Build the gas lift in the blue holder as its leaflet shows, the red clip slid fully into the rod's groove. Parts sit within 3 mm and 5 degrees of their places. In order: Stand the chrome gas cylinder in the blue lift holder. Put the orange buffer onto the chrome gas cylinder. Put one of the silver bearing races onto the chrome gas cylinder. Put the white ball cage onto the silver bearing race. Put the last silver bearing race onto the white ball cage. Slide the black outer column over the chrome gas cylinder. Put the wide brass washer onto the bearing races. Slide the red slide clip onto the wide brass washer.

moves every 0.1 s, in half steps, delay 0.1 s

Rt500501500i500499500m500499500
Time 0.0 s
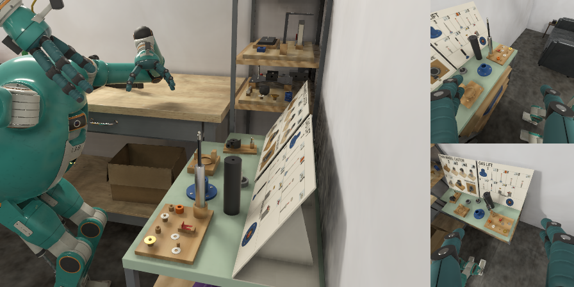C524 R438539406563575521524508403126t500425646i512574647m488574647e346545394 L442576533521561424404501474126t500575645i512426647m488426647e426587635

R505510505t500509500i500491500m500491500
R514524515500500498500t500512500i500488500m500488500
R522540526t500511500i500489500m500489500
R528552535499500496500t500508499i500490499m500490499
R536566541499498496500t500507500i500489500m500489500
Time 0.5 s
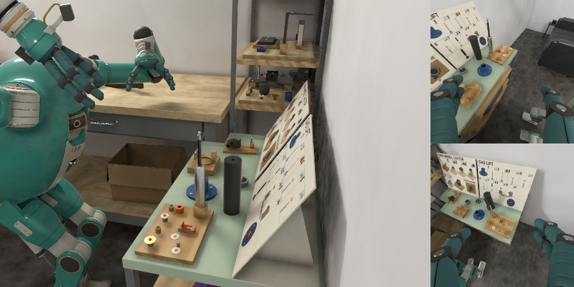C524 R443547411564574521524507403104t500438646i512560647m488560647e343546395 L442576533521561424404501474126t500575645i512426647m488426647e426587635

R539574547499498494500t500506500i500489500m500489500
R542580550501498494500t500506500i500488500m500488500
R542582552501498494500t500507500i500489500m500489500
R543580554498498492500t500508500i500489500m500489500
R545580554498498492500t500508500i500490500m500490500
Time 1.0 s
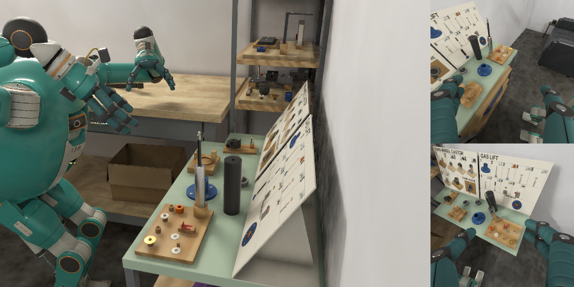C524 R454568424567571521526504404078t500448646i512543647m488543647e344545394 L442576533521561424404501473126t500575645i512426647m488426647e426587635

R544580552498498492500t500508500i500495500m500495500e535500492
R544582552499500494500t500509500i500495500m500495500
R544580550501500494500t500509500
R546580549500498492500t500499500
R543574546t500508499i500491499m500491499
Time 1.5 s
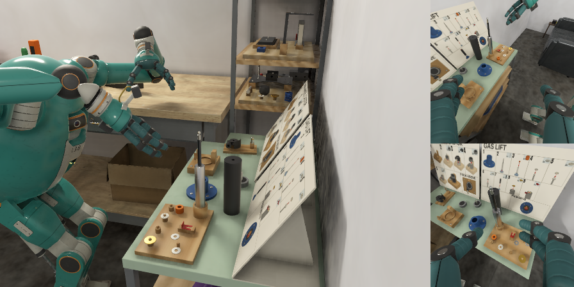C524 R466590438571567522527502404060t500459646i512536647m488536647e357546392 L442576533521561424404501473126t500575645i512426647m488426647e426587635

R542566540499500494500t500504500i500500499m500500499
R539554530499500494500t500510499i500495499m500495499
R536544523t500501500i500504500m500504500
R532532513500500498500
R524522507
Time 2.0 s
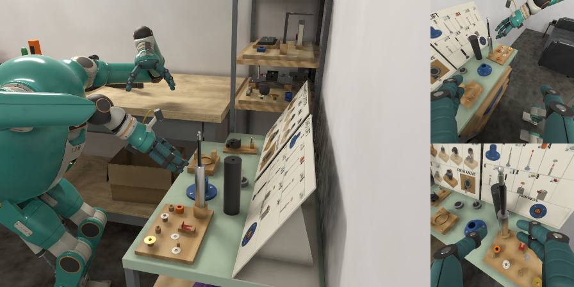C524 R476604446573564522528500404052t500465645i512534646m488534646e373551391 L442576533521561424404501473126t500575645i512426647m488426647e426587635

R515514503
hold
hold
R500498500
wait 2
R500498500
hold
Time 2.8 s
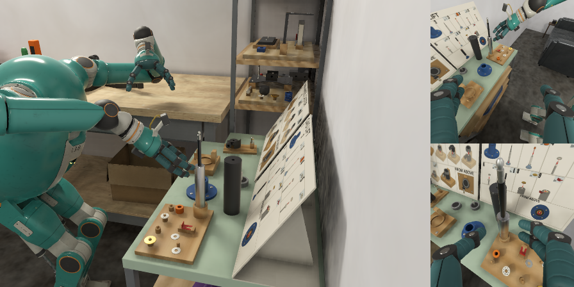C524 R478605446573564522528500404055t500464645i512535646m488535646e376553391 L442576533521561424404501473126t500575645i512426647m488426647e426587635

hold
R502502502t500501500i500499500m500499500
R513512503t500505500i500495500m500495500
R526522507
R532528507t500505500i500495500m500495500
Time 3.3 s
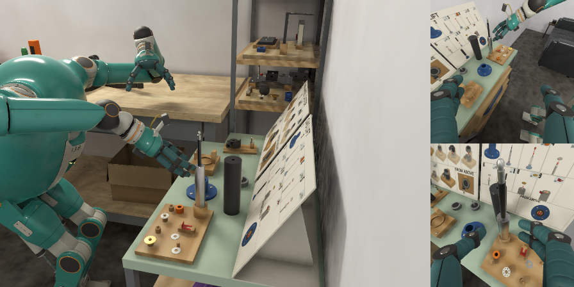C524 R480607446573564522528500404050t500466645i512533646m488533646e379554391 L442576533521561424404501473126t500575645i512426647m488426647e426587635

R530528508t500503499i500498500m500498500
R524522507t500511498i500492499m500492499
R517514504t500504500i500498500m500498500
R509508502t500509498i500493499m500493499
Rt500495501i500502501m500502501
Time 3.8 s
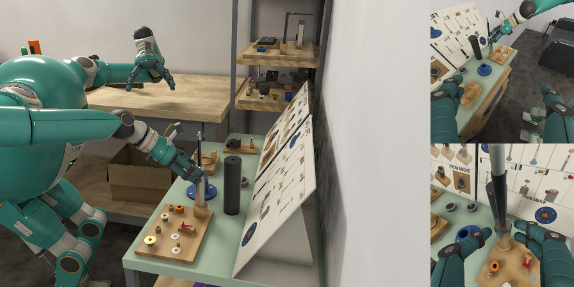C524 R487613448573564522528500404035t500475645i512527646m488527646e386559391 L442576533521561424404501473126t500575645i512426647m488426647e426587635

hold
hold
Rt500509501i500492500m500492500
Ri500488500m500488500
Rt500512500i500488500m500488500
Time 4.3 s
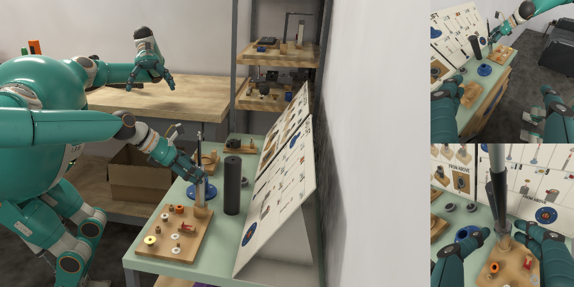C524 R487613448573564522528500404033t500475646i512525647m488525647e386559391 L442576533521561424404501473126t500575645i512426647m488426647e426587635

Rt500505498i500496499m500496499
Rt500516493i500489495m500488495
Rt500527486i500480491m500479491
Rt500529484i500477490m500476489
Rt500530483i500477490m500475489
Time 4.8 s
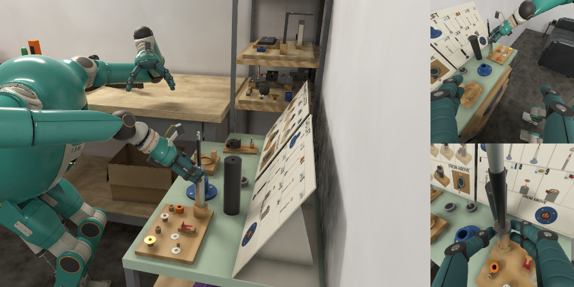C524 R487613448573564522528500404020t500482645i512518646m488519646e386559391 L442576533521561424404501473126t500575645i512426647m488426647e426587635

Rt500531483i500475489m500474488
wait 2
R500476502
R500456502
R500442502500498498500
R497444505
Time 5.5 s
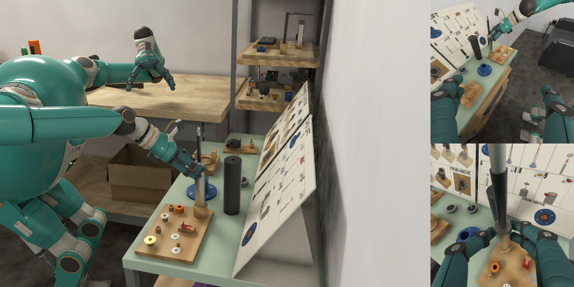C524 R487607448573565521528500404020t500482644i512518646m488519646e384557391 L442576533521561424404501474126t500575645i512426647m488426647e426587635

R498450521
R499464541
R499476570e546506514
R497484587498500500500
R496492593
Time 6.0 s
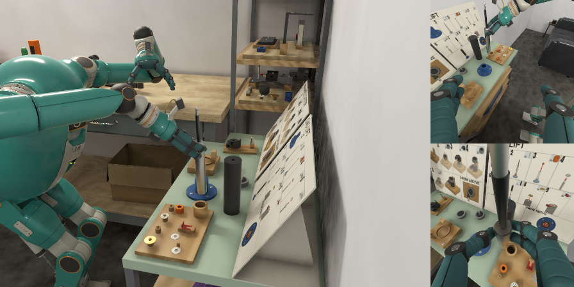C524 R487597459573564522529500404019t500482644i512518646m488519646e393558394 L442576533521561424404501473126t500575645i512426647m488426647e426587635

R497500589498502498500
R497504579
R498508564
R497514542
R497516525
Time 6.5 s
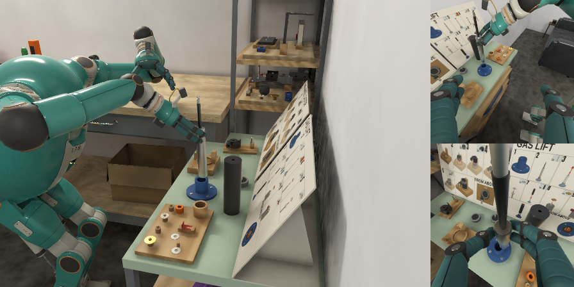C524 R486599480574564520528498404019t500482644i512518646m488519646e409563402 L442576533521561424404501473126t500575645i512426647m488426647e426587635

R498510511
hold
hold
hold
hold
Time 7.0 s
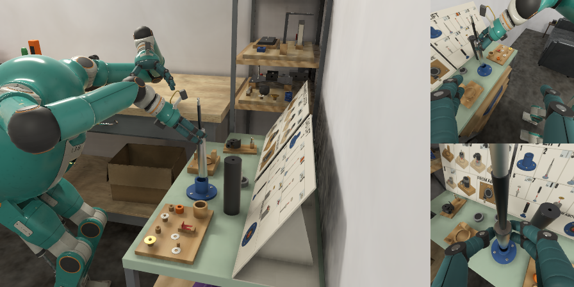C524 R486601482574565520528498404019t500482644i512518646m488519646e411564403 L442576533521561424404501474126t500575645i512426647m488426647e426587635

hold
R500500498
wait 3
R498500502500500502500
R498504502499500504500
R498506502497500505500
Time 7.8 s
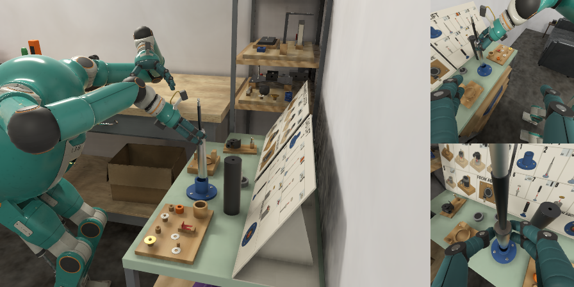C524 R486601482573566520528498404019t500482644i512518646m488519646e411564403 L442576533521561424404501473126t500575645i512426647m488426647e426587635

R498508502497500505500e503492503
R498510500e502498502
R500510500e500502500
R500510500
R500508500
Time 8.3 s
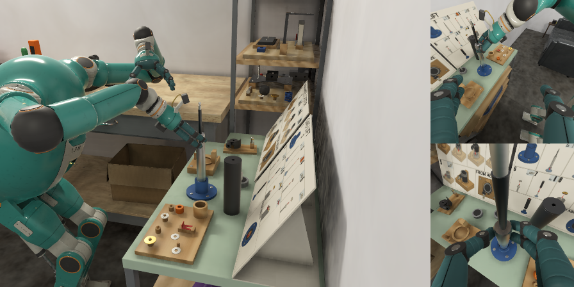C524 R486604482571568519528498404019t500482644i512518646m488519646e412564404 L442576533521561424404501474126t500575645i512426647m488426647e426588635

R498510500
R498510500
R498510500
R500510500
R500510500
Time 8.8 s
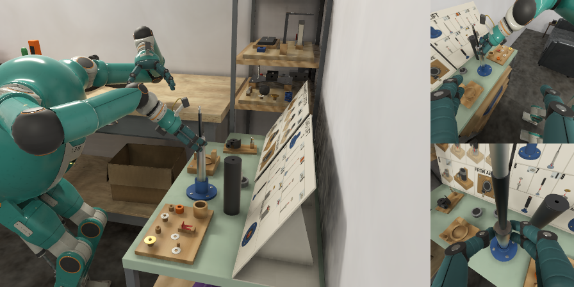C524 R486608482571568519528498404019t500482644i512518646m488519646e412566404 L442576533521561424404501473126t500575645i512426647m488426647e426588635

R500508500
R498508500
R498510500
R498510500
R500510500t500530484m500473488
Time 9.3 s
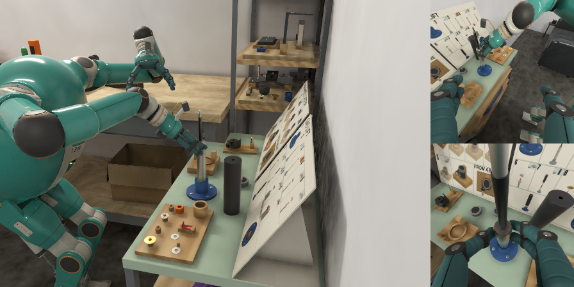C524 R486611482571568519528498404019t500482644i512518646m488519646e412567403 L442576533521561424404501473126t500575645i512426647m488426647e426588635

R500508500
R500508500
R498508500
R498510500
R500510500
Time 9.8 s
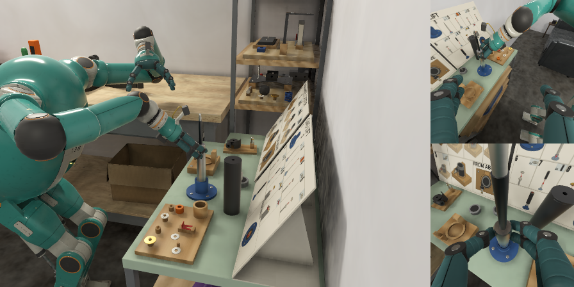C524 R486614482571568519528498404019t500482644i512518646m488519646e412569403 L442576533521561424404501473126t500575645i512426647m488426647e426588635

R500510500
R498510500
R500498500
R500498500
hold
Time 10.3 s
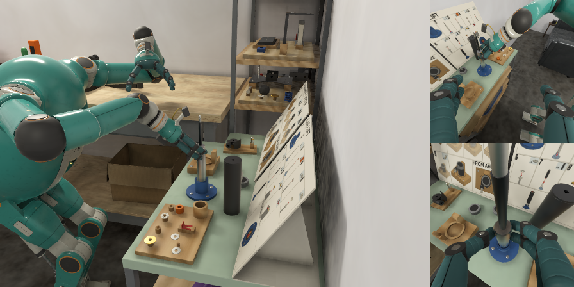C524 R486614482571568519528498404019t500482644i512518646m488519646e412569403 L442576533521561424404501473126t500575645i512426647m488426647e426588635

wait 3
R500500500t500522490i500482493m500480492
Rt500507498i500495499m500494499
Rt500499500i500501500m500501500
Rt500498500i500502500m500502500
Rt500497500i500503500m500503500
Rt500496500i500504500m500504500
Rt500492500i500508500m500507500
Rt500494500i500506500m500505500
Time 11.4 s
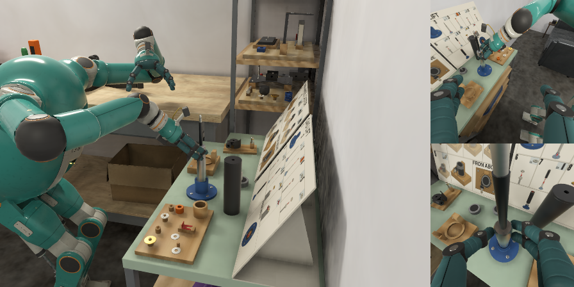C524 R486614482571568519528498404029t500477645i512523647m488524647e412569403 L442576533521561424404501473126t500575645i512426647m488426647e426588635

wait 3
Rt500499500
hold
hold
R485488495500500502500i500499500m500499500
R471476490499500504500t500501500
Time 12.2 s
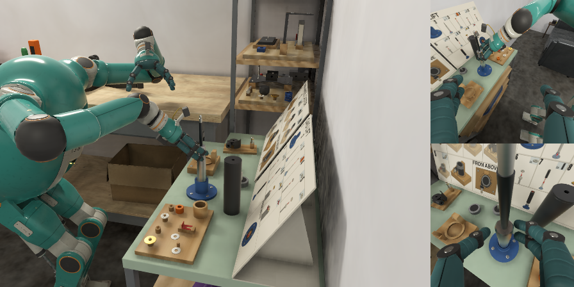C524 R485613482571568520528498404039t500471645i512528647m488528647e412568403 L442576533521561424404501473126t500575645i512426647m488426647e426588635

R465476479498500509500
R466492467497502515500
R470512447495504522500
R473530434494504530500
R476544428493506534500
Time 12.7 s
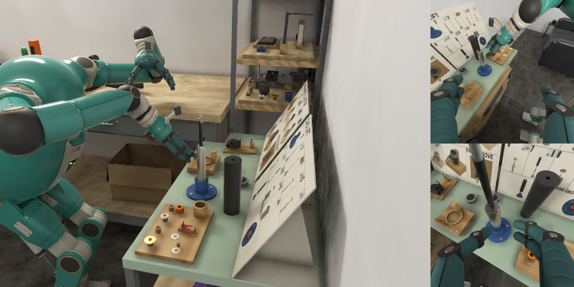C524 R476613471559579516526499404038t500472645i512527647m488527647e403563398 L442576533521561424404501474126t500575645i512426647m488426647e426588635

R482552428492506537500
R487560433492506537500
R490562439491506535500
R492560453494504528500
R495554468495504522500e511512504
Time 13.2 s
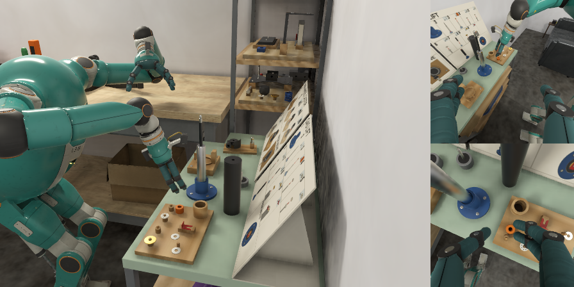C524 R472629454533594508521501402038t500472645i512527647m488527647e400564396 L442576533521561424404501473126t500575645i512426647m488426647e426588635

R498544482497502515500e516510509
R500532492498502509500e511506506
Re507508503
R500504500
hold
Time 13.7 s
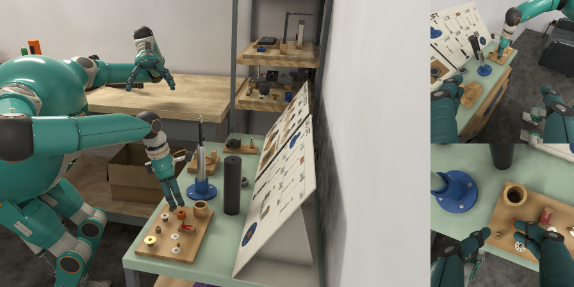C524 R471636451526597506520501402038t500472645i512527647m488527647e403567397 L442576533521561424404501473126t500575645i512426647m488426647e426588635

hold
R504498491500514500500
R508496482498526500500
R510496479498532502500
R508498482500532500500
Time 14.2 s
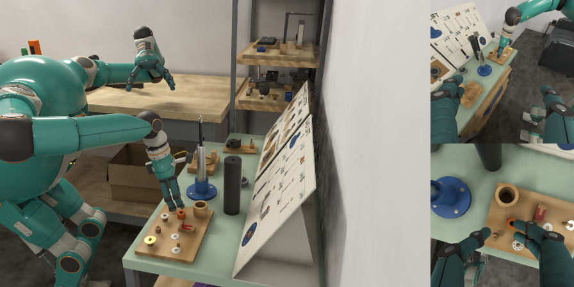C524 R472636448525597501505500400038t500472645i512527647m488527647e403567398 L442576533521561424404501473126t500575645i512426647m488426647e426588635

R508502482500532500500
R506506482500528500500
R504504489500516500500
hold
R500500500
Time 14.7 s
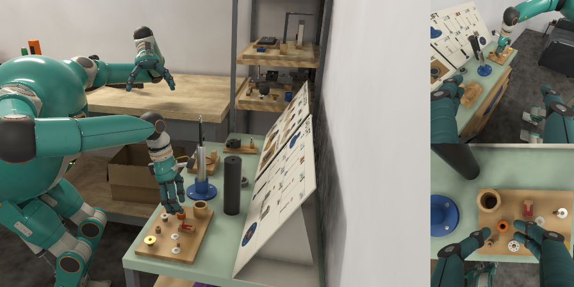C524 R474636445525597496485500401038t500472645i512527647m488527647e404567398 L442576533521561424404501474126t500575645i512426647m488426647e426588635

hold
R500502500
R502516500
R504530501
R506530501
R506524499e510502506
R502514500e502498502
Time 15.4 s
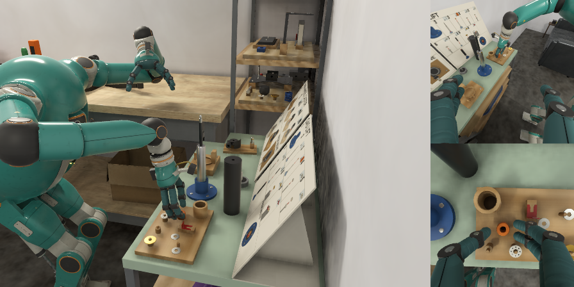C524 R475642445525597496486500401038t500472645i512527647m488527647e405569398 L442576533521561424404501473126t500575645i512426647m488426647e426587635

hold
R500500500
hold
Rt500503500i500496500m500496500
Rt500511500i500488500m500488500
hold
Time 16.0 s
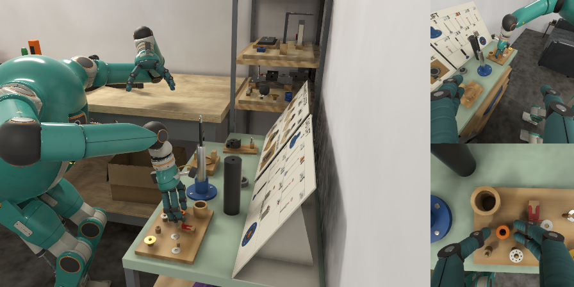C524 R475643445525597496486500401035t500474645i512525647m488525647e405569399 L442576533521561424404501473126t500575645i512426647m488426647e426587635

Rt500501500i500499500m500499500
Rt500504499i500496499m500496499
Rt500501500i500498500m500498500
Rt500506499i500494499m500494499
Rt500509498i500493498m500492498
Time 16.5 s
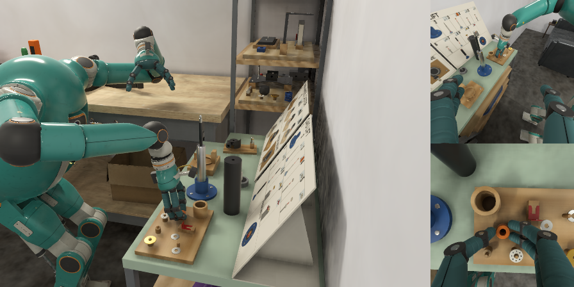C524 R475643445525597496486500401018t500481645i512517646m488517647e405569399 L442576533521561424404501474126t500575645i512426647m488426647e426587635

Rt500510496i500492497m500492497
Rt500510496m500492497
Ri500492498m500491497
Rt500509497
hold
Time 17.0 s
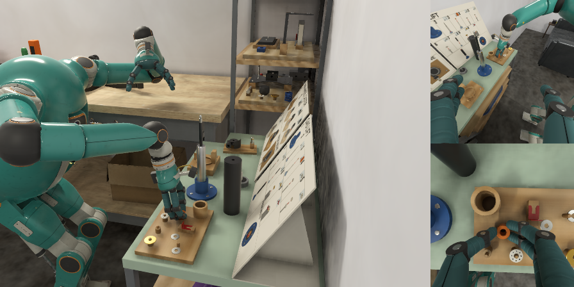C524 R475643445525597496486500401015t500483644i512515646m488516646e405569399 L442576533521561424404501474126t500575645i512426647m488426647e426587635

R500498500
R500480500
R500458502500498500500
R501438512500492500500
R499426525500488500500
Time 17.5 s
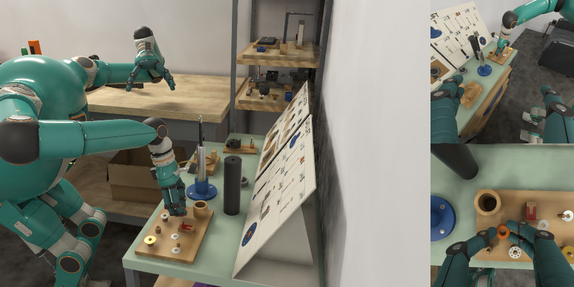C524 R475637445526597497487500401015t500483645i512514646m488515646e405566398 L442576533521561424404501474126t500575645i512426647m488426647e426587635

R500414537500482500500
R501406543498478500500
R503402549498476500500
R505402550500476500500e526470525
R505404552500476502500
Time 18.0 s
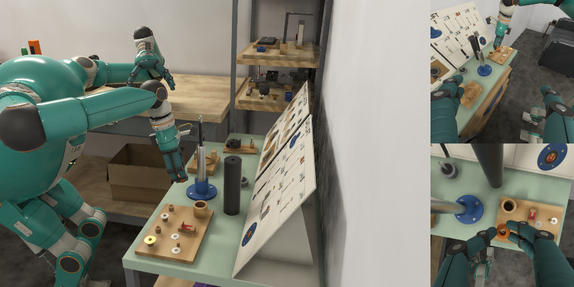C524 R475612456526596501505499400015t500483645i512514646m488515646e409560402 L442576533521561424404501473126t500575645i512426647m488426647e426588635

R505404552500474502500
R506406554500474500500
R506410554500476500500
R507418550500480500500
R510430545500484500500
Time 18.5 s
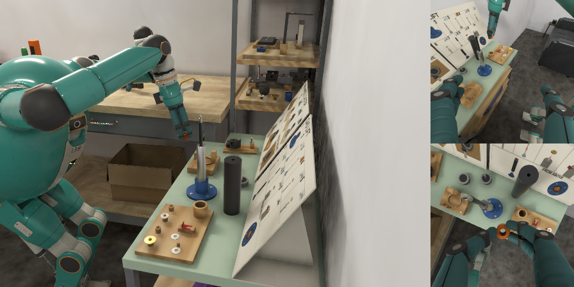C524 R477587470525597507528500404015t500483645i512514646m488515646e418553412 L442576533521561424404501473126t500575645i512426647m488426647e426588635

R511446539500488500500
R512458534500490500500
R514478526500494500500
R514494517500496500500
R510502508
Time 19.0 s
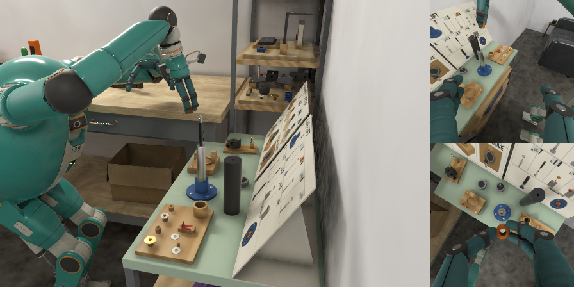C524 R480576479524597509537500407015t500483645i512514646m488515646e424550421 L442576533521561424404501473126t500575645i512426647m488426647e426588635

hold
hold
hold
R517500504e507494511
R533502509498500500500e516492525
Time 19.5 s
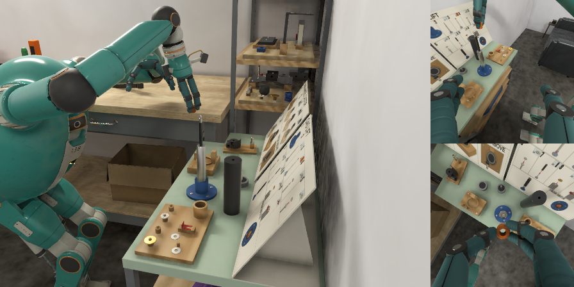C524 R483576480524597509537500407015t500483645i512514646m488515646e425549422 L442575533521561424404501473126t500575645i512426647m488426647e426587635

R533508511
R524516507498500500500
R511516502
R502516500
R500516500
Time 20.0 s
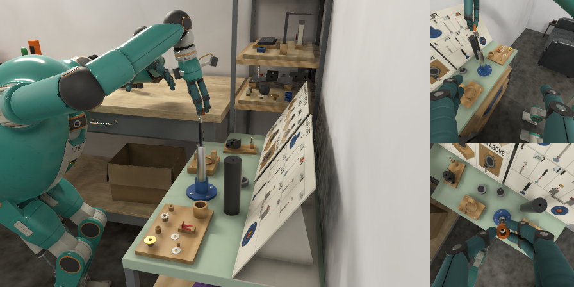C524 R488580482523597508537499407015t500483645i512514646m488515646e428550425 L442576533521561424404501474126t500575645i512426647m488426647e426587635

R500518500
R500528500
R500540500
R502552500
R500560500
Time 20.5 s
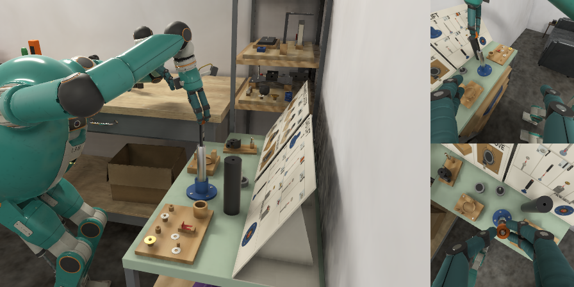C524 R488589482523597508537498407015t500483645i512514646m488515646e428554423 L442576533521561424404501474126t500575645i512426647m488426647e426587635

R500560500
R500556500
R500546500
R500534500
R500518500
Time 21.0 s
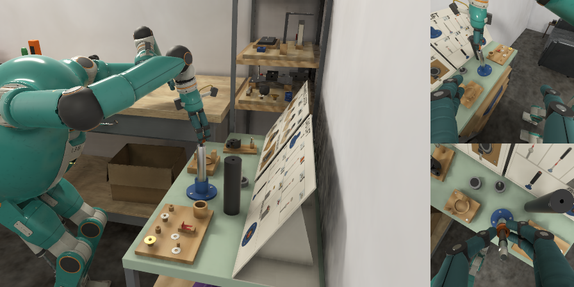C524 R488602482523597508537499407015t500483645i512514646m488515646e428560421 L442576533521561424404501473126t500575645i512426647m488426647e426587635

hold
hold
hold
R500502500
R500506500
R500510500
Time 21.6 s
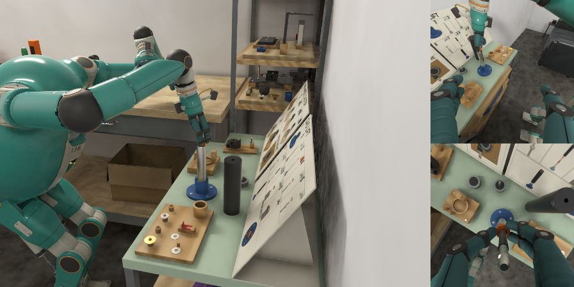C524 R488603482523597508537499407015t500483645i512514646m488515646e428561420 L442576533521561424404501473126t500575645i512426647m488426647e426587635

R502512500
R502512500
R500500500
hold
hold
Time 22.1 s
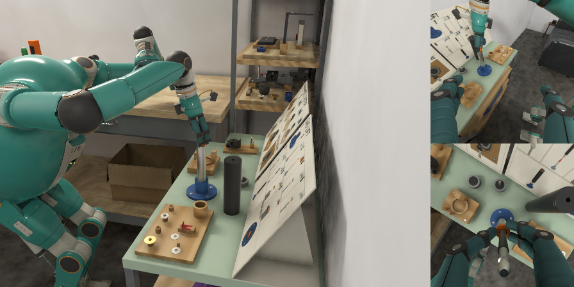C524 R488604482523597508537499407015t500483645i512514646m488515646e428561420 L442576533521561424404501473126t500575645i512426647m488426647e426588635

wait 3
Rt500508497i500495498m500494498
Rt500496503i500508503m500506503
Rt500472507i500524507m500526506
Rt500457505i500547503m500542504
Rt500453499i500543500m500545500
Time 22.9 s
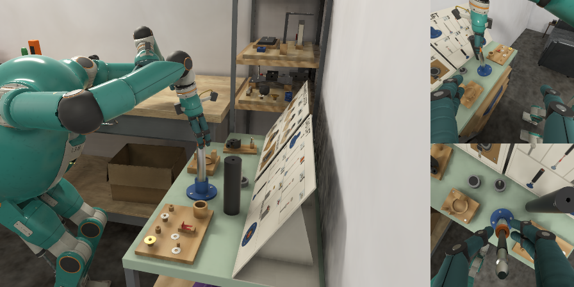C524 R488604482523597508537499407058t500461651i512535653m488536652e428561420 L442576533521561424404501473126t500575645i512426647m488426647e426588635

Rt500465494m500536495
Ri500522495m500523495
Rt500490497i500514496
Rt500497499m500505498
Rt500498499
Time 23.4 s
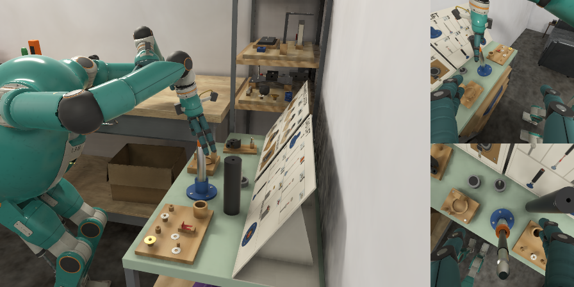C524 R488604482523597508537499407126t500425646i512573647m488574647e428561420 L442576533521561424404501473126t500575645i512426647m488426647e426587635

R500492500t500509500i500495499m500494499
R500478500t500512500i500489500m500488500
R497470497t500512500i500489500
R491476488498498502500t500509499i500489499m500489499
R482490473499496504500t500506499i500490499m500489499
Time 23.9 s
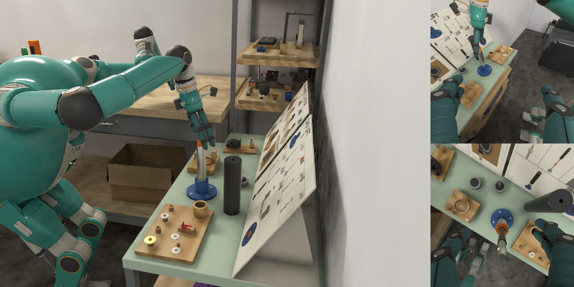C524 R487599481523597508538498407105t500439646i512561647m488561647e427559420 L442576533521561424404501474126t500575645i512426647m488426647e426587635

R470506457499492504500t500505500i500489500m500489500
R460522441497490505500t500505500i500488500m500488500
R457536426495488505500t500506500i500488497m500487496
R457544415495486507500t500507500i500488494m500488493
R460550413496486509500t500508500i500487487m500487486
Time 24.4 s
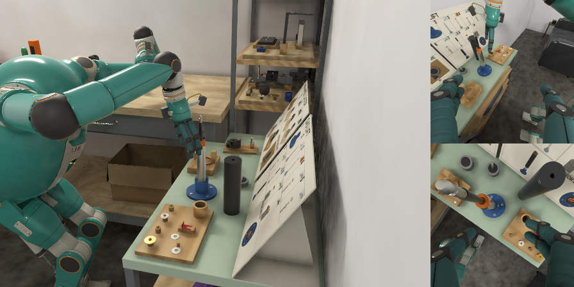C524 R477606464518598507547498412077t500447645i512543644m488541643e415561407 L442576533521561424404501474126t500575645i512426647m488426647e426588635

R467552409496484509500t500509498i500488486m500488487
R478554409496484509500t500509495i500489490m500489491
R485556407494484510500t500509491i500490495m500490496
R496558407494482510500t500510488i500490499m500494499e465500479
R502560405494482510500t500512489i500495500m500495500
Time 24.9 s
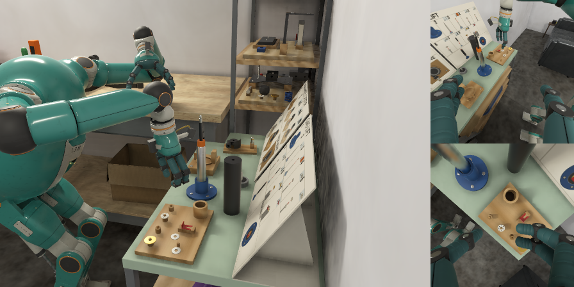C524 R471621439508600505560499420046t500462637i512525631m488525631e402563397 L442576533521561424404501474126t500575645i512426647m488426647e426588635

R508560408495484507500t500510492i500495500m500495500
R513560411495486507500t500508496
R517556420495488507500t500505499
R518552434495488505500t500505500m500499500
R517546447497490503500t500505500
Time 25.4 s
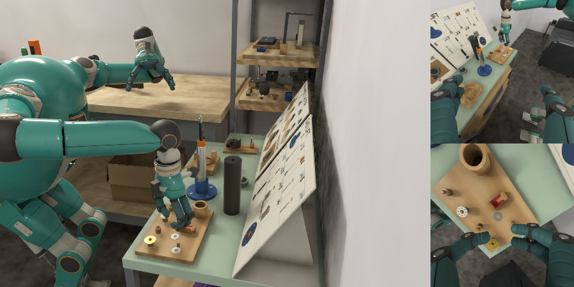C524 R474636417501600502570501428029t500474629i512521631m488521631e402567397 L442576533521561424404501473126t500575645i512426647m488426647e426588635

R512540461497494503500t500505499i500498499m500498499
R505532476t500501500i500499500m500499500
R504524489498498500500t500501499i500498499m500498499
Rt500500501i500501501m500501501
R500504500
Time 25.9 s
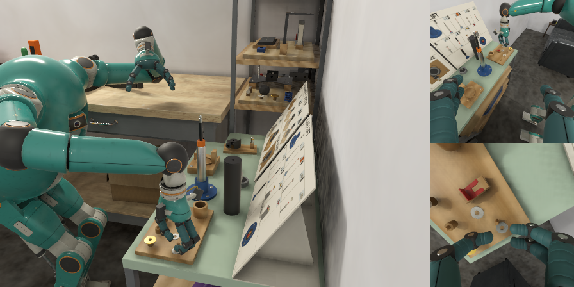C524 R475644411499600500572501431024t500478629i512519630m488519630e404571397 L442576533521561424404501473126t500575645i512426647m488426647e426588635

hold
Ri500501500m500501500
hold
R498506500
R498510500
R498512500
R500512502500500498500
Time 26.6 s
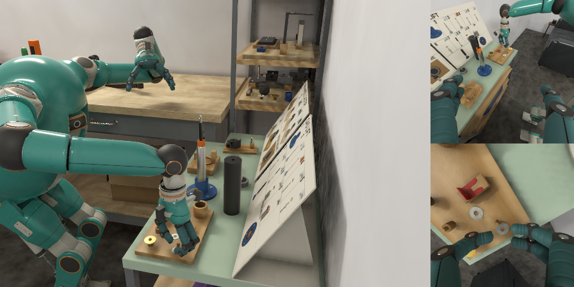C524 R475645411499600500572500431026t500478630i512521631m488521631e403571397 L442576533521561424404501473126t500575645i512426647m488426647e426588635

R500512502
R500512500
R500512500
R500512500
hold
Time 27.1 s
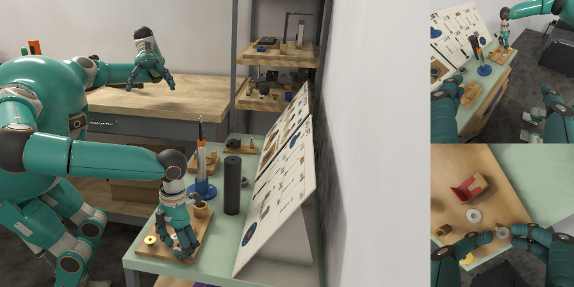C524 R475648411500600500572500431026t500478630i512521631m488521631e403572397 L442576533521561424404501473126t500575645i512426647m488426647e426588635

R500504498
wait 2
Rt500505500i500495500m500495500
hold
Ri500495500
R500502500t500503500i500495500m500495500
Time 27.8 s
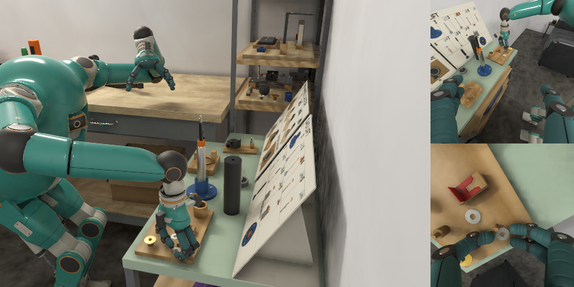C524 R475648411500600500572500431018t500482629i512517630m488517630e403572397 L442576533521561424404501474126t500575645i512426647m488426647e426588635

Ri500495500m500495500
Rt500503500i500495500
Rt500499500i500500499m500499500
Rt500502498i500498498m500498498
hold
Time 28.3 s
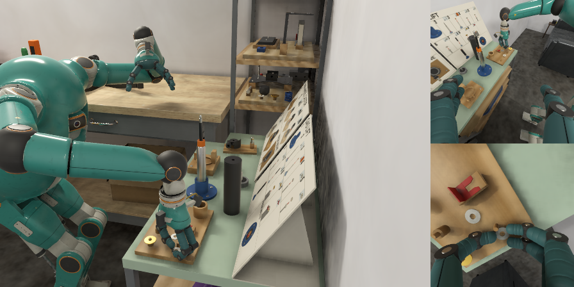C524 R475648411500600500572500431014t500483629i512514630m488514631e403572397 L442576533521561424404501473126t500575645i512426647m488426647e426588635

Rt500504498i500497499m500497499
hold
Rt500503499
hold
R500494500
R498476502
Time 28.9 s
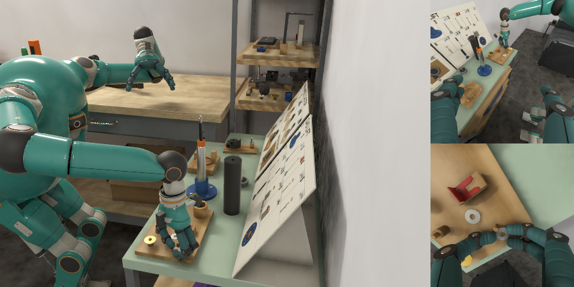C524 R475648411500600500572500431014t500483629i512514630m488514631e403572397 L442576533521561424404501473126t500575645i512426647m488426647e426588635

R500456510502502500500
R502442526500504500500
R504434544500506500500
R505426558500508500500
R505422569500510502500
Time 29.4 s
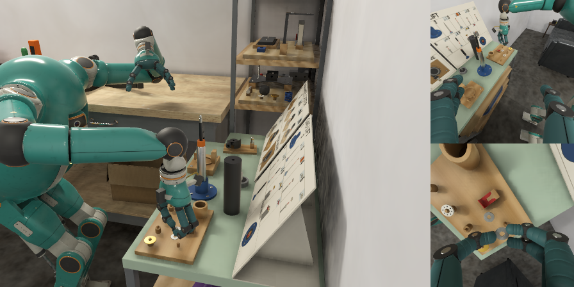C524 R476633420501600500569500428014t500483629i512514630m488514631e404568398 L442576533521561424404501474126t500575645i512426647m488426647e426588635

R506420574500512502500
R507422576500512500500
R505424577500512500500
R505424579500512502500
R507424578500512502500e542474540
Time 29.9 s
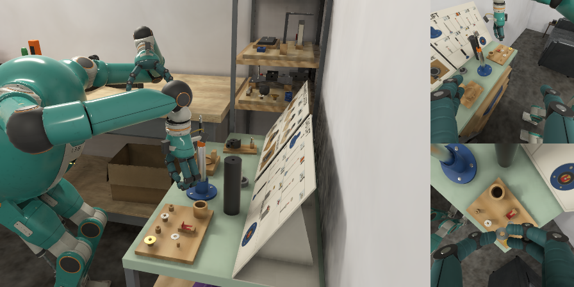C524 R477611440500600500561500420014t500483629i512514630m488514631e413563404 L442576533521561424404501473126t500575645i512426647m488426647e426588635

R510428580500512502500
R510428582500512500500
R510428582502512500500
R510432582502512500500e537458555
R512438579500510500500e532444561
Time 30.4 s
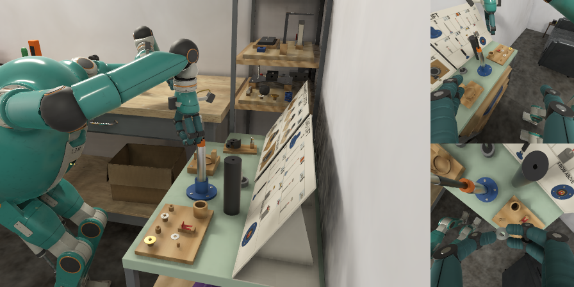C524 R480592462500600501551501414014t500483629i512514630m488514631e424555417 L442576533521561424404501473126t500575645i512426647m488426647e426588635

R515444575500510500500e526442562
R515456566500508502500e521454559
R515466556500506500500e518466551
R514478544e515480542
R517494529502502500500
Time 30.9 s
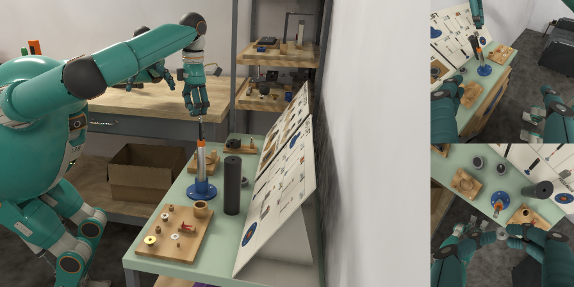C524 R484581479499600500545500411014t500483629i512514630m488514631e430544432 L442576533521561424404501473126t500575645i512426647m488426647e426587635

R514504517502502500500
R508506507
hold
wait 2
R502502502
R507504505
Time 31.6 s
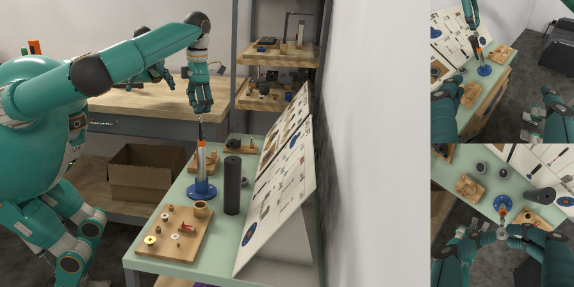C524 R486582481500600501545501411014t500483629i512514630m488514631e431544435 L442576533521561424404501474126t500575645i512426647m488426647e426588635

R509506504
R507508505
R505510503
R502510502
R502510500
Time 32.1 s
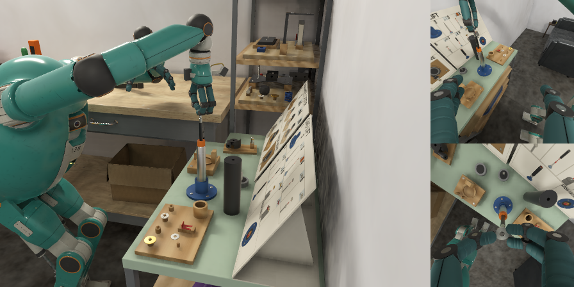C524 R488584482500600501545501411014t500483629i512514630m488514631e432545436 L442576533521561424404501473126t500575645i512426647m488426647e426588635

R500512500
R500512500
R500510500
R500510500
R500512500
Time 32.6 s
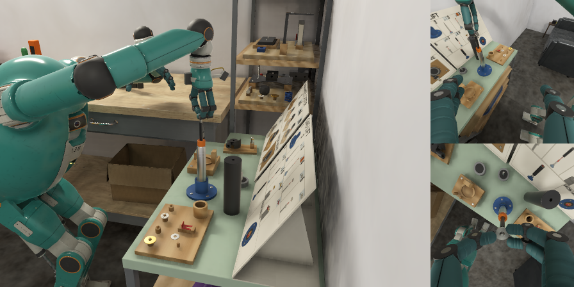C524 R488587482500600501545501411014t500483629i512514630m488514631e432547435 L442576533521561424404501474126t500575645i512426647m488426647e426588635

R500512500
R500510500
R500510500
R500512500
R500512500
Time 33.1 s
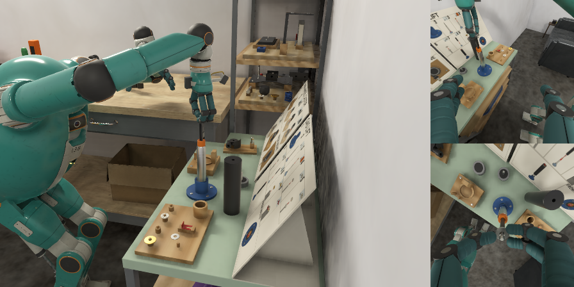C524 R488590482500600501545501411014t500483629i512514630m488514631e432548434 L442576533521561424404501473126t500575645i512426647m488426647e426588635

R500510500
R500508500
R500500500
Ri500498500
hold
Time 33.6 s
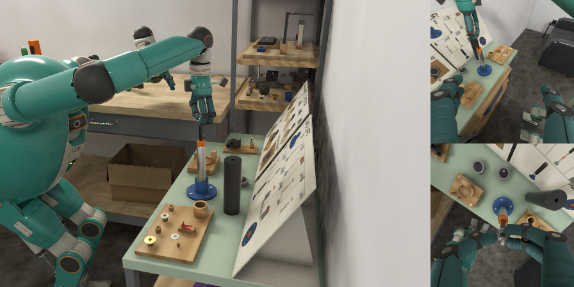C524 R488591482500600501545501411011t500484629i512512630m488513630e432549434 L442576533521561424404501473126t500575645i512426647m488426647e426588635

Rt500503499
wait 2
Rt500502499
Rt500501500i500499500m500499500
Rt500499500i500501500m500501500
Rt500498500i500502500m500502500
Rt500496500i500504500m500504500
Rt500495500i500505500m500505500
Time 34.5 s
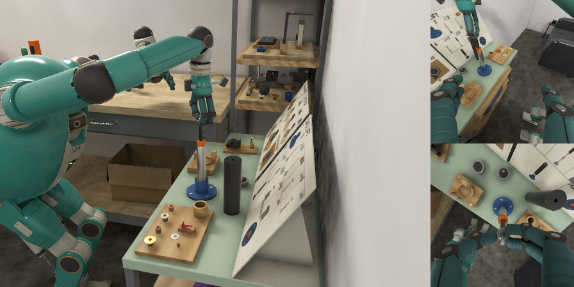C524 R488591482500600501545501411013t500483629i512513630m488514630e432548434 L442576533521561424404501473126t500575645i512426647m488426647e426588635

Ri500507500m500506500
hold
hold
hold
hold
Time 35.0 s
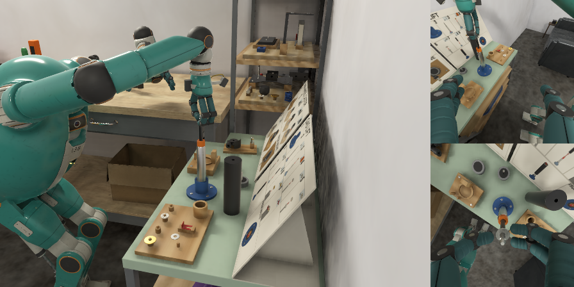C524 R488591482500600501545501411025t500478629i512520631m488520630e432548434 L442576533521561424404501474126t500575645i512426647m488426647e426588635

hold
R500482500
R500466498
R497466497
R493482489498502500500
R487504476
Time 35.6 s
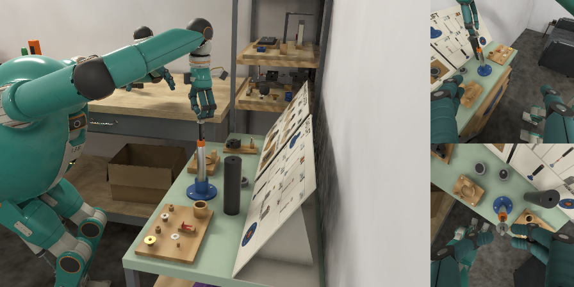C524 R487585481500600501544501410025t500478629i512520631m488520630e432546434 L442576533521561424404501473126t500575645i512426647m488426647e426588635

R480526464500504500500
R473548453500504500500
R469564443500506500500
R465576436500506500500
R463580434500508500500
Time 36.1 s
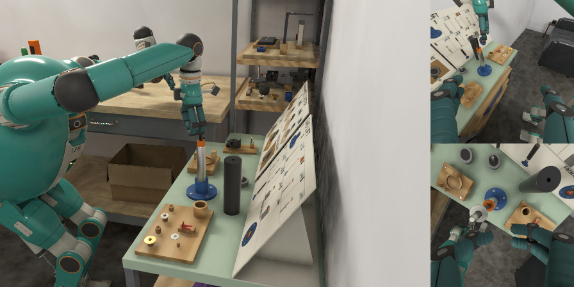C524 R480598468500600500540500408025t500478629i512520631m488520630e424552419 L442576533521561424404501474126t500575645i512426647m488426647e426588635

R463584434500508500500
R463586434500508502500e453522445
R465586436500508502500e452518451
R466586440500508500500
R469582445498506500500
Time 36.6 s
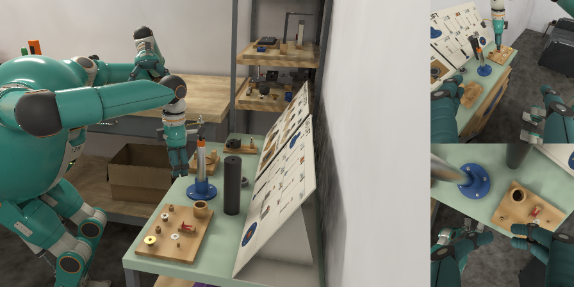C524 R470621451500600500533500406025t500478629i512520631m488520630e411558404 L442576533521561424404501474126t500575645i512426647m488426647e426588635

R473574451498506500500
R477564462500506500500
R483556471
R490542482
R494530491500502500500
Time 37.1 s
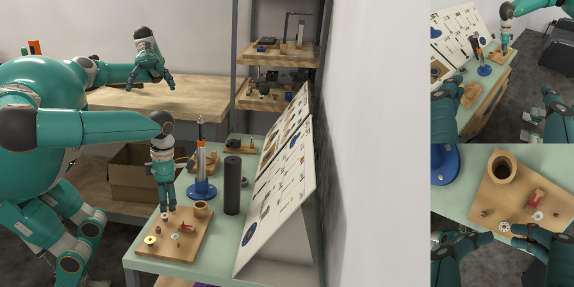C524 R464638441499600500530500405025t500478629i512520631m488520630e405563399 L442576533521561424404501473126t500575645i512426647m488426647e426588635

R499516496
hold
hold
hold
R498510502500498498500
R498520502
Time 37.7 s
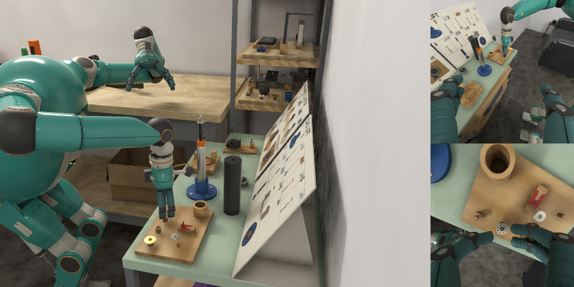C524 R464641441500600500529500404025t500478629i512520631m488520630e405564399 L442576533521561424404501473126t500575645i512426647m488426647e426588635

R498522500
R500518500
R500512500
hold
hold
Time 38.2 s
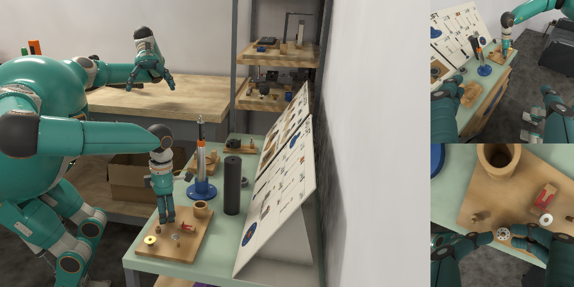C524 R464645441500600500530500405025t500478629i512520631m488520630e405565399 L442576533521561424404501473126t500575645i512426647m488426647e426588635

hold
Rt500506500i500495500m500495500
hold
Ri500495500
Rt500503500i500495500m500495500
Rt500502500i500495500m500495500
Rt500499500i500498500m500495500
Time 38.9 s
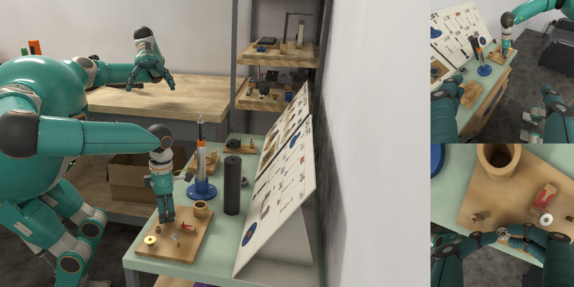C524 R464644441500600500530500405014t500484629i512515631m488515631e405565399 L442576533521561424404501473126t500575645i512426647m488426647e426588635

Rt500500499i500499499m500499499
Rt500502498i500498498m500499498
Ri500499499
Rt500503499i500498499m500498499
hold
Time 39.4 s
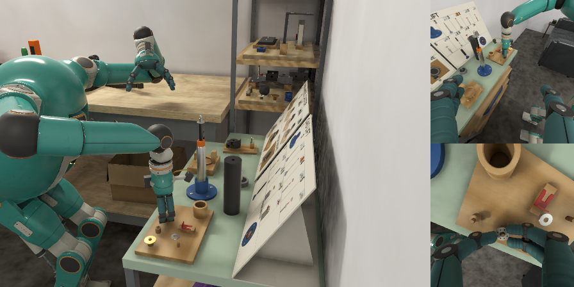C524 R464644441500600500530500405013t500484629i512514630m488514630e405565399 L442576533521561424404501473126t500575645i512426647m488426647e426588635

Rm500498500
hold
R500490500
R500472500500502500500
R502450502500504500500
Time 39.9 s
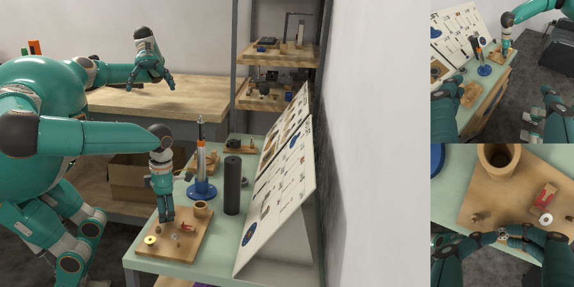C524 R464643441500600500530500405013t500484629i512514631m488514631e405564399 L442576533521561424404501473126t500575645i512426647m488426647e426588635

R501432506500508500500e494474501
R505418513500514500500e499468506
R507412523500516500500
R511410532500518500500m500498499
R515408540500520502500
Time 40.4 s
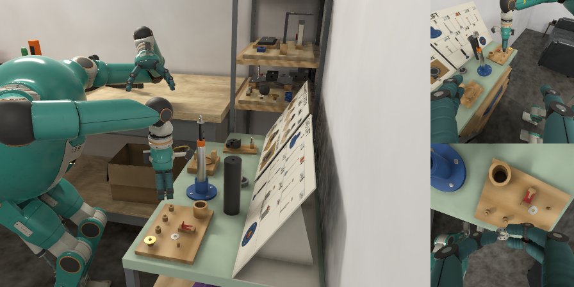C524 R465623445501600500519499402013t500484629i512514631m488514631e406557401 L442576533521561424404501474126t500575645i512426647m488426647e426588635

R519410547500520502500
R522412554500520500500
R524416560500522500500i500497499
R526420564500522502500m500497498e547468553
R530426569500522500500
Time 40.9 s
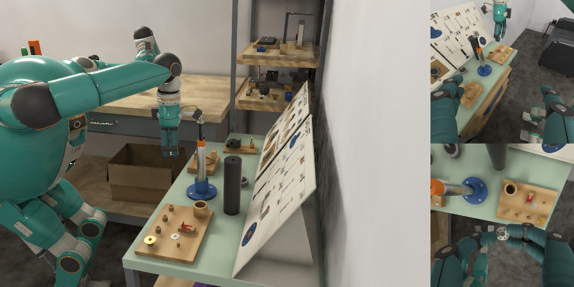C524 R471599459500600500499500400013t500484629i512514631m488514631e417551411 L442576533521561424404501473126t500575645i512426647m488426647e426588635

R532432571500520500500
R532442569500518500500
R531452565500514500500t500503498
R531464555500512500500
R530476544500510500500
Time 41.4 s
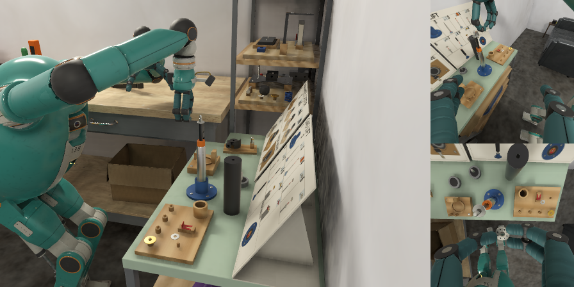C524 R480583477500600500483500401013t500484630i512514631m488514630e428544429 L442576533521561424404501473126t500575645i512426647m488426647e426588635

R527490531
R522502518500504500500
R516506507
hold
R502502500502500498500
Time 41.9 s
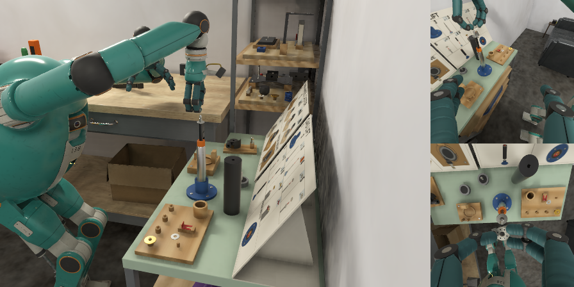C524 R485582483499600500478500402013t500484630i512514631m488514630e431544436 L442576533521561424404501473126t500575645i512426647m488426647e426588635

hold
R500500500
R502500502
R506504501
R508506498
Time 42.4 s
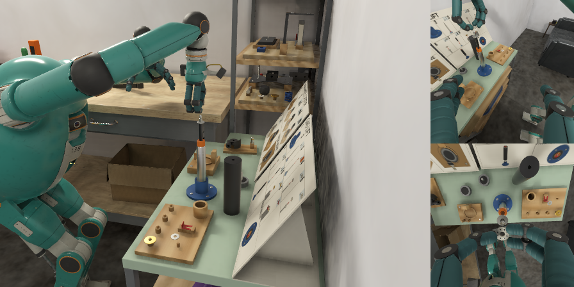C524 R486582483500600501478501402013t500484630i512514631m488514630e431544435 L442576533521561424404501473126t500575645i512426647m488426647e426588635

R509506496
R507506496
R506508499
R504510499
R502512500
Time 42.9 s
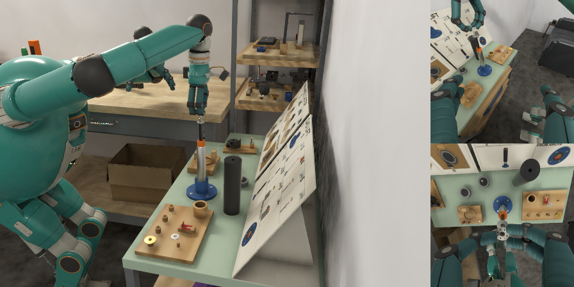C524 R488584482500600501478501402013t500484630i512514631m488514630e432545436 L442576533521561424404501473126t500575645i512426647m488426647e426588635

R500512500
R500512500
R500510500
R500510500
R500510500
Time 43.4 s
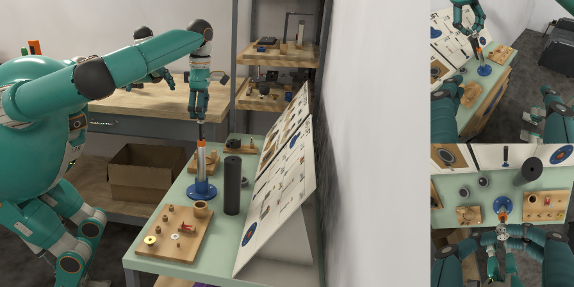C524 R488587482500600500478500402013t500484630i512514631m488514630e432547435 L442576533521561424404501473126t500575645i512426647m488426647e426588635

R500512500
R500512500
R500512500
R500512500
R500512500
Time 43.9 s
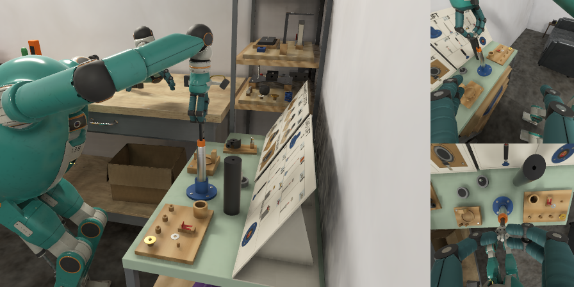C524 R488590482500600501478501402013t500484629i512514631m488514630e432548434 L442576533521561424404501473126t500575645i512426647m488426647e426588635

R500498500
hold
hold
hold
R500500500
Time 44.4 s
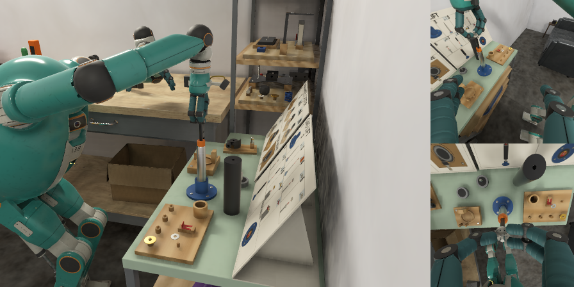C524 R488590482500600501478501402013t500484629i512514631m488514630e432548434 L442576533521561424404501474126t500575645i512426647m488426647e426588635

hold
Rt500502499i500498499m500499499
Rt500501500i500499500m500499500
Rt500499500i500501500m500501500
Rt500497500i500503500m500503500
Rt500495500i500505500m500505500
Ri500506500m500505500
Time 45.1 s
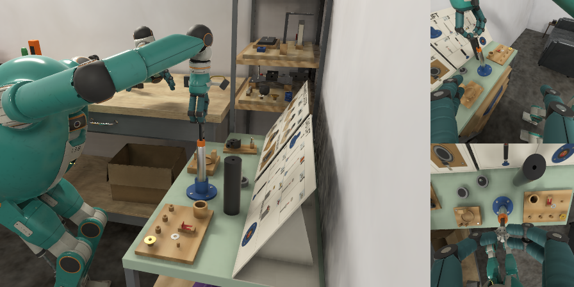C524 R488590482500600501478501402016t500482629i512515631m488515630e432548434 L442576533521561424404501474126t500575645i512426647m488426647e426588635

Rm500504500
hold
hold
hold
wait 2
R500480500
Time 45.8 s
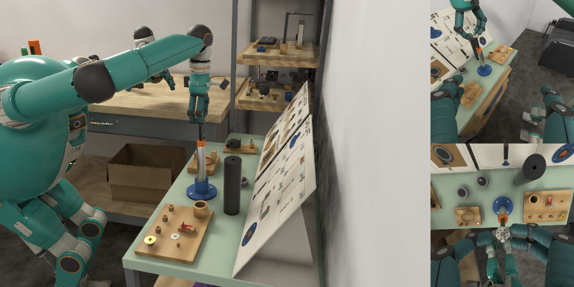C524 R488590482500600501478501402025t500478629i512520631m488520630e432548434 L442576533521561424404501473126t500575645i512426647m488426647e426588635

R500460498500504500500
R499454494500510500500
R497462484500516500500
R491480469498520500500
R488498454500524500500
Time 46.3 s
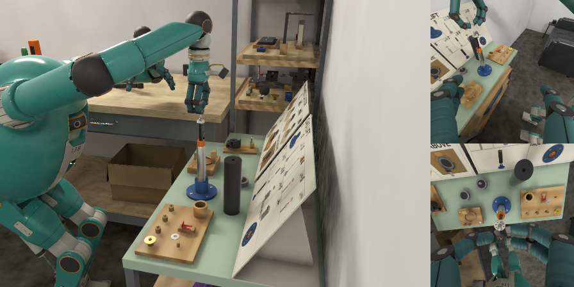C524 R487580478500600500468500405025t500478629i512520631m488520630e431544434 L442576533521561424404501474126t500575645i512426647m488426647e426588635

R485522440500532500500
R484540428500542502500
R483556422500552502500
R482564420500558500500
R481568424500560500500
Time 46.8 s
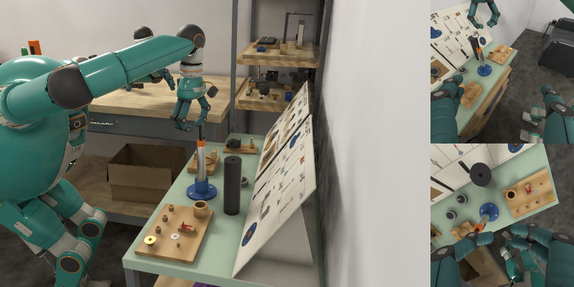C524 R482592460500600500433500426025t500478629i512520631m488520630e422549418 L442576533521561424404501474126t500575645i512426647m488426647e426588635

R482568428500560500500
R485570432500558500500e461516455
R486572436500558502500e463514461
R484574436500560502500
R484576438500560500500
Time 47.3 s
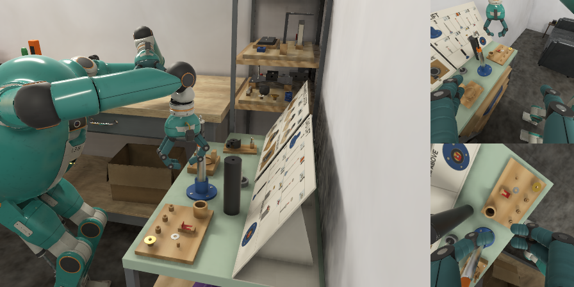C524 R478611441500600501404500473025t500478629i512520631m488520630e412554406 L442575533521561424404501473126t500575645i512426647m488426647e426587635

R487582439500558500500
R487586441500558500500
R489584449498552500500
R490578457498544500500
R493568469500536500500
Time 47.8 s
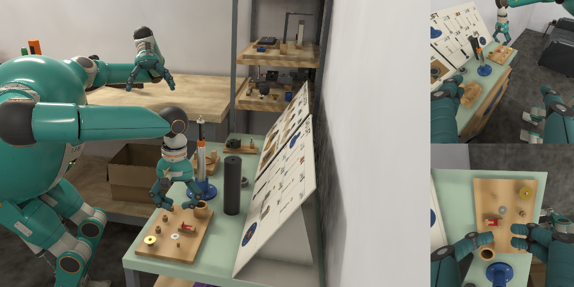C524 R474633427499600500403500522025t500478629i512520631m488520630e406561400 L442576533521561424404501473126t500575645i512426647m488426647e426588635

R496558480500528500500
R498544490500518500500
R499532496500512500500
R500516498
hold
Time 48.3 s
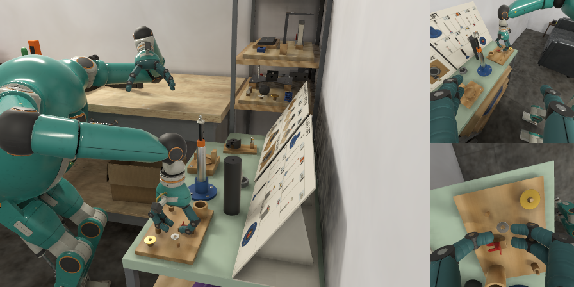C524 R473644424499600500408499538025t500478629i512520631m488520630e406564400 L442576533521561424404501473126t500575645i512426647m488426647e426588635

hold
R500500500
R500504500
R498510498500500498500
R498512498
R500512498
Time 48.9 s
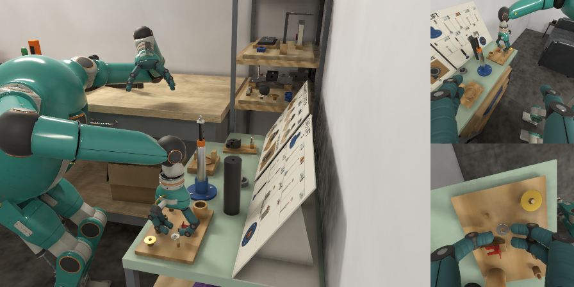C524 R473645424500600500408500538025t500478629i512520631m488520630e405565399 L442576533521561424404501474126t500575645i512426647m488426647e426588635

R500512500
R500512500
R500512500
R500512500
hold
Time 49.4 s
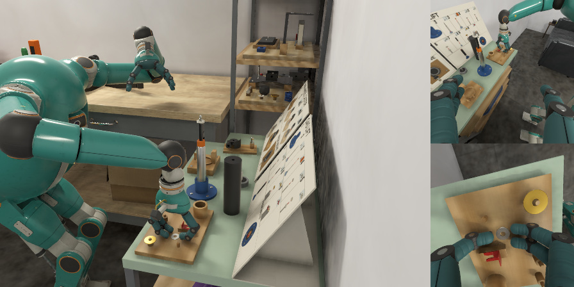C524 R473648424500600500407500538024t500478629i512520631m488519630e406566399 L442576533521561424404501473126t500575645i512426647m488426647e426587635

Rm500501501
Ri500501500m500502501
hold
Rm500502501
hold
Rt500504500i500497500m500497501
Rt500505500i500496500m500496500
Ri500496500m500495500
Rt500503500i500496500m500495500
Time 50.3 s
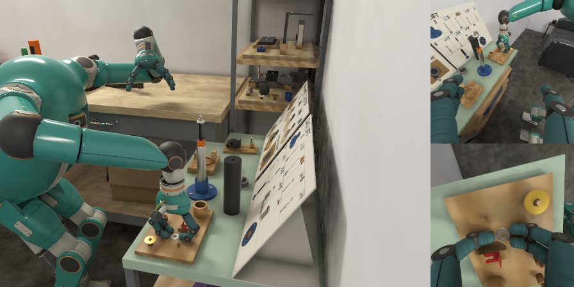C524 R473648424500600500407500538018t500482629i512517630m488517630e406566399 L442576533521561424404501474126t500575645i512426647m488426647e426588635

Rt500503501i500496501m500496501
Rt500498500i500496500m500500501
Ri500495500
Ri500498500
Rt500503499m500498499
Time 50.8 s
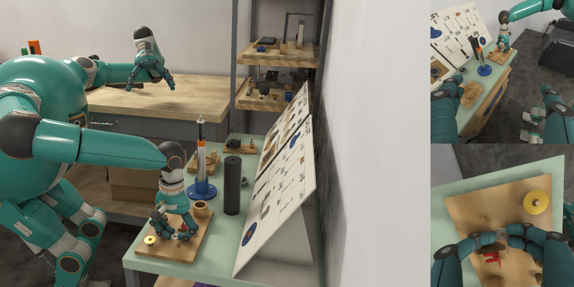C524 R473648424500600500407500538015t500482629i512512630m488515631e406566399 L442576533521561424404501474126t500575645i512426647m488426647e426588635

Rt500505499i500500499m500497499
hold
Ri500499499m500496499
Rm500496499
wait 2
R500482500500496500500
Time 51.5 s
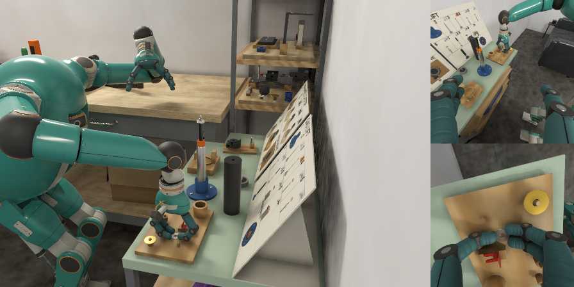C524 R473648424500600500407500538013t500483629i512512630m488515631e406566399 L442576533521561424404501473126t500575645i512426647m488426647e426588635

R498462502500490500500
R500442510500480498500
R498430521500472500500
R500420535500462500500
R498414548500454500500
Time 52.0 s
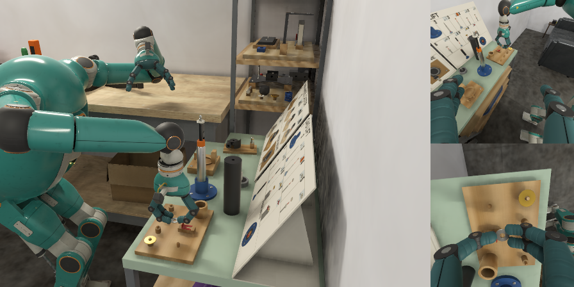C524 R473633428501600500402501518013t500483630i512512630m488515631e404561399 L442576533521561424404501474126t500575645i512426647m488426647e426587635

R500414553500448500500
R499416560500444502500
R499422562500444502500e526476523
R502424563498444500500e526476525
R504428563500444500500e529478528
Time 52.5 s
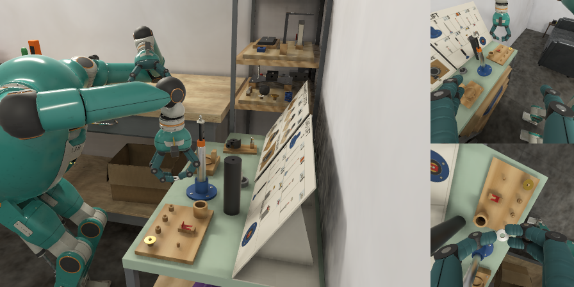C524 R473610444501600500405501467013t500483630i512512630m488515631e409555404 L442575533521561424404501473126t500575645i512426647m488426647e426587635

R504430565500444500500
R505430567500444500500
R505430569500444500500
R510434572500444502500i500499501m500495498
R513436575500444500500
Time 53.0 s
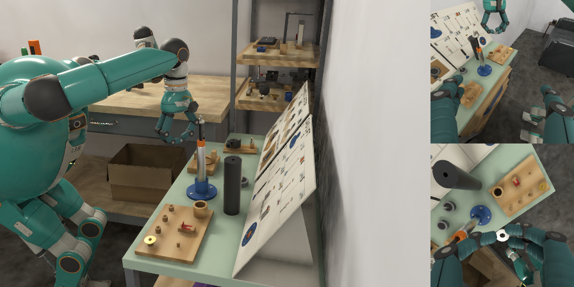C524 R475592462500600501435500424013t500483630i512512630m488515631e419550414 L442576533521561424404501473126t500575645i512426647m488426647e426588635

R514440573500450500500
R517448568500456500500e534472560
R521462559500464500500e525466558
R525474550500472500500e520472553
R530492534500478500500
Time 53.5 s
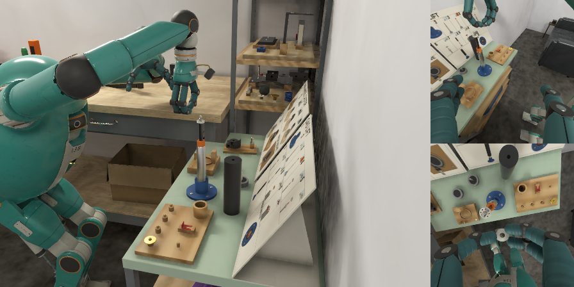C524 R480579479500600500468500405013t500483630i512512631m488515631e428543430 L442576533521561424404501474126t500575645i512426647m488426647e426588635

R532504524500482500500
R529514510500486500500
R521516502500490498500
R512512499
R504504499
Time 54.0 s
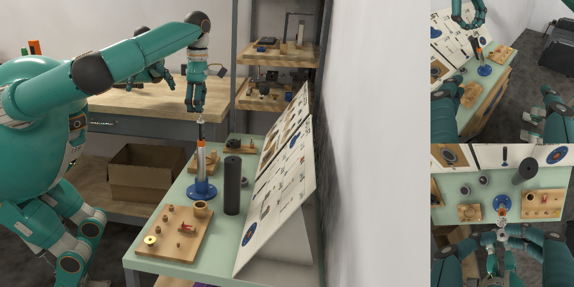C524 R486582482500600500479500402013t500483630i512512631m488515631e431544436 L442576533521561424404501473126t500575645i512426647m488426647e426588635

hold
hold
R502502500
R506504499
R508506498
R508508498
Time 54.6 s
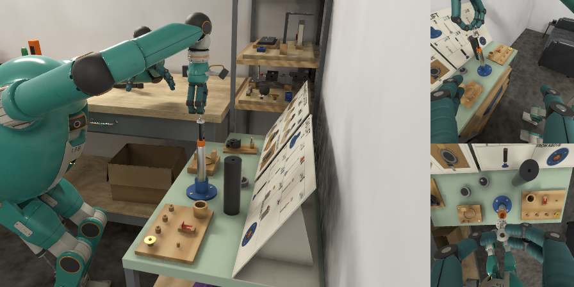C524 R488583482500600500479500402013t500483630i512512631m488515631e432544436 L442576533521561424404501473126t500575645i512426647m488426647e426588635

R506508499
R504510499
R502510500
R500510500
R500510500
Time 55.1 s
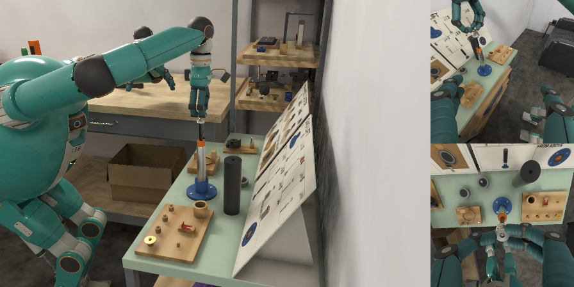C524 R488585481500600500479500402013t500483630i512512631m488515631e432546436 L442576533521561424404501473126t500575645i512426647m488426647e426588635

R500510500
R500512500
R500512500
R500510500
R500510500
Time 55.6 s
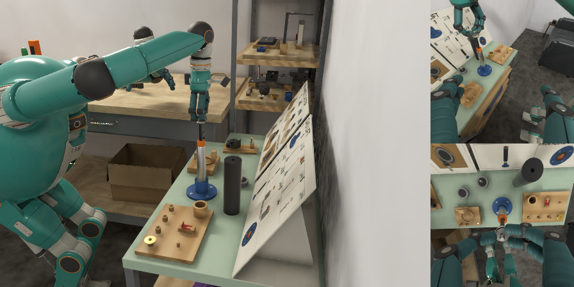C524 R488588481500600500479500402013t500483630i512512631m488515631e432547435 L442576533521561424404501473126t500575645i512426647m488426647e426588635

R500510500
R500510500
R500500500
Rt500504498i500498498
hold
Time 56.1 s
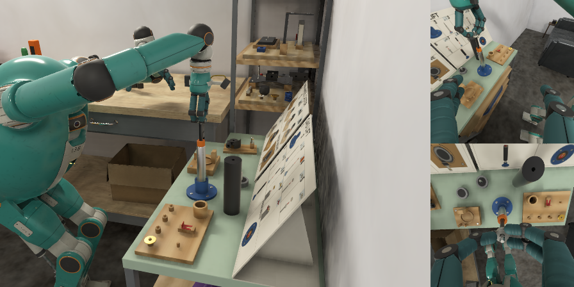C524 R488589481500600500479500402012t500484629i512511631m488514631e432547435 L442576533521561424404501473126t500575645i512426647m488426647e426588635

hold
hold
hold
Rt500503499i500500501m500496499
Rt500497505i500506505m500505507
Rt500477516i500531518m500527517
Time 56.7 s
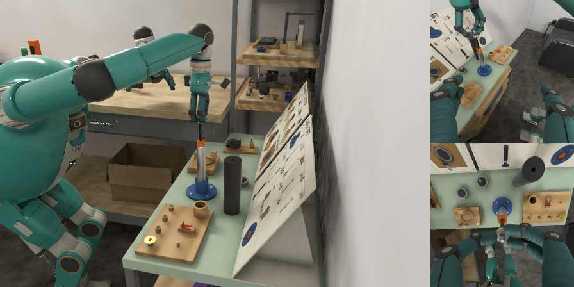C524 R488589482500600500479500402011t500484630i512511630m488514631e432547435 L442576533521561424404501473126t500575645i512426647m488426647e426588635

Rt500452518i500551518m500546518
Rt500449511i500551511m500556513
Rt500462501m500546504
Ri500515498
Rt500492498i500510498m500508498
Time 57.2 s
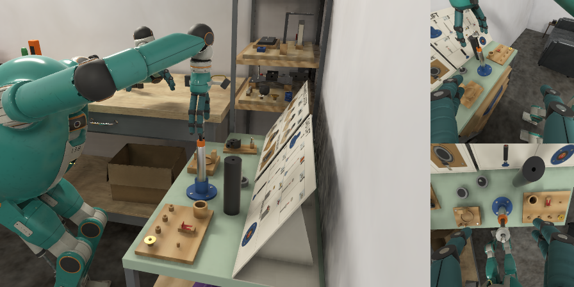C524 R489589481500600500479500402121t500430647i512566649m488569649e432547435 L442576533521561424404501474126t500575645i512426647m488426647e426588635

Rm500503498
Rm500502499
Ri500501499
R500496500t500505500i500495500m500496500
R500478500502498498500t500512500i500488500m500488500
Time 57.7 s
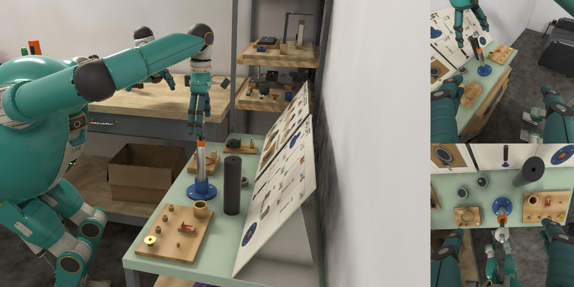C524 R488589481500600500479500402126t500425646i512574647m488574647e432547435 L442576533521561424404501474126t500575645i512426647m488426647e426588635

R496460499501496496500i500489500
R488454492502494489500t500510499i500490499m500490499
R478460484502490483500t500507499i500490499m500490499
R465474471501486477500t500506500i500489500m500489500
R454492461500484473500t500506500i500488500m500488500
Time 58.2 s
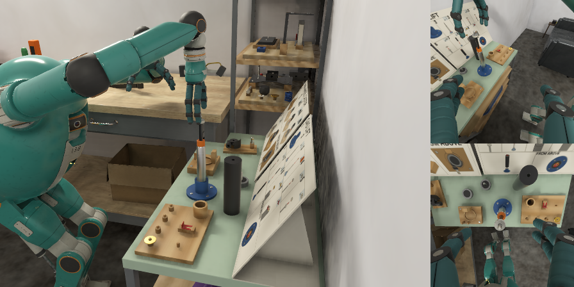C524 R485579479510599502485503401099t500440645i512557647m488557646e426543427 L442576533521561424404501474126t500575645i512426647m488426647e426588635

R459512452504482470500t500506500i500490500m500494500
R471526445504482470500t500507500i500496500m500495500
R488534445504480470500t500508500i500497500m500496500
R503538448503480469500t500499500m500498500
R516540451503480469500t500501500i500494500m500495500
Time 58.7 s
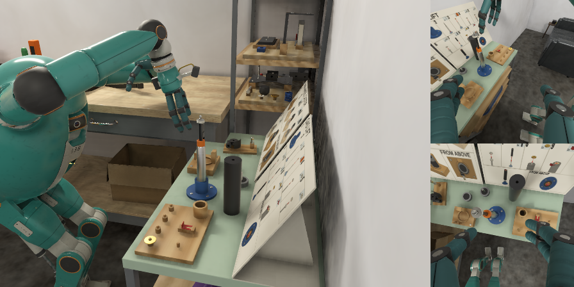C524 R478584466536593508504507400080t500450646i512547647m488547647e408549405 L442576533521561424404501474126t500575645i512426647m488426647e426588635

R527540455503480469500t500502500i500499500m500499500
R536540459503480469500t500506500
R541542462503480467500t500504500i500499500m500498500
R546546469503480467500t500506500i500496500m500496500
R550548477503480469500t500501500i500499500m500499500
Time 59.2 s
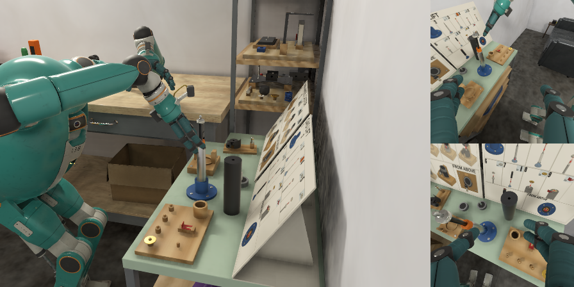C524 R487595455560578519524504403074t500453646i512544647m488544647e395555396 L442576533521561424404501474126t500575645i512426647m488426647e426588635

R548544487502484473500i500502500m500502500
R542538497502488479500t500499500
R534530505503492485500m500502500
R522522507e513504505
R511510506
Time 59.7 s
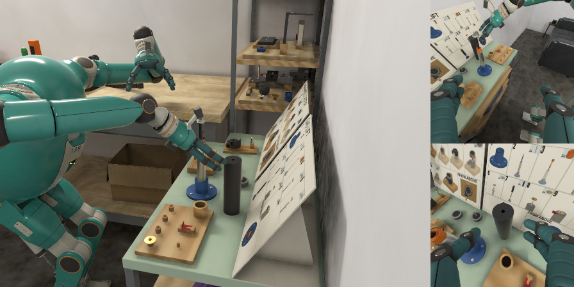C524 R499605453571565528536500407074t500454646i512545647m488545647e396559395 L442576533521561424404501473126t500575645i512426647m488426647e426588635

hold
R500500500500500500500
hold
R502504500t500505500i500495500m500495500
R515516503
R530528508t500505500m500495500
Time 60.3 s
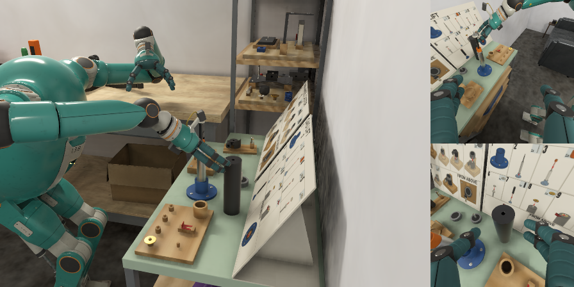C524 R500606454571564528537500407070t500456646i512543647m488543647e398559396 L442576533521561424404501473126t500575645i512426647m488426647e426588635

R538534512m500498500
R536532513500500498500t500506500i500496500m500495500
R529526510t500502500i500498500m500498500
R520518508t500499500i500499500m500499500
R509508504t500498500m500501500
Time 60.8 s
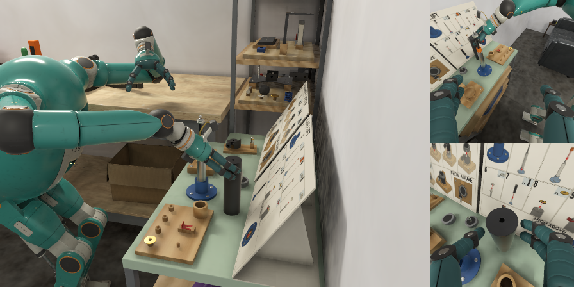C524 R509614457571564528537500407059t500462646i512538647m488538647e406564400 L442576533521561424404501473126t500575645i512426647m488426647e426588635

R502502502
hold
hold
Rt500505500i500495500m500495500
Rt500512500i500488500m500488500
Rt500512500i500488500m500488500
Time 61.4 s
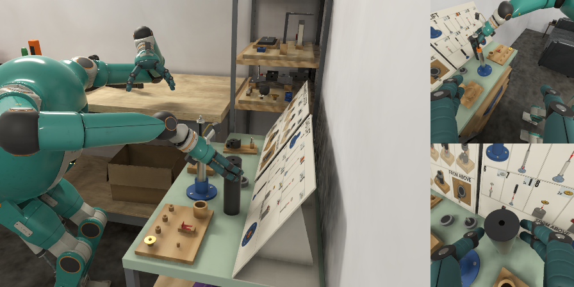C524 R509615457572564528537500407053t500464646i512535647m488534647e406564400 L442576533521561424404501473126t500575645i512426647m488426647e426588635

Rt500502500i500499500m500499500
Rt500509497i500494498m500494498
Rt500519494i500486496m500486496
Rt500527490i500479494m500479494
hold
Rt500527491i500479494m500478494
Rt500526491
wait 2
R500480500
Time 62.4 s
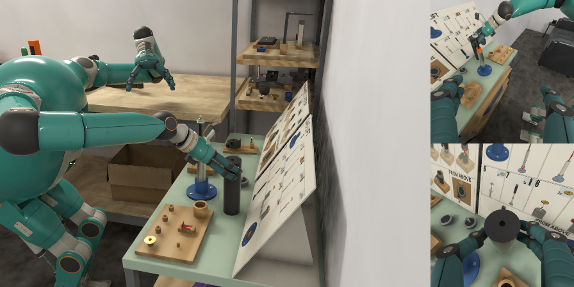C524 R509615457571564528537500407042t500471645i512530646m488530646e406564400 L442576533521561424404501474126t500575645i512426647m488426647e426588635

R500458500
R500430500
R496414501
R495400503500498500500
R493394506500496500500e495466505
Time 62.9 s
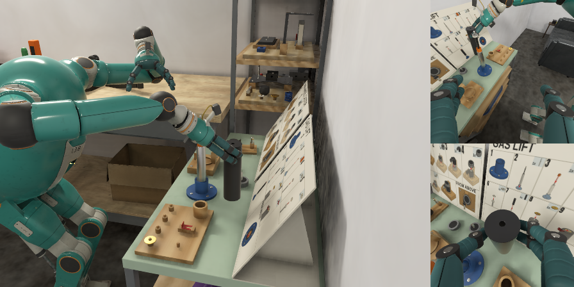C524 R509597457571564528537500407042t500471645i512530646m488530646e404559400 L442576533521561424404501474126t500575645i512426647m488426647e426588635

R490390510500496500500e497468507
R487390513500496500500e500470508
R480394519500496500500e500468510
R475396526500496498500
R470400531500496500500
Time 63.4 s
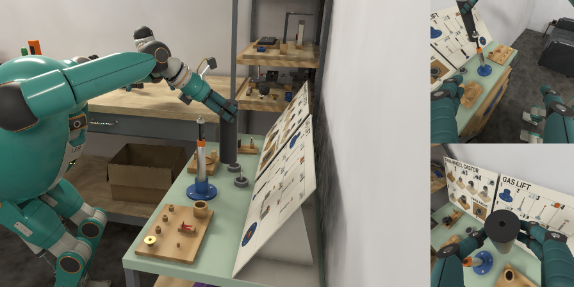C524 R505569462570564531540500408042t500471645i512530646m488530646e404550402 L442576533521561424404501474126t500575645i512426647m488426647e426588635

R465404536500496500500
R460412542500496500500
R455422547500496500500
R453438547
R455454547500498500500
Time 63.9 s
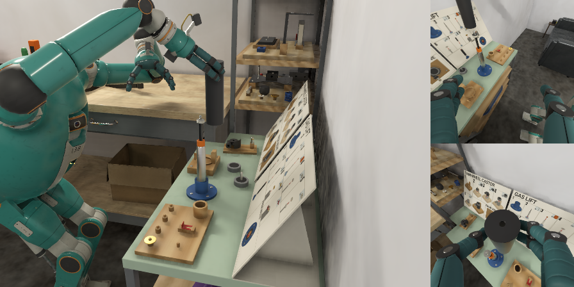C524 R494547473569564533543500410042t500471645i512530646m488530646e407544406 L442576533521561424404501474126t500575645i512426647m488426647e426588635

R460472542
R469488534500498500500
R478504521
R488512511
R495510503
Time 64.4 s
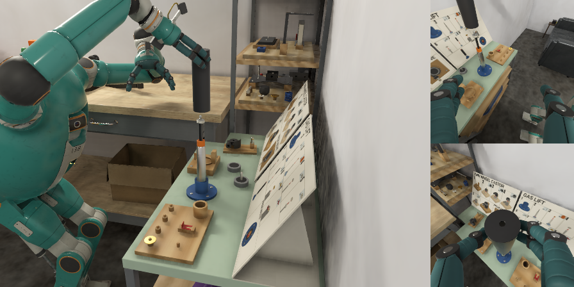C524 R487545481569564534544500410042t500471645i512530646m488530646e407542408 L442576533521561424404501474126t500575645i512426647m488426647e426588635

hold
hold
hold
R497510503
R493524506498500500500e493500495
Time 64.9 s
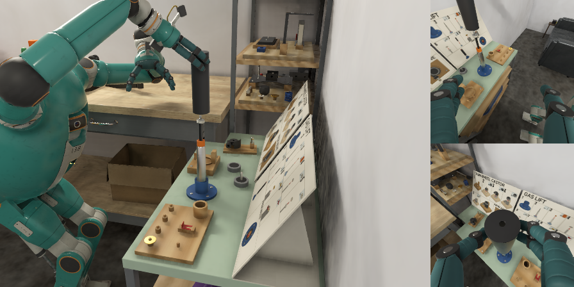C524 R487546481569564534544500410042t500471645i512530646m488530646e407542407 L442576533521561424404501474126t500575645i512426647m488426647e426588635

R495542505
R496554501
R500568498
R500572500
R500576500
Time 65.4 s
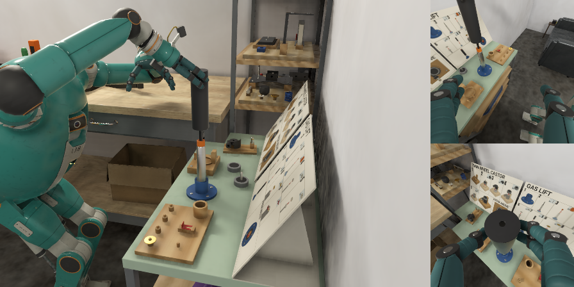C524 R486562482569565533544499410042t500471645i512530646m488530646e405546404 L442576533521561424404501473126t500575645i512426647m488426647e426588635

R498576500
R500576500
R500572500e496514493
R498564500e497510495
R498554500
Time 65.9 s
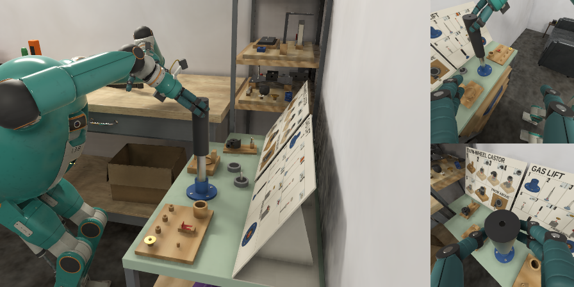C524 R486582482569565533544499410042t500471645i512530646m488530646e403551401 L442575533521561424404501473126t500575645i512426647m488426647e426587635

R498542500
R498530500
R500514500
hold
hold
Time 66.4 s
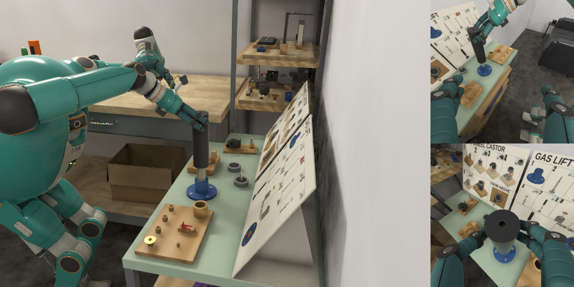C524 R486589482568565533544499410042t500471645i512530646m488530646e404554401 L442576533521561424404501474126t500575645i512426647m488426647e426588635

hold
R498498498
R498502498
R498506498
R498508498
R498508500500500498500
R498508500
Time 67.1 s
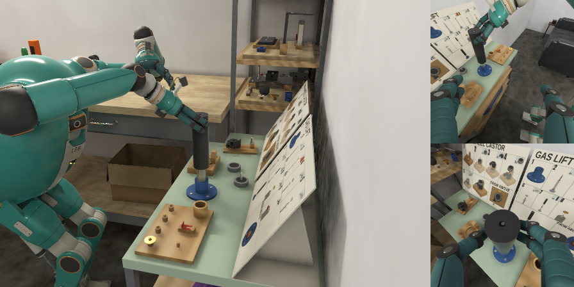C524 R486591482569565533544499410042t500471645i512530646m488530646e403554400 L442576533521561424404501474126t500575645i512426647m488426647e426588635

R500508500
R500508500
R500508500
R498508500
R498508498
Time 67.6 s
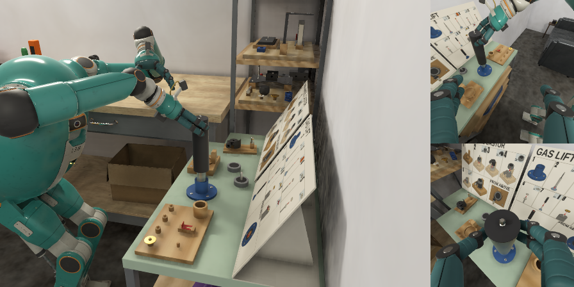C524 R486593482569564533544499410042t500471645i512530646m488530646e404555400 L442576533521561424404501473126t500575645i512426647m488426647e426588635

R500498500500500500500
R500498500
hold
hold
hold
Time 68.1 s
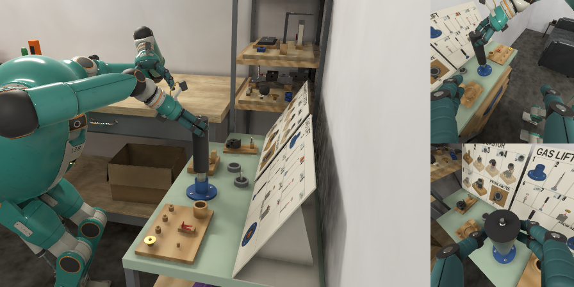C524 R486593482569564533545498410043t500470645i512530646m488530646e403555400 L442576533521561424404501473126t500575645i512426647m488426647e426588635

hold
R500500500t500522493i500483496m500482496
Rt500519495i500485496m500485496
Rt500505502i500498502m500497502
Rt500480507i500519505m500519505
Rt500463503i500536503m500536503
Rt500459498i500540498m500540498
hold
Rt500486496
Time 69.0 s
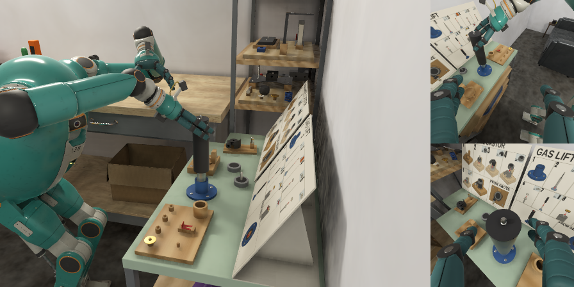C524 R486593482569564533545498410114t500435649i512566650m488566649e403555400 L442576533521561424404501473126t500575645i512426647m488426647e426588635

Rt500494498
hold
Rm500500499
R493494495498500502500t500509500i500491500m500491500
R481482490t500512500i500489500m500488500
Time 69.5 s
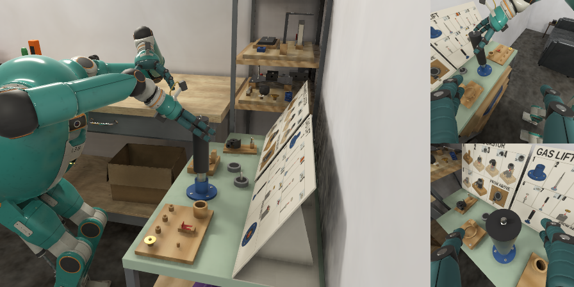C524 R486594482569564533545499410126t500426646i512573647m488573647e403555400 L442576533521561424404501473126t500575645i512426647m488426647e426588635

R473480481499502504500t500511500i500490500m500488500
R472492474499504506500t500508499i500491499m500489499
R474508459496504511500t500506499i500490499m500489499
R474522446496506517500t500506500i500490500m500488500
R471534433495508522500t500506500i500489500m500487498
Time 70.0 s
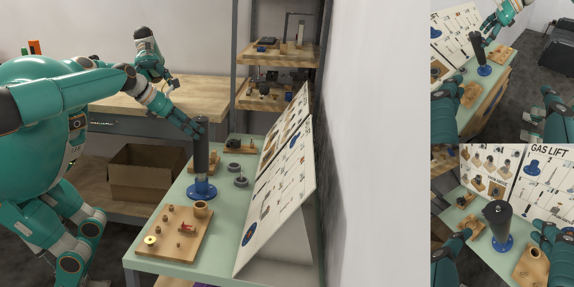C524 R479592474565570530542500409096t500441645i512555647m488554646e394553396 L442576533521561424404501474126t500575645i512426647m488426647e426588635

R470546423492510526500t500507500i500488498m500487494
R472554418490512531500t500508500i500489495m500487489
R472556418491512533500t500508500i500488489m500487486
R474556418491512533500t500509498i500488486m500489490
R476558419491514533500t500509494i500489489m500490495
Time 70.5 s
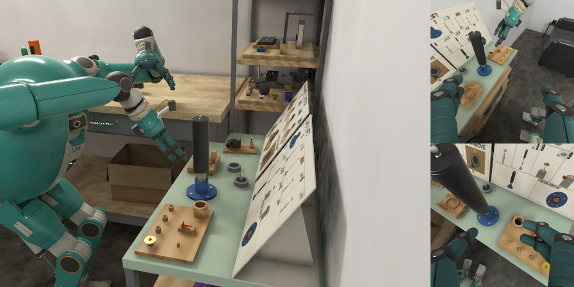C524 R470606453547586519532503405066t500452646i512537640m488532634e385553393 L442576533521561424404501474126t500575645i512426647m488426647e426588635

R476560421489514533500t500509490i500490493m500492498
R479560423489512533500t500511487i500491498
R479562423491512533500t500511489i500494499
R479566425491512533500t500509493i500496500
R482564430490512529500t500507497
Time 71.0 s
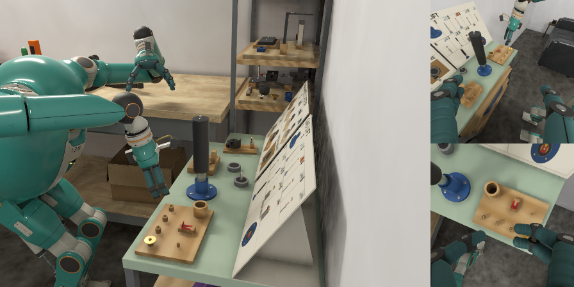C524 R463622431521598507520503402038t500469631i512524631m488523630e386556392 L442576533521561424404501473126t500575645i512426647m488426647e426588635

R484560438491510525500t500506499
R486552448494508520500t500495503e513506503
R489546461495506515500t500503500
R494538475496504509500t500503500
R497532486497502507500
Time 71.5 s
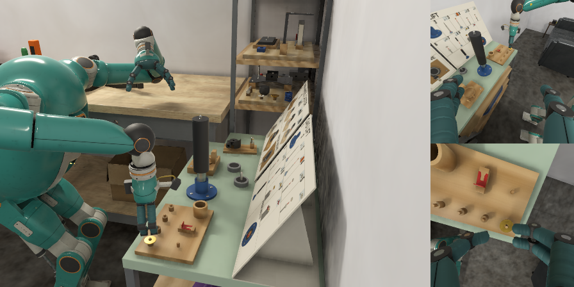C524 R459637417501600501512501401033t500472630i512523631m488523630e390559393 L442576533521561424404501473126t500575645i512426647m488426647e426588635

R499520494
hold
hold
R500502500
R500510502
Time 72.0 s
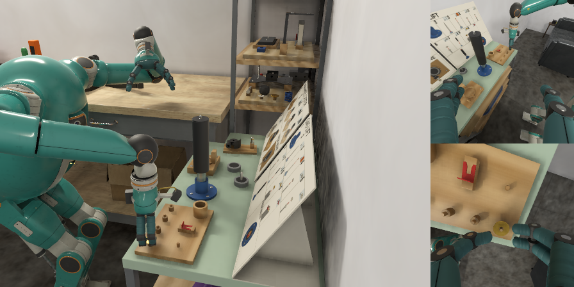C524 R458640416499600500512500401030t500476630i512523631m488523630e391559393 L442576533521561424404501473126t500575645i512426647m488426647e426588635

R501518504500502498500
R501520504
R500518502
hold
R500504500
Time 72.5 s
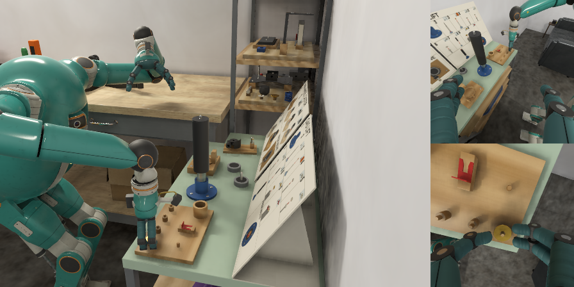C524 R459645416500600500511500401030t500476630i512523631m488523630e392561393 L442576533521561424404501473126t500575645i512426647m488426647e426588635

hold
hold
Rt500503500i500496500m500496500
Rt500504500i500495500m500495500
Rt500504500i500495500
Rt500503500i500495500m500495500
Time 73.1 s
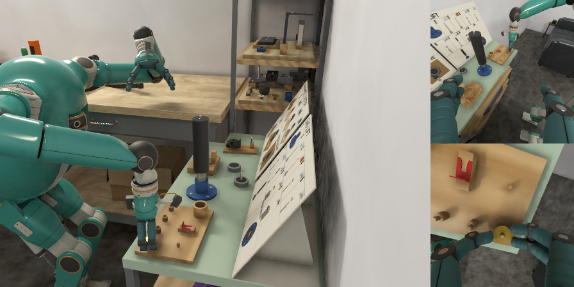C524 R459645416500600500511500401022t500479630i512519631m488519630e392561393 L442576533521561424404501473126t500575645i512426647m488426647e426588635

Rt500503500i500495500m500495500
Rt500498500i500499500m500500501
Rt500500498i500499499m500499499
Rt500502497i500498498m500498498
hold
Rt500504499i500497499m500497499
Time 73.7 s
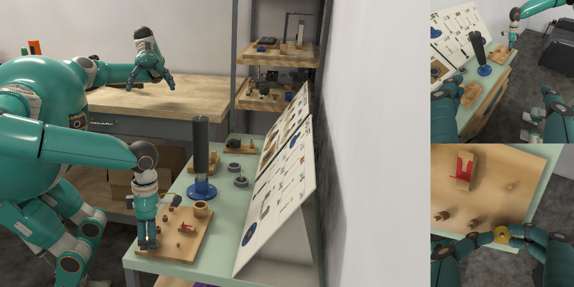C524 R459645416500600500511500401020t500479629i512516630m488517630e392561393 L442576533521561424404501473126t500575645i512426647m488426647e426588635

hold
hold
R500482502498498500500
R501462506
R506448519500494500500
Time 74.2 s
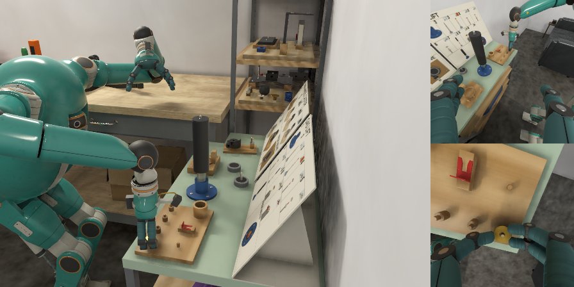C524 R459642417500600499512499401020t500480630i512516630m488517630e391560393 L442576533521561424404501473126t500575645i512426647m488426647e426588635

R512440534500492500500
R517432549500488500500
R521426559500486502500
R525424564500484502500
R525424568500482500500e543482525
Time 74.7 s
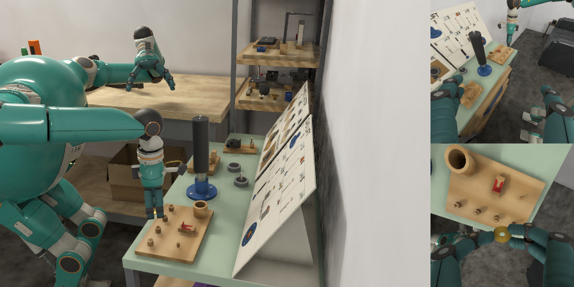C524 R463625428500600500521500402020t500480630i512516630m488517630e397557396 L442576533521561424404501473126t500575645i512426647m488426647e426588635

R526426570500480500500
R526426572500480500500
R526430572500482500500
R528430572500482500500
R529430574500480502500
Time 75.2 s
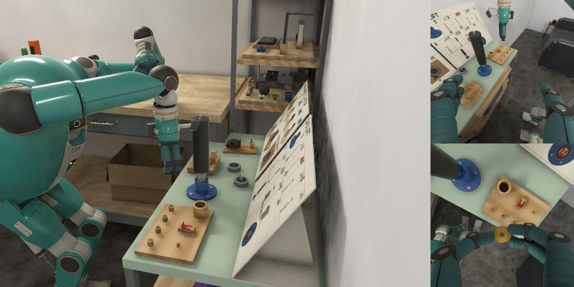C524 R470605447501600500538499407020t500480630i512516630m488517630e411553406 L442576533521561424404501473126t500575645i512426647m488426647e426587635

R529432575500480500500
R531434575500482500500
R531438573500484500500e547472565
R530446569500486500500e541470567
R528456563500488500500
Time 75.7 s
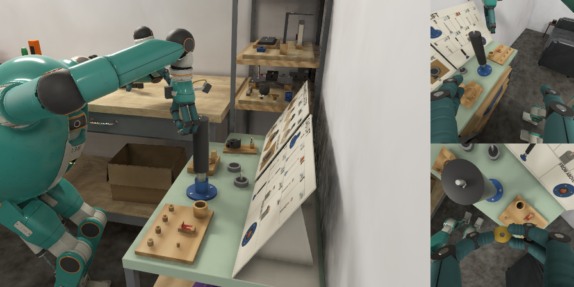C524 R478587467500600500553500415020t500480630i512516630m488517630e424546422 L442576533521561424404501473126t500575645i512426647m488426647e426588635

R526468554500490500500
R522478544500492500500
R520492533
R517502521500498498500
hold
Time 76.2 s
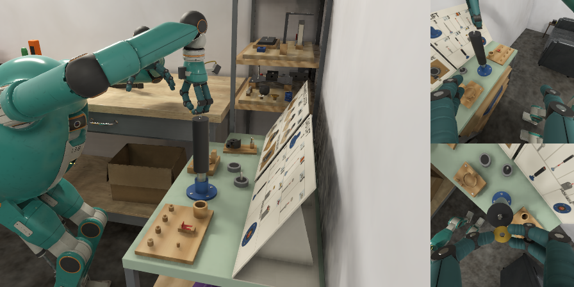C524 R485581479499600500559500419020t500480630i512516630m488517630e431544434 L442576533521561424404501473126t500575645i512426647m488426647e426588635

R502502502
hold
hold
R502502502
R505504503
R506506507
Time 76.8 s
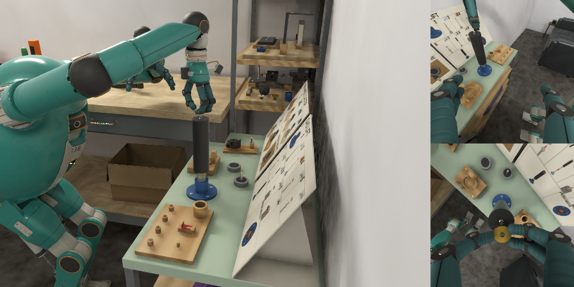C524 R486582480500600499559499419020t500480630i512516630m488517630e431545434 L442576533521561424404501473126t500575645i512426647m488426647e426588635

R506506507
R508506507
R508506507
R505506505
R503508503
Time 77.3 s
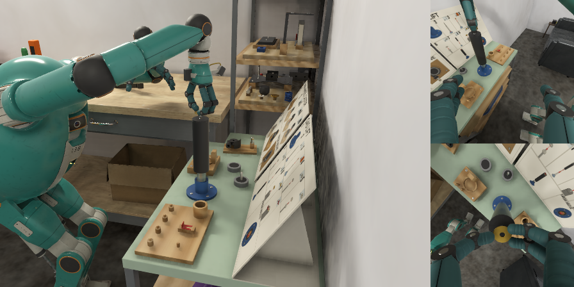C524 R488583482500600499559499419020t500480630i512516630m488517630e432545436 L442576533521561424404501473126t500575645i512426647m488426647e426588635

R502510502
R500510502
R500510500
R500510500
R500510500
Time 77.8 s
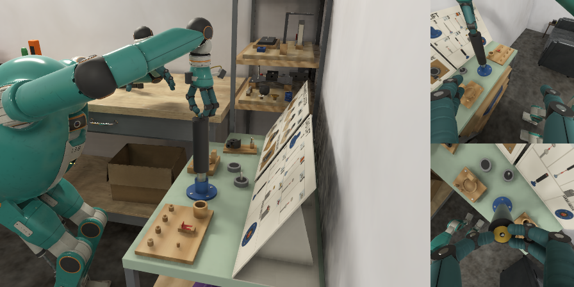C524 R488586482500600499559499419020t500480630i512516630m488517630e433547436 L442576533521561424404501474126t500575645i512426647m488426647e426588635

R500510500
R500510500
R500510500
R500500500
hold
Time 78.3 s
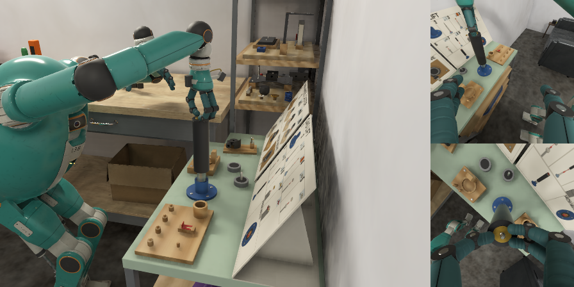C524 R488588482500600500559499419020t500480629i512516630m488517630e433547435 L442575533521561424404501473126t500575645i512426647m488426647e426588635

hold
R500500500
hold
hold
Rt500503499i500499500m500499500
Rt500501500
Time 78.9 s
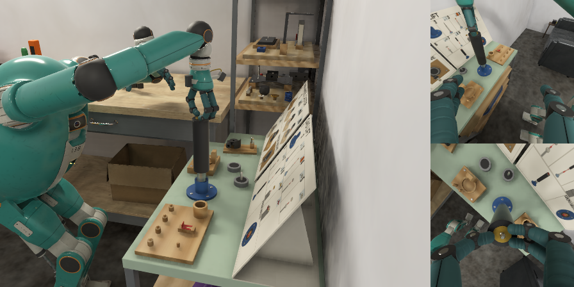C524 R488588482500600499559499419020t500480630i512516630m488517630e433547435 L442576533521561424404501473126t500575645i512426647m488426647e426588635

Rt500499500i500501500m500501500
Rt500497500i500503500m500503500
Rt500495500i500504500m500504500
Rt500494500i500507500m500506500
Rt500494500i500506500m500505500
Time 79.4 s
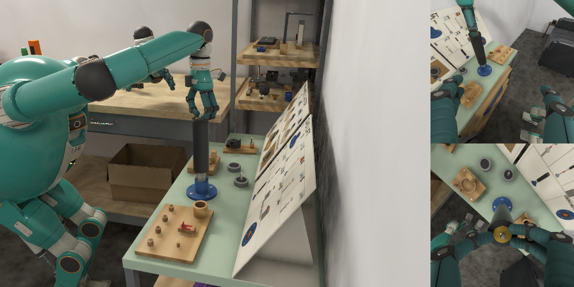C524 R488588482500600499559499419025t500477629i512519631m488520631e433547435 L442576533521561424404501473126t500575645i512426647m488426647e426588635

Ri500505500
Rt500497500
Rt500499500
Rt500501500
Rt500503500
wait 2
R500482498500498500500t500505500i500495500m500495500
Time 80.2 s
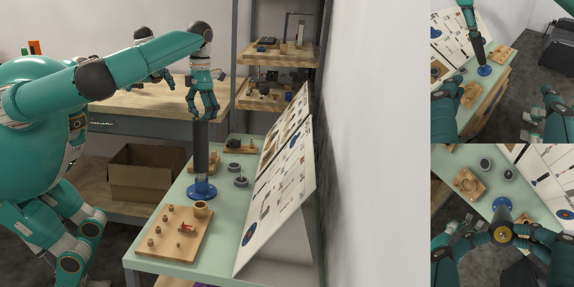C524 R488587482500600499559499419033t500474629i512524631m488524631e433547435 L442576533521561424404501473126t500575645i512426647m488426647e426588635

R499466496500496500500
R498464490500494500500i500495500m500495500
R498476480500494500500t500503500i500495500m500495500e490482494
R494496464500492500500i500495500m500496500e482486475
R491516451500488500500t500503500e479498460
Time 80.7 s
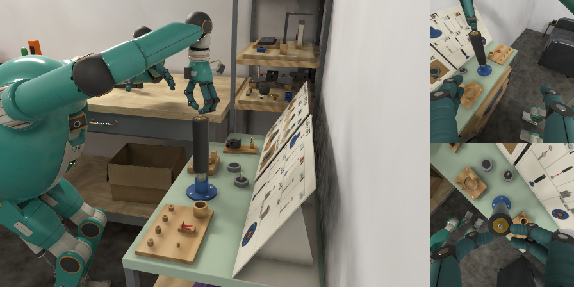C524 R487581479500600499562499422022t500479629i512518631m488518631e430543434 L442576533521561424404501473126t500575645i512426647m488426647e426588635

R488538437500482502500t500503500i500498500m500498500e476516446
R488554427500478502500t500500499
R487566425500476500500t500504497i500496498m500495498
R487570425500474500500t500501500i500499500m500499500
R485574425500472500500t500504499i500496499m500497499
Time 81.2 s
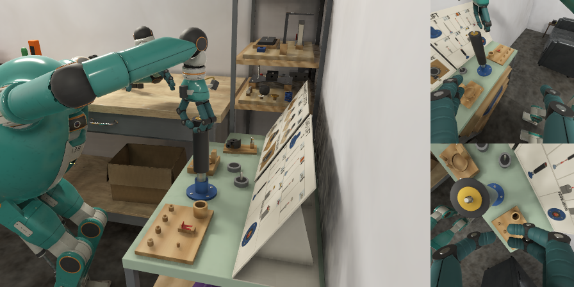C524 R484594461500600500576500435014t500483628i512514630m488514630e423550418 L442576533521561424404501474126t500575645i512426647m488426647e426588635

R488578427500470500500t500500502i500502501m500502501
R488580429500470500500t500500501
R489580431500472500500
R487580433500472500500
R488580437500474500500
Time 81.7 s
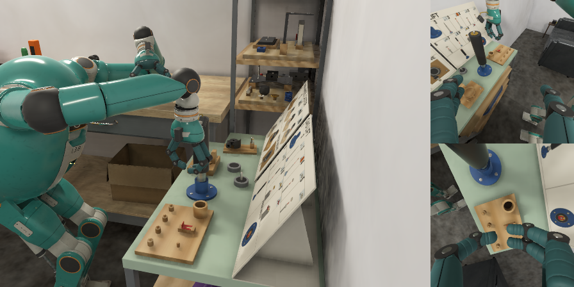C524 R480615442500600500591500457014t500484629i512515630m488515630e413559406 L442576533521561424404501474126t500575645i512426647m488426647e426588635

R489574443500476500500
R491568451500480500500
R493558461500486500500
R495550470500488500500
R498538482500492500500
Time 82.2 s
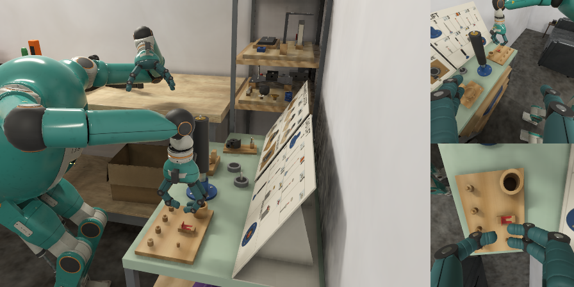C524 R478633429499600500597500475014t500484629i512515630m488515630e409564401 L442576533521561424404501473126t500575645i512426647m488426647e426588635

R498528492500496500500
R500514498
R500504500
R500500500
hold
R500502500
R500508508
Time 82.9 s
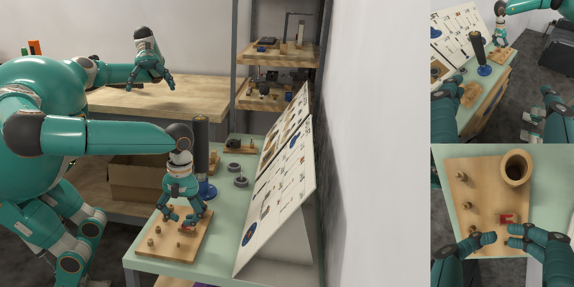C524 R477638427499600500598500478014t500484629i512515630m488515630e409566401 L442576533521561424404501473126t500575645i512426647m488426647e426588635

R501514514
R502518516502498498500
R501520514
R500520508500500500500
R499518504
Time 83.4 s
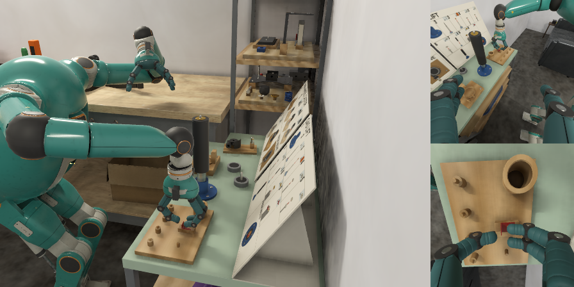C524 R478642430500600500598500479014t500484629i512515630m488515630e410568402 L442576533521561424404501474126t500575645i512426647m488426647e426588635

R500512502
hold
hold
hold
Rt500505500i500495500m500495500
hold
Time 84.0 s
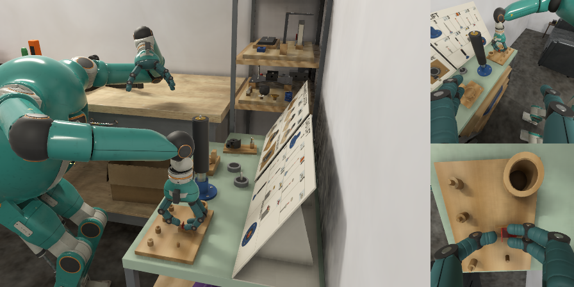C524 R478645431500600500598500479013t500484629i512515631m488514631e410568402 L442576533521561424404501474126t500575645i512426647m488426647e426588635

Rt500505500i500495500m500495500
Rt500504500i500495500m500495500
Rt500503500i500495500m500495500
Rt500503500i500495500m500495500
Rt500504500i500496500m500496500
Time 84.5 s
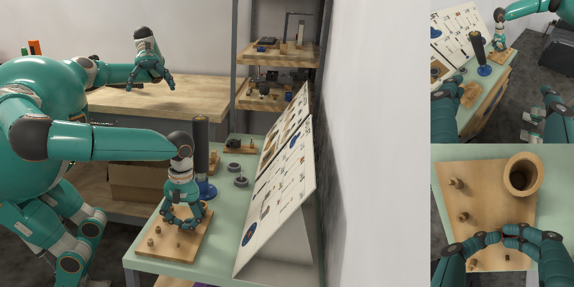C524 R478644431500600500598500479000t500491630i512507631m488507631e410568402 L442576533521561424404501474126t500575645i512426647m488426647e426588635

Rt500500499i500499499m500499499
Rt500502498i500498498m500498498
Rt500504496i500496497m500496497
Rt500505496
Rt500506497i500496498m500496498
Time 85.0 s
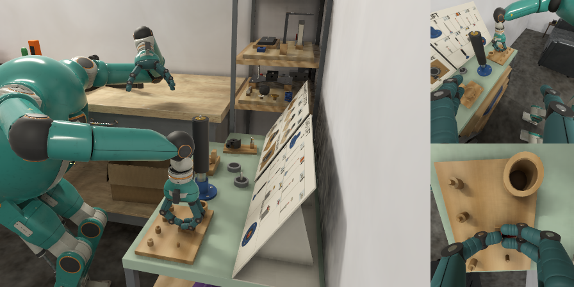C524 R478644431500600500598500479000t500492628i512506630m488505630e410568402 L442576533521561424404501473126t500575645i512426647m488426647e426588635

Rm500496498
Ri500496498
hold
R500490500
R500472502
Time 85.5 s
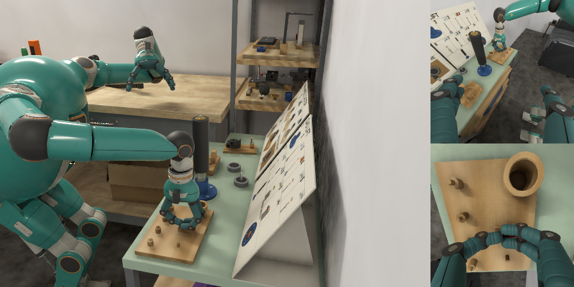C524 R478644430500600500598500479000t500492629i512506630m488506630e410568402 L442576533521561424404501473126t500575645i512426647m488426647e426588635

R500452510e496476499
R498436521500500498500e497472503
R497422533e504470507
R495416542
R498406548
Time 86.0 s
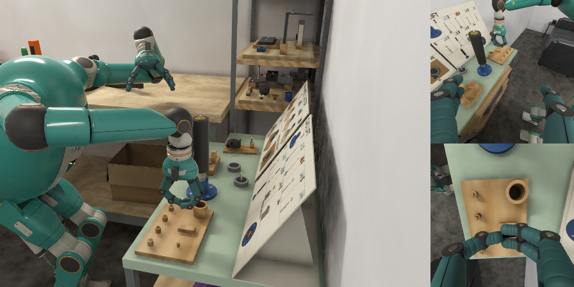C524 R477626437501600500598499479000t500492629i512506630m488506630e410561403 L442576533521561424404501474126t500575645i512426647m488426647e426588635

R499410551500500498500
R498410556
R498412556
R498412558500500498500
R499416562e524462536
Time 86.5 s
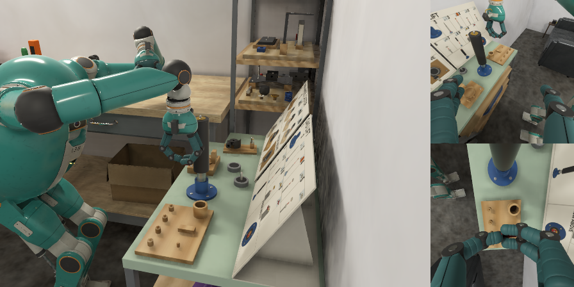C524 R477602452503600500598497478000t500492629i512506630m488506630e415554409 L442576533521561424404501473126t500575645i512426647m488426647e426588635

R500420566e528464541
R502426565
R502440565500500500500
R504452563500500498500
R504470556
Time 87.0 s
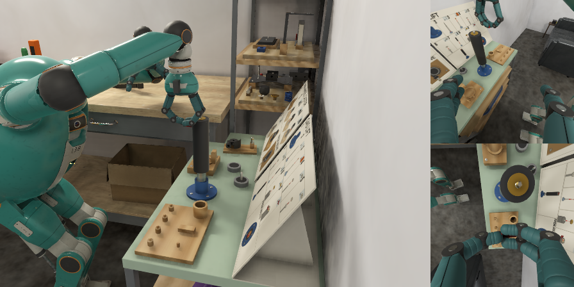C524 R478584469504600499598496478000t500492629i512506630m488506630e423546420 L442576533521561424404501473126t500575645i512426647m488426647e426588635

R505488552
R507502541
R507510529
R504512518
hold
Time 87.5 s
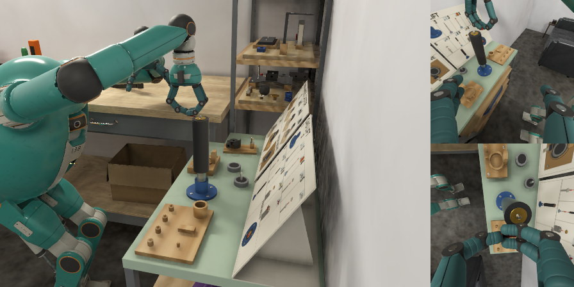C524 R479584479504600499598496478000t500492629i512506630m488506630e427546427 L442576533521561424404501473126t500575645i512426647m488426647e426588635

hold
hold
R502502508
R505504513
R506506517
R506508517
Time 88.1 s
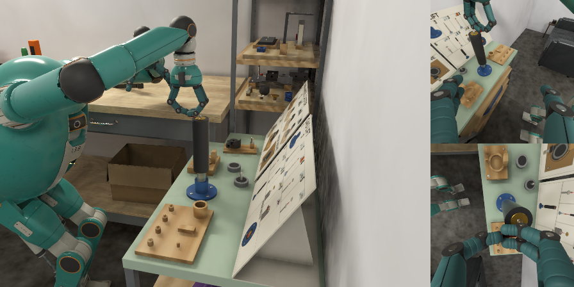C524 R480584481504600499598496478000t500492629i512506630m488506630e429546429 L442576533521561424404501473126t500575645i512426647m488426647e426588635

R503510514
R502510508
R501508504
hold
hold
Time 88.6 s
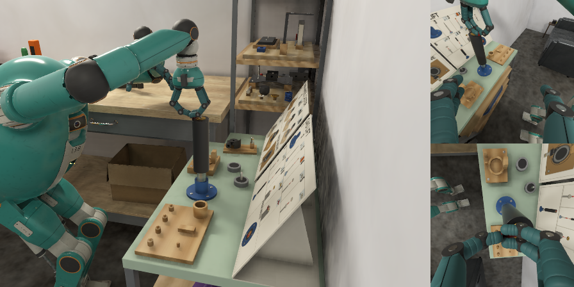C524 R481587483504600499598496478000t500492629i512506630m488506630e430547430 L442576533521561424404501473126t500575645i512426647m488426647e426588635

R500500500
hold
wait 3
R502502500
R506502499
R510502498
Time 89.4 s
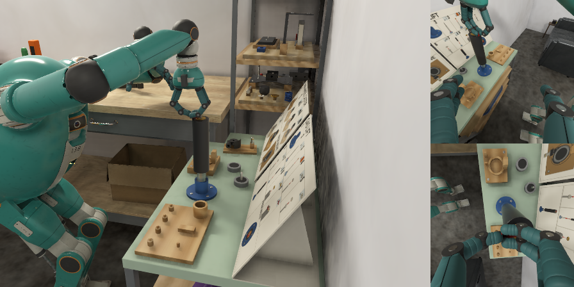C524 R481587483504600499598496478000t500492629i512506630m488506630e430547430 L442576533521561424404501474126t500575645i512426647m488426647e426588635

R512502497
R512502497
R512502497
R512500497
R514502497
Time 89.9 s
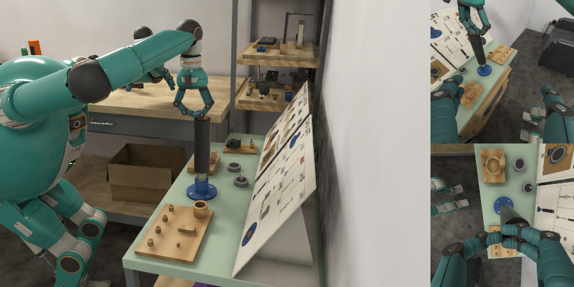C524 R484586483504600499598496478000t500492629i512506630m488506630e431547432 L442576533521561424404501473126t500575645i512426647m488426647e426588635

R512502497
R510500498
R506500499
hold
hold
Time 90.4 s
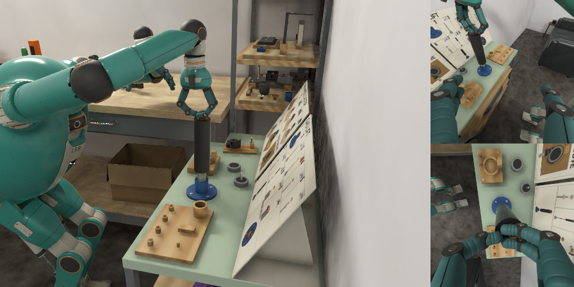C524 R486586482504600499598496478000t500492629i512506630m488506630e431547433 L442576533521561424404501473126t500575645i512426647m488426647e426588635

Rt500503499i500498499m500497499
Rt500501500i500499500m500499500
Rt500499500i500501500m500501500
Rt500497500i500503500m500503500
Rt500496500i500504500m500504500
Rt500492500i500509500m500509500
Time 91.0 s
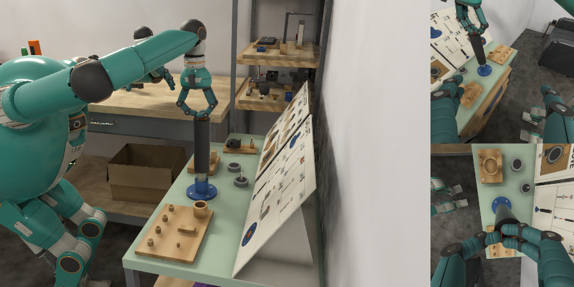C524 R486587482504600499598496478002t500489629i512508630m488508630e431547433 L442576533521561424404501473126t500575645i512426647m488426647e426588635

Ri500507500
Rt500494500
hold
Rt500500501
Rt500501500
hold
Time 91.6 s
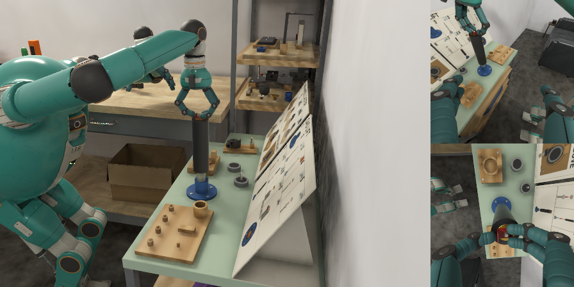C524 R486587482504600499598496478015t500483629i512515630m488516630e431547433 L442576533521561424404501474126t500575645i512426647m488426647e426588635

Rt500501500
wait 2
R498484498504506499500t500492500i500508500m500508500
R493468495510510498500t500491500i500510500m500509500
R486464491517516494500
R479468488525522492500
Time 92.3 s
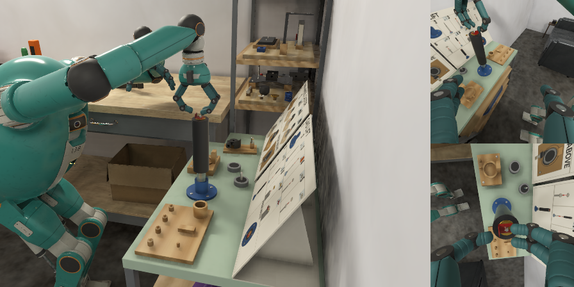C524 R485581482507600506596495471031t500475630i512523630m488523630e429546429 L442576533521561424404501474126t500575645i512426647m488426647e426588635

R476474483527524492500
R474476483529524492500
R474476485529526492500
R474476485527524492500
R475478487523520493500
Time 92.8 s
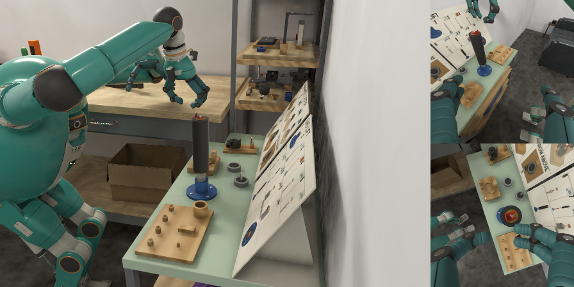C524 R478575478519594528586498449034t500474629i512525630m488525630e417548414 L442576533521561424404501474126t500575645i512426647m488426647e426588635

R479480488519516494500
R489488494512510497500
hold
hold
hold
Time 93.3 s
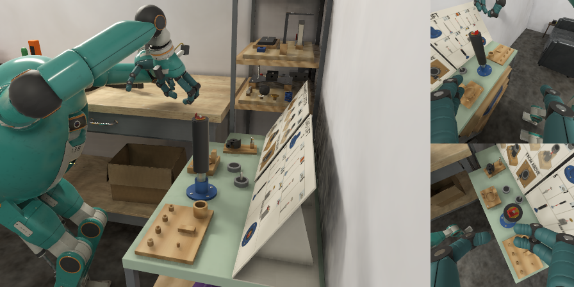C524 R475572477524591534582500442034t500474629i512525630m488525630e412548409 L442576533521561424404501473126t500575645i512426647m488426647e426588635

R500500498
hold
hold
hold
hold
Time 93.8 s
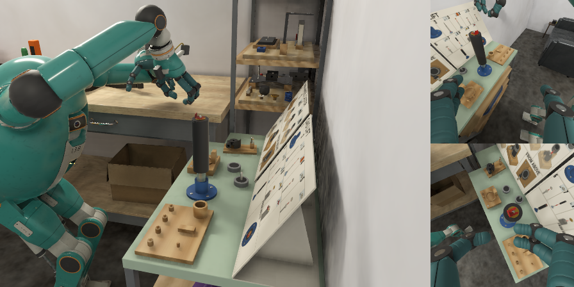C524 R475572477524591534582500442034t500474629i512525630m488525630e412548409 L442576533521561424404501473126t500575645i512426647m488426647e426588635

hold
hold
hold
hold
hold
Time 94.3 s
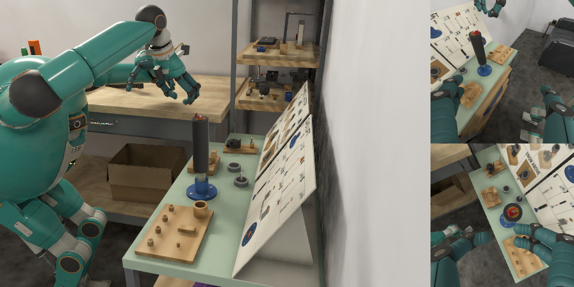C524 R475572477524591534582500442034t500474629i512525630m488525630e412548409 L442576533521561424404501474126t500575645i512426647m488426647e426588635

done
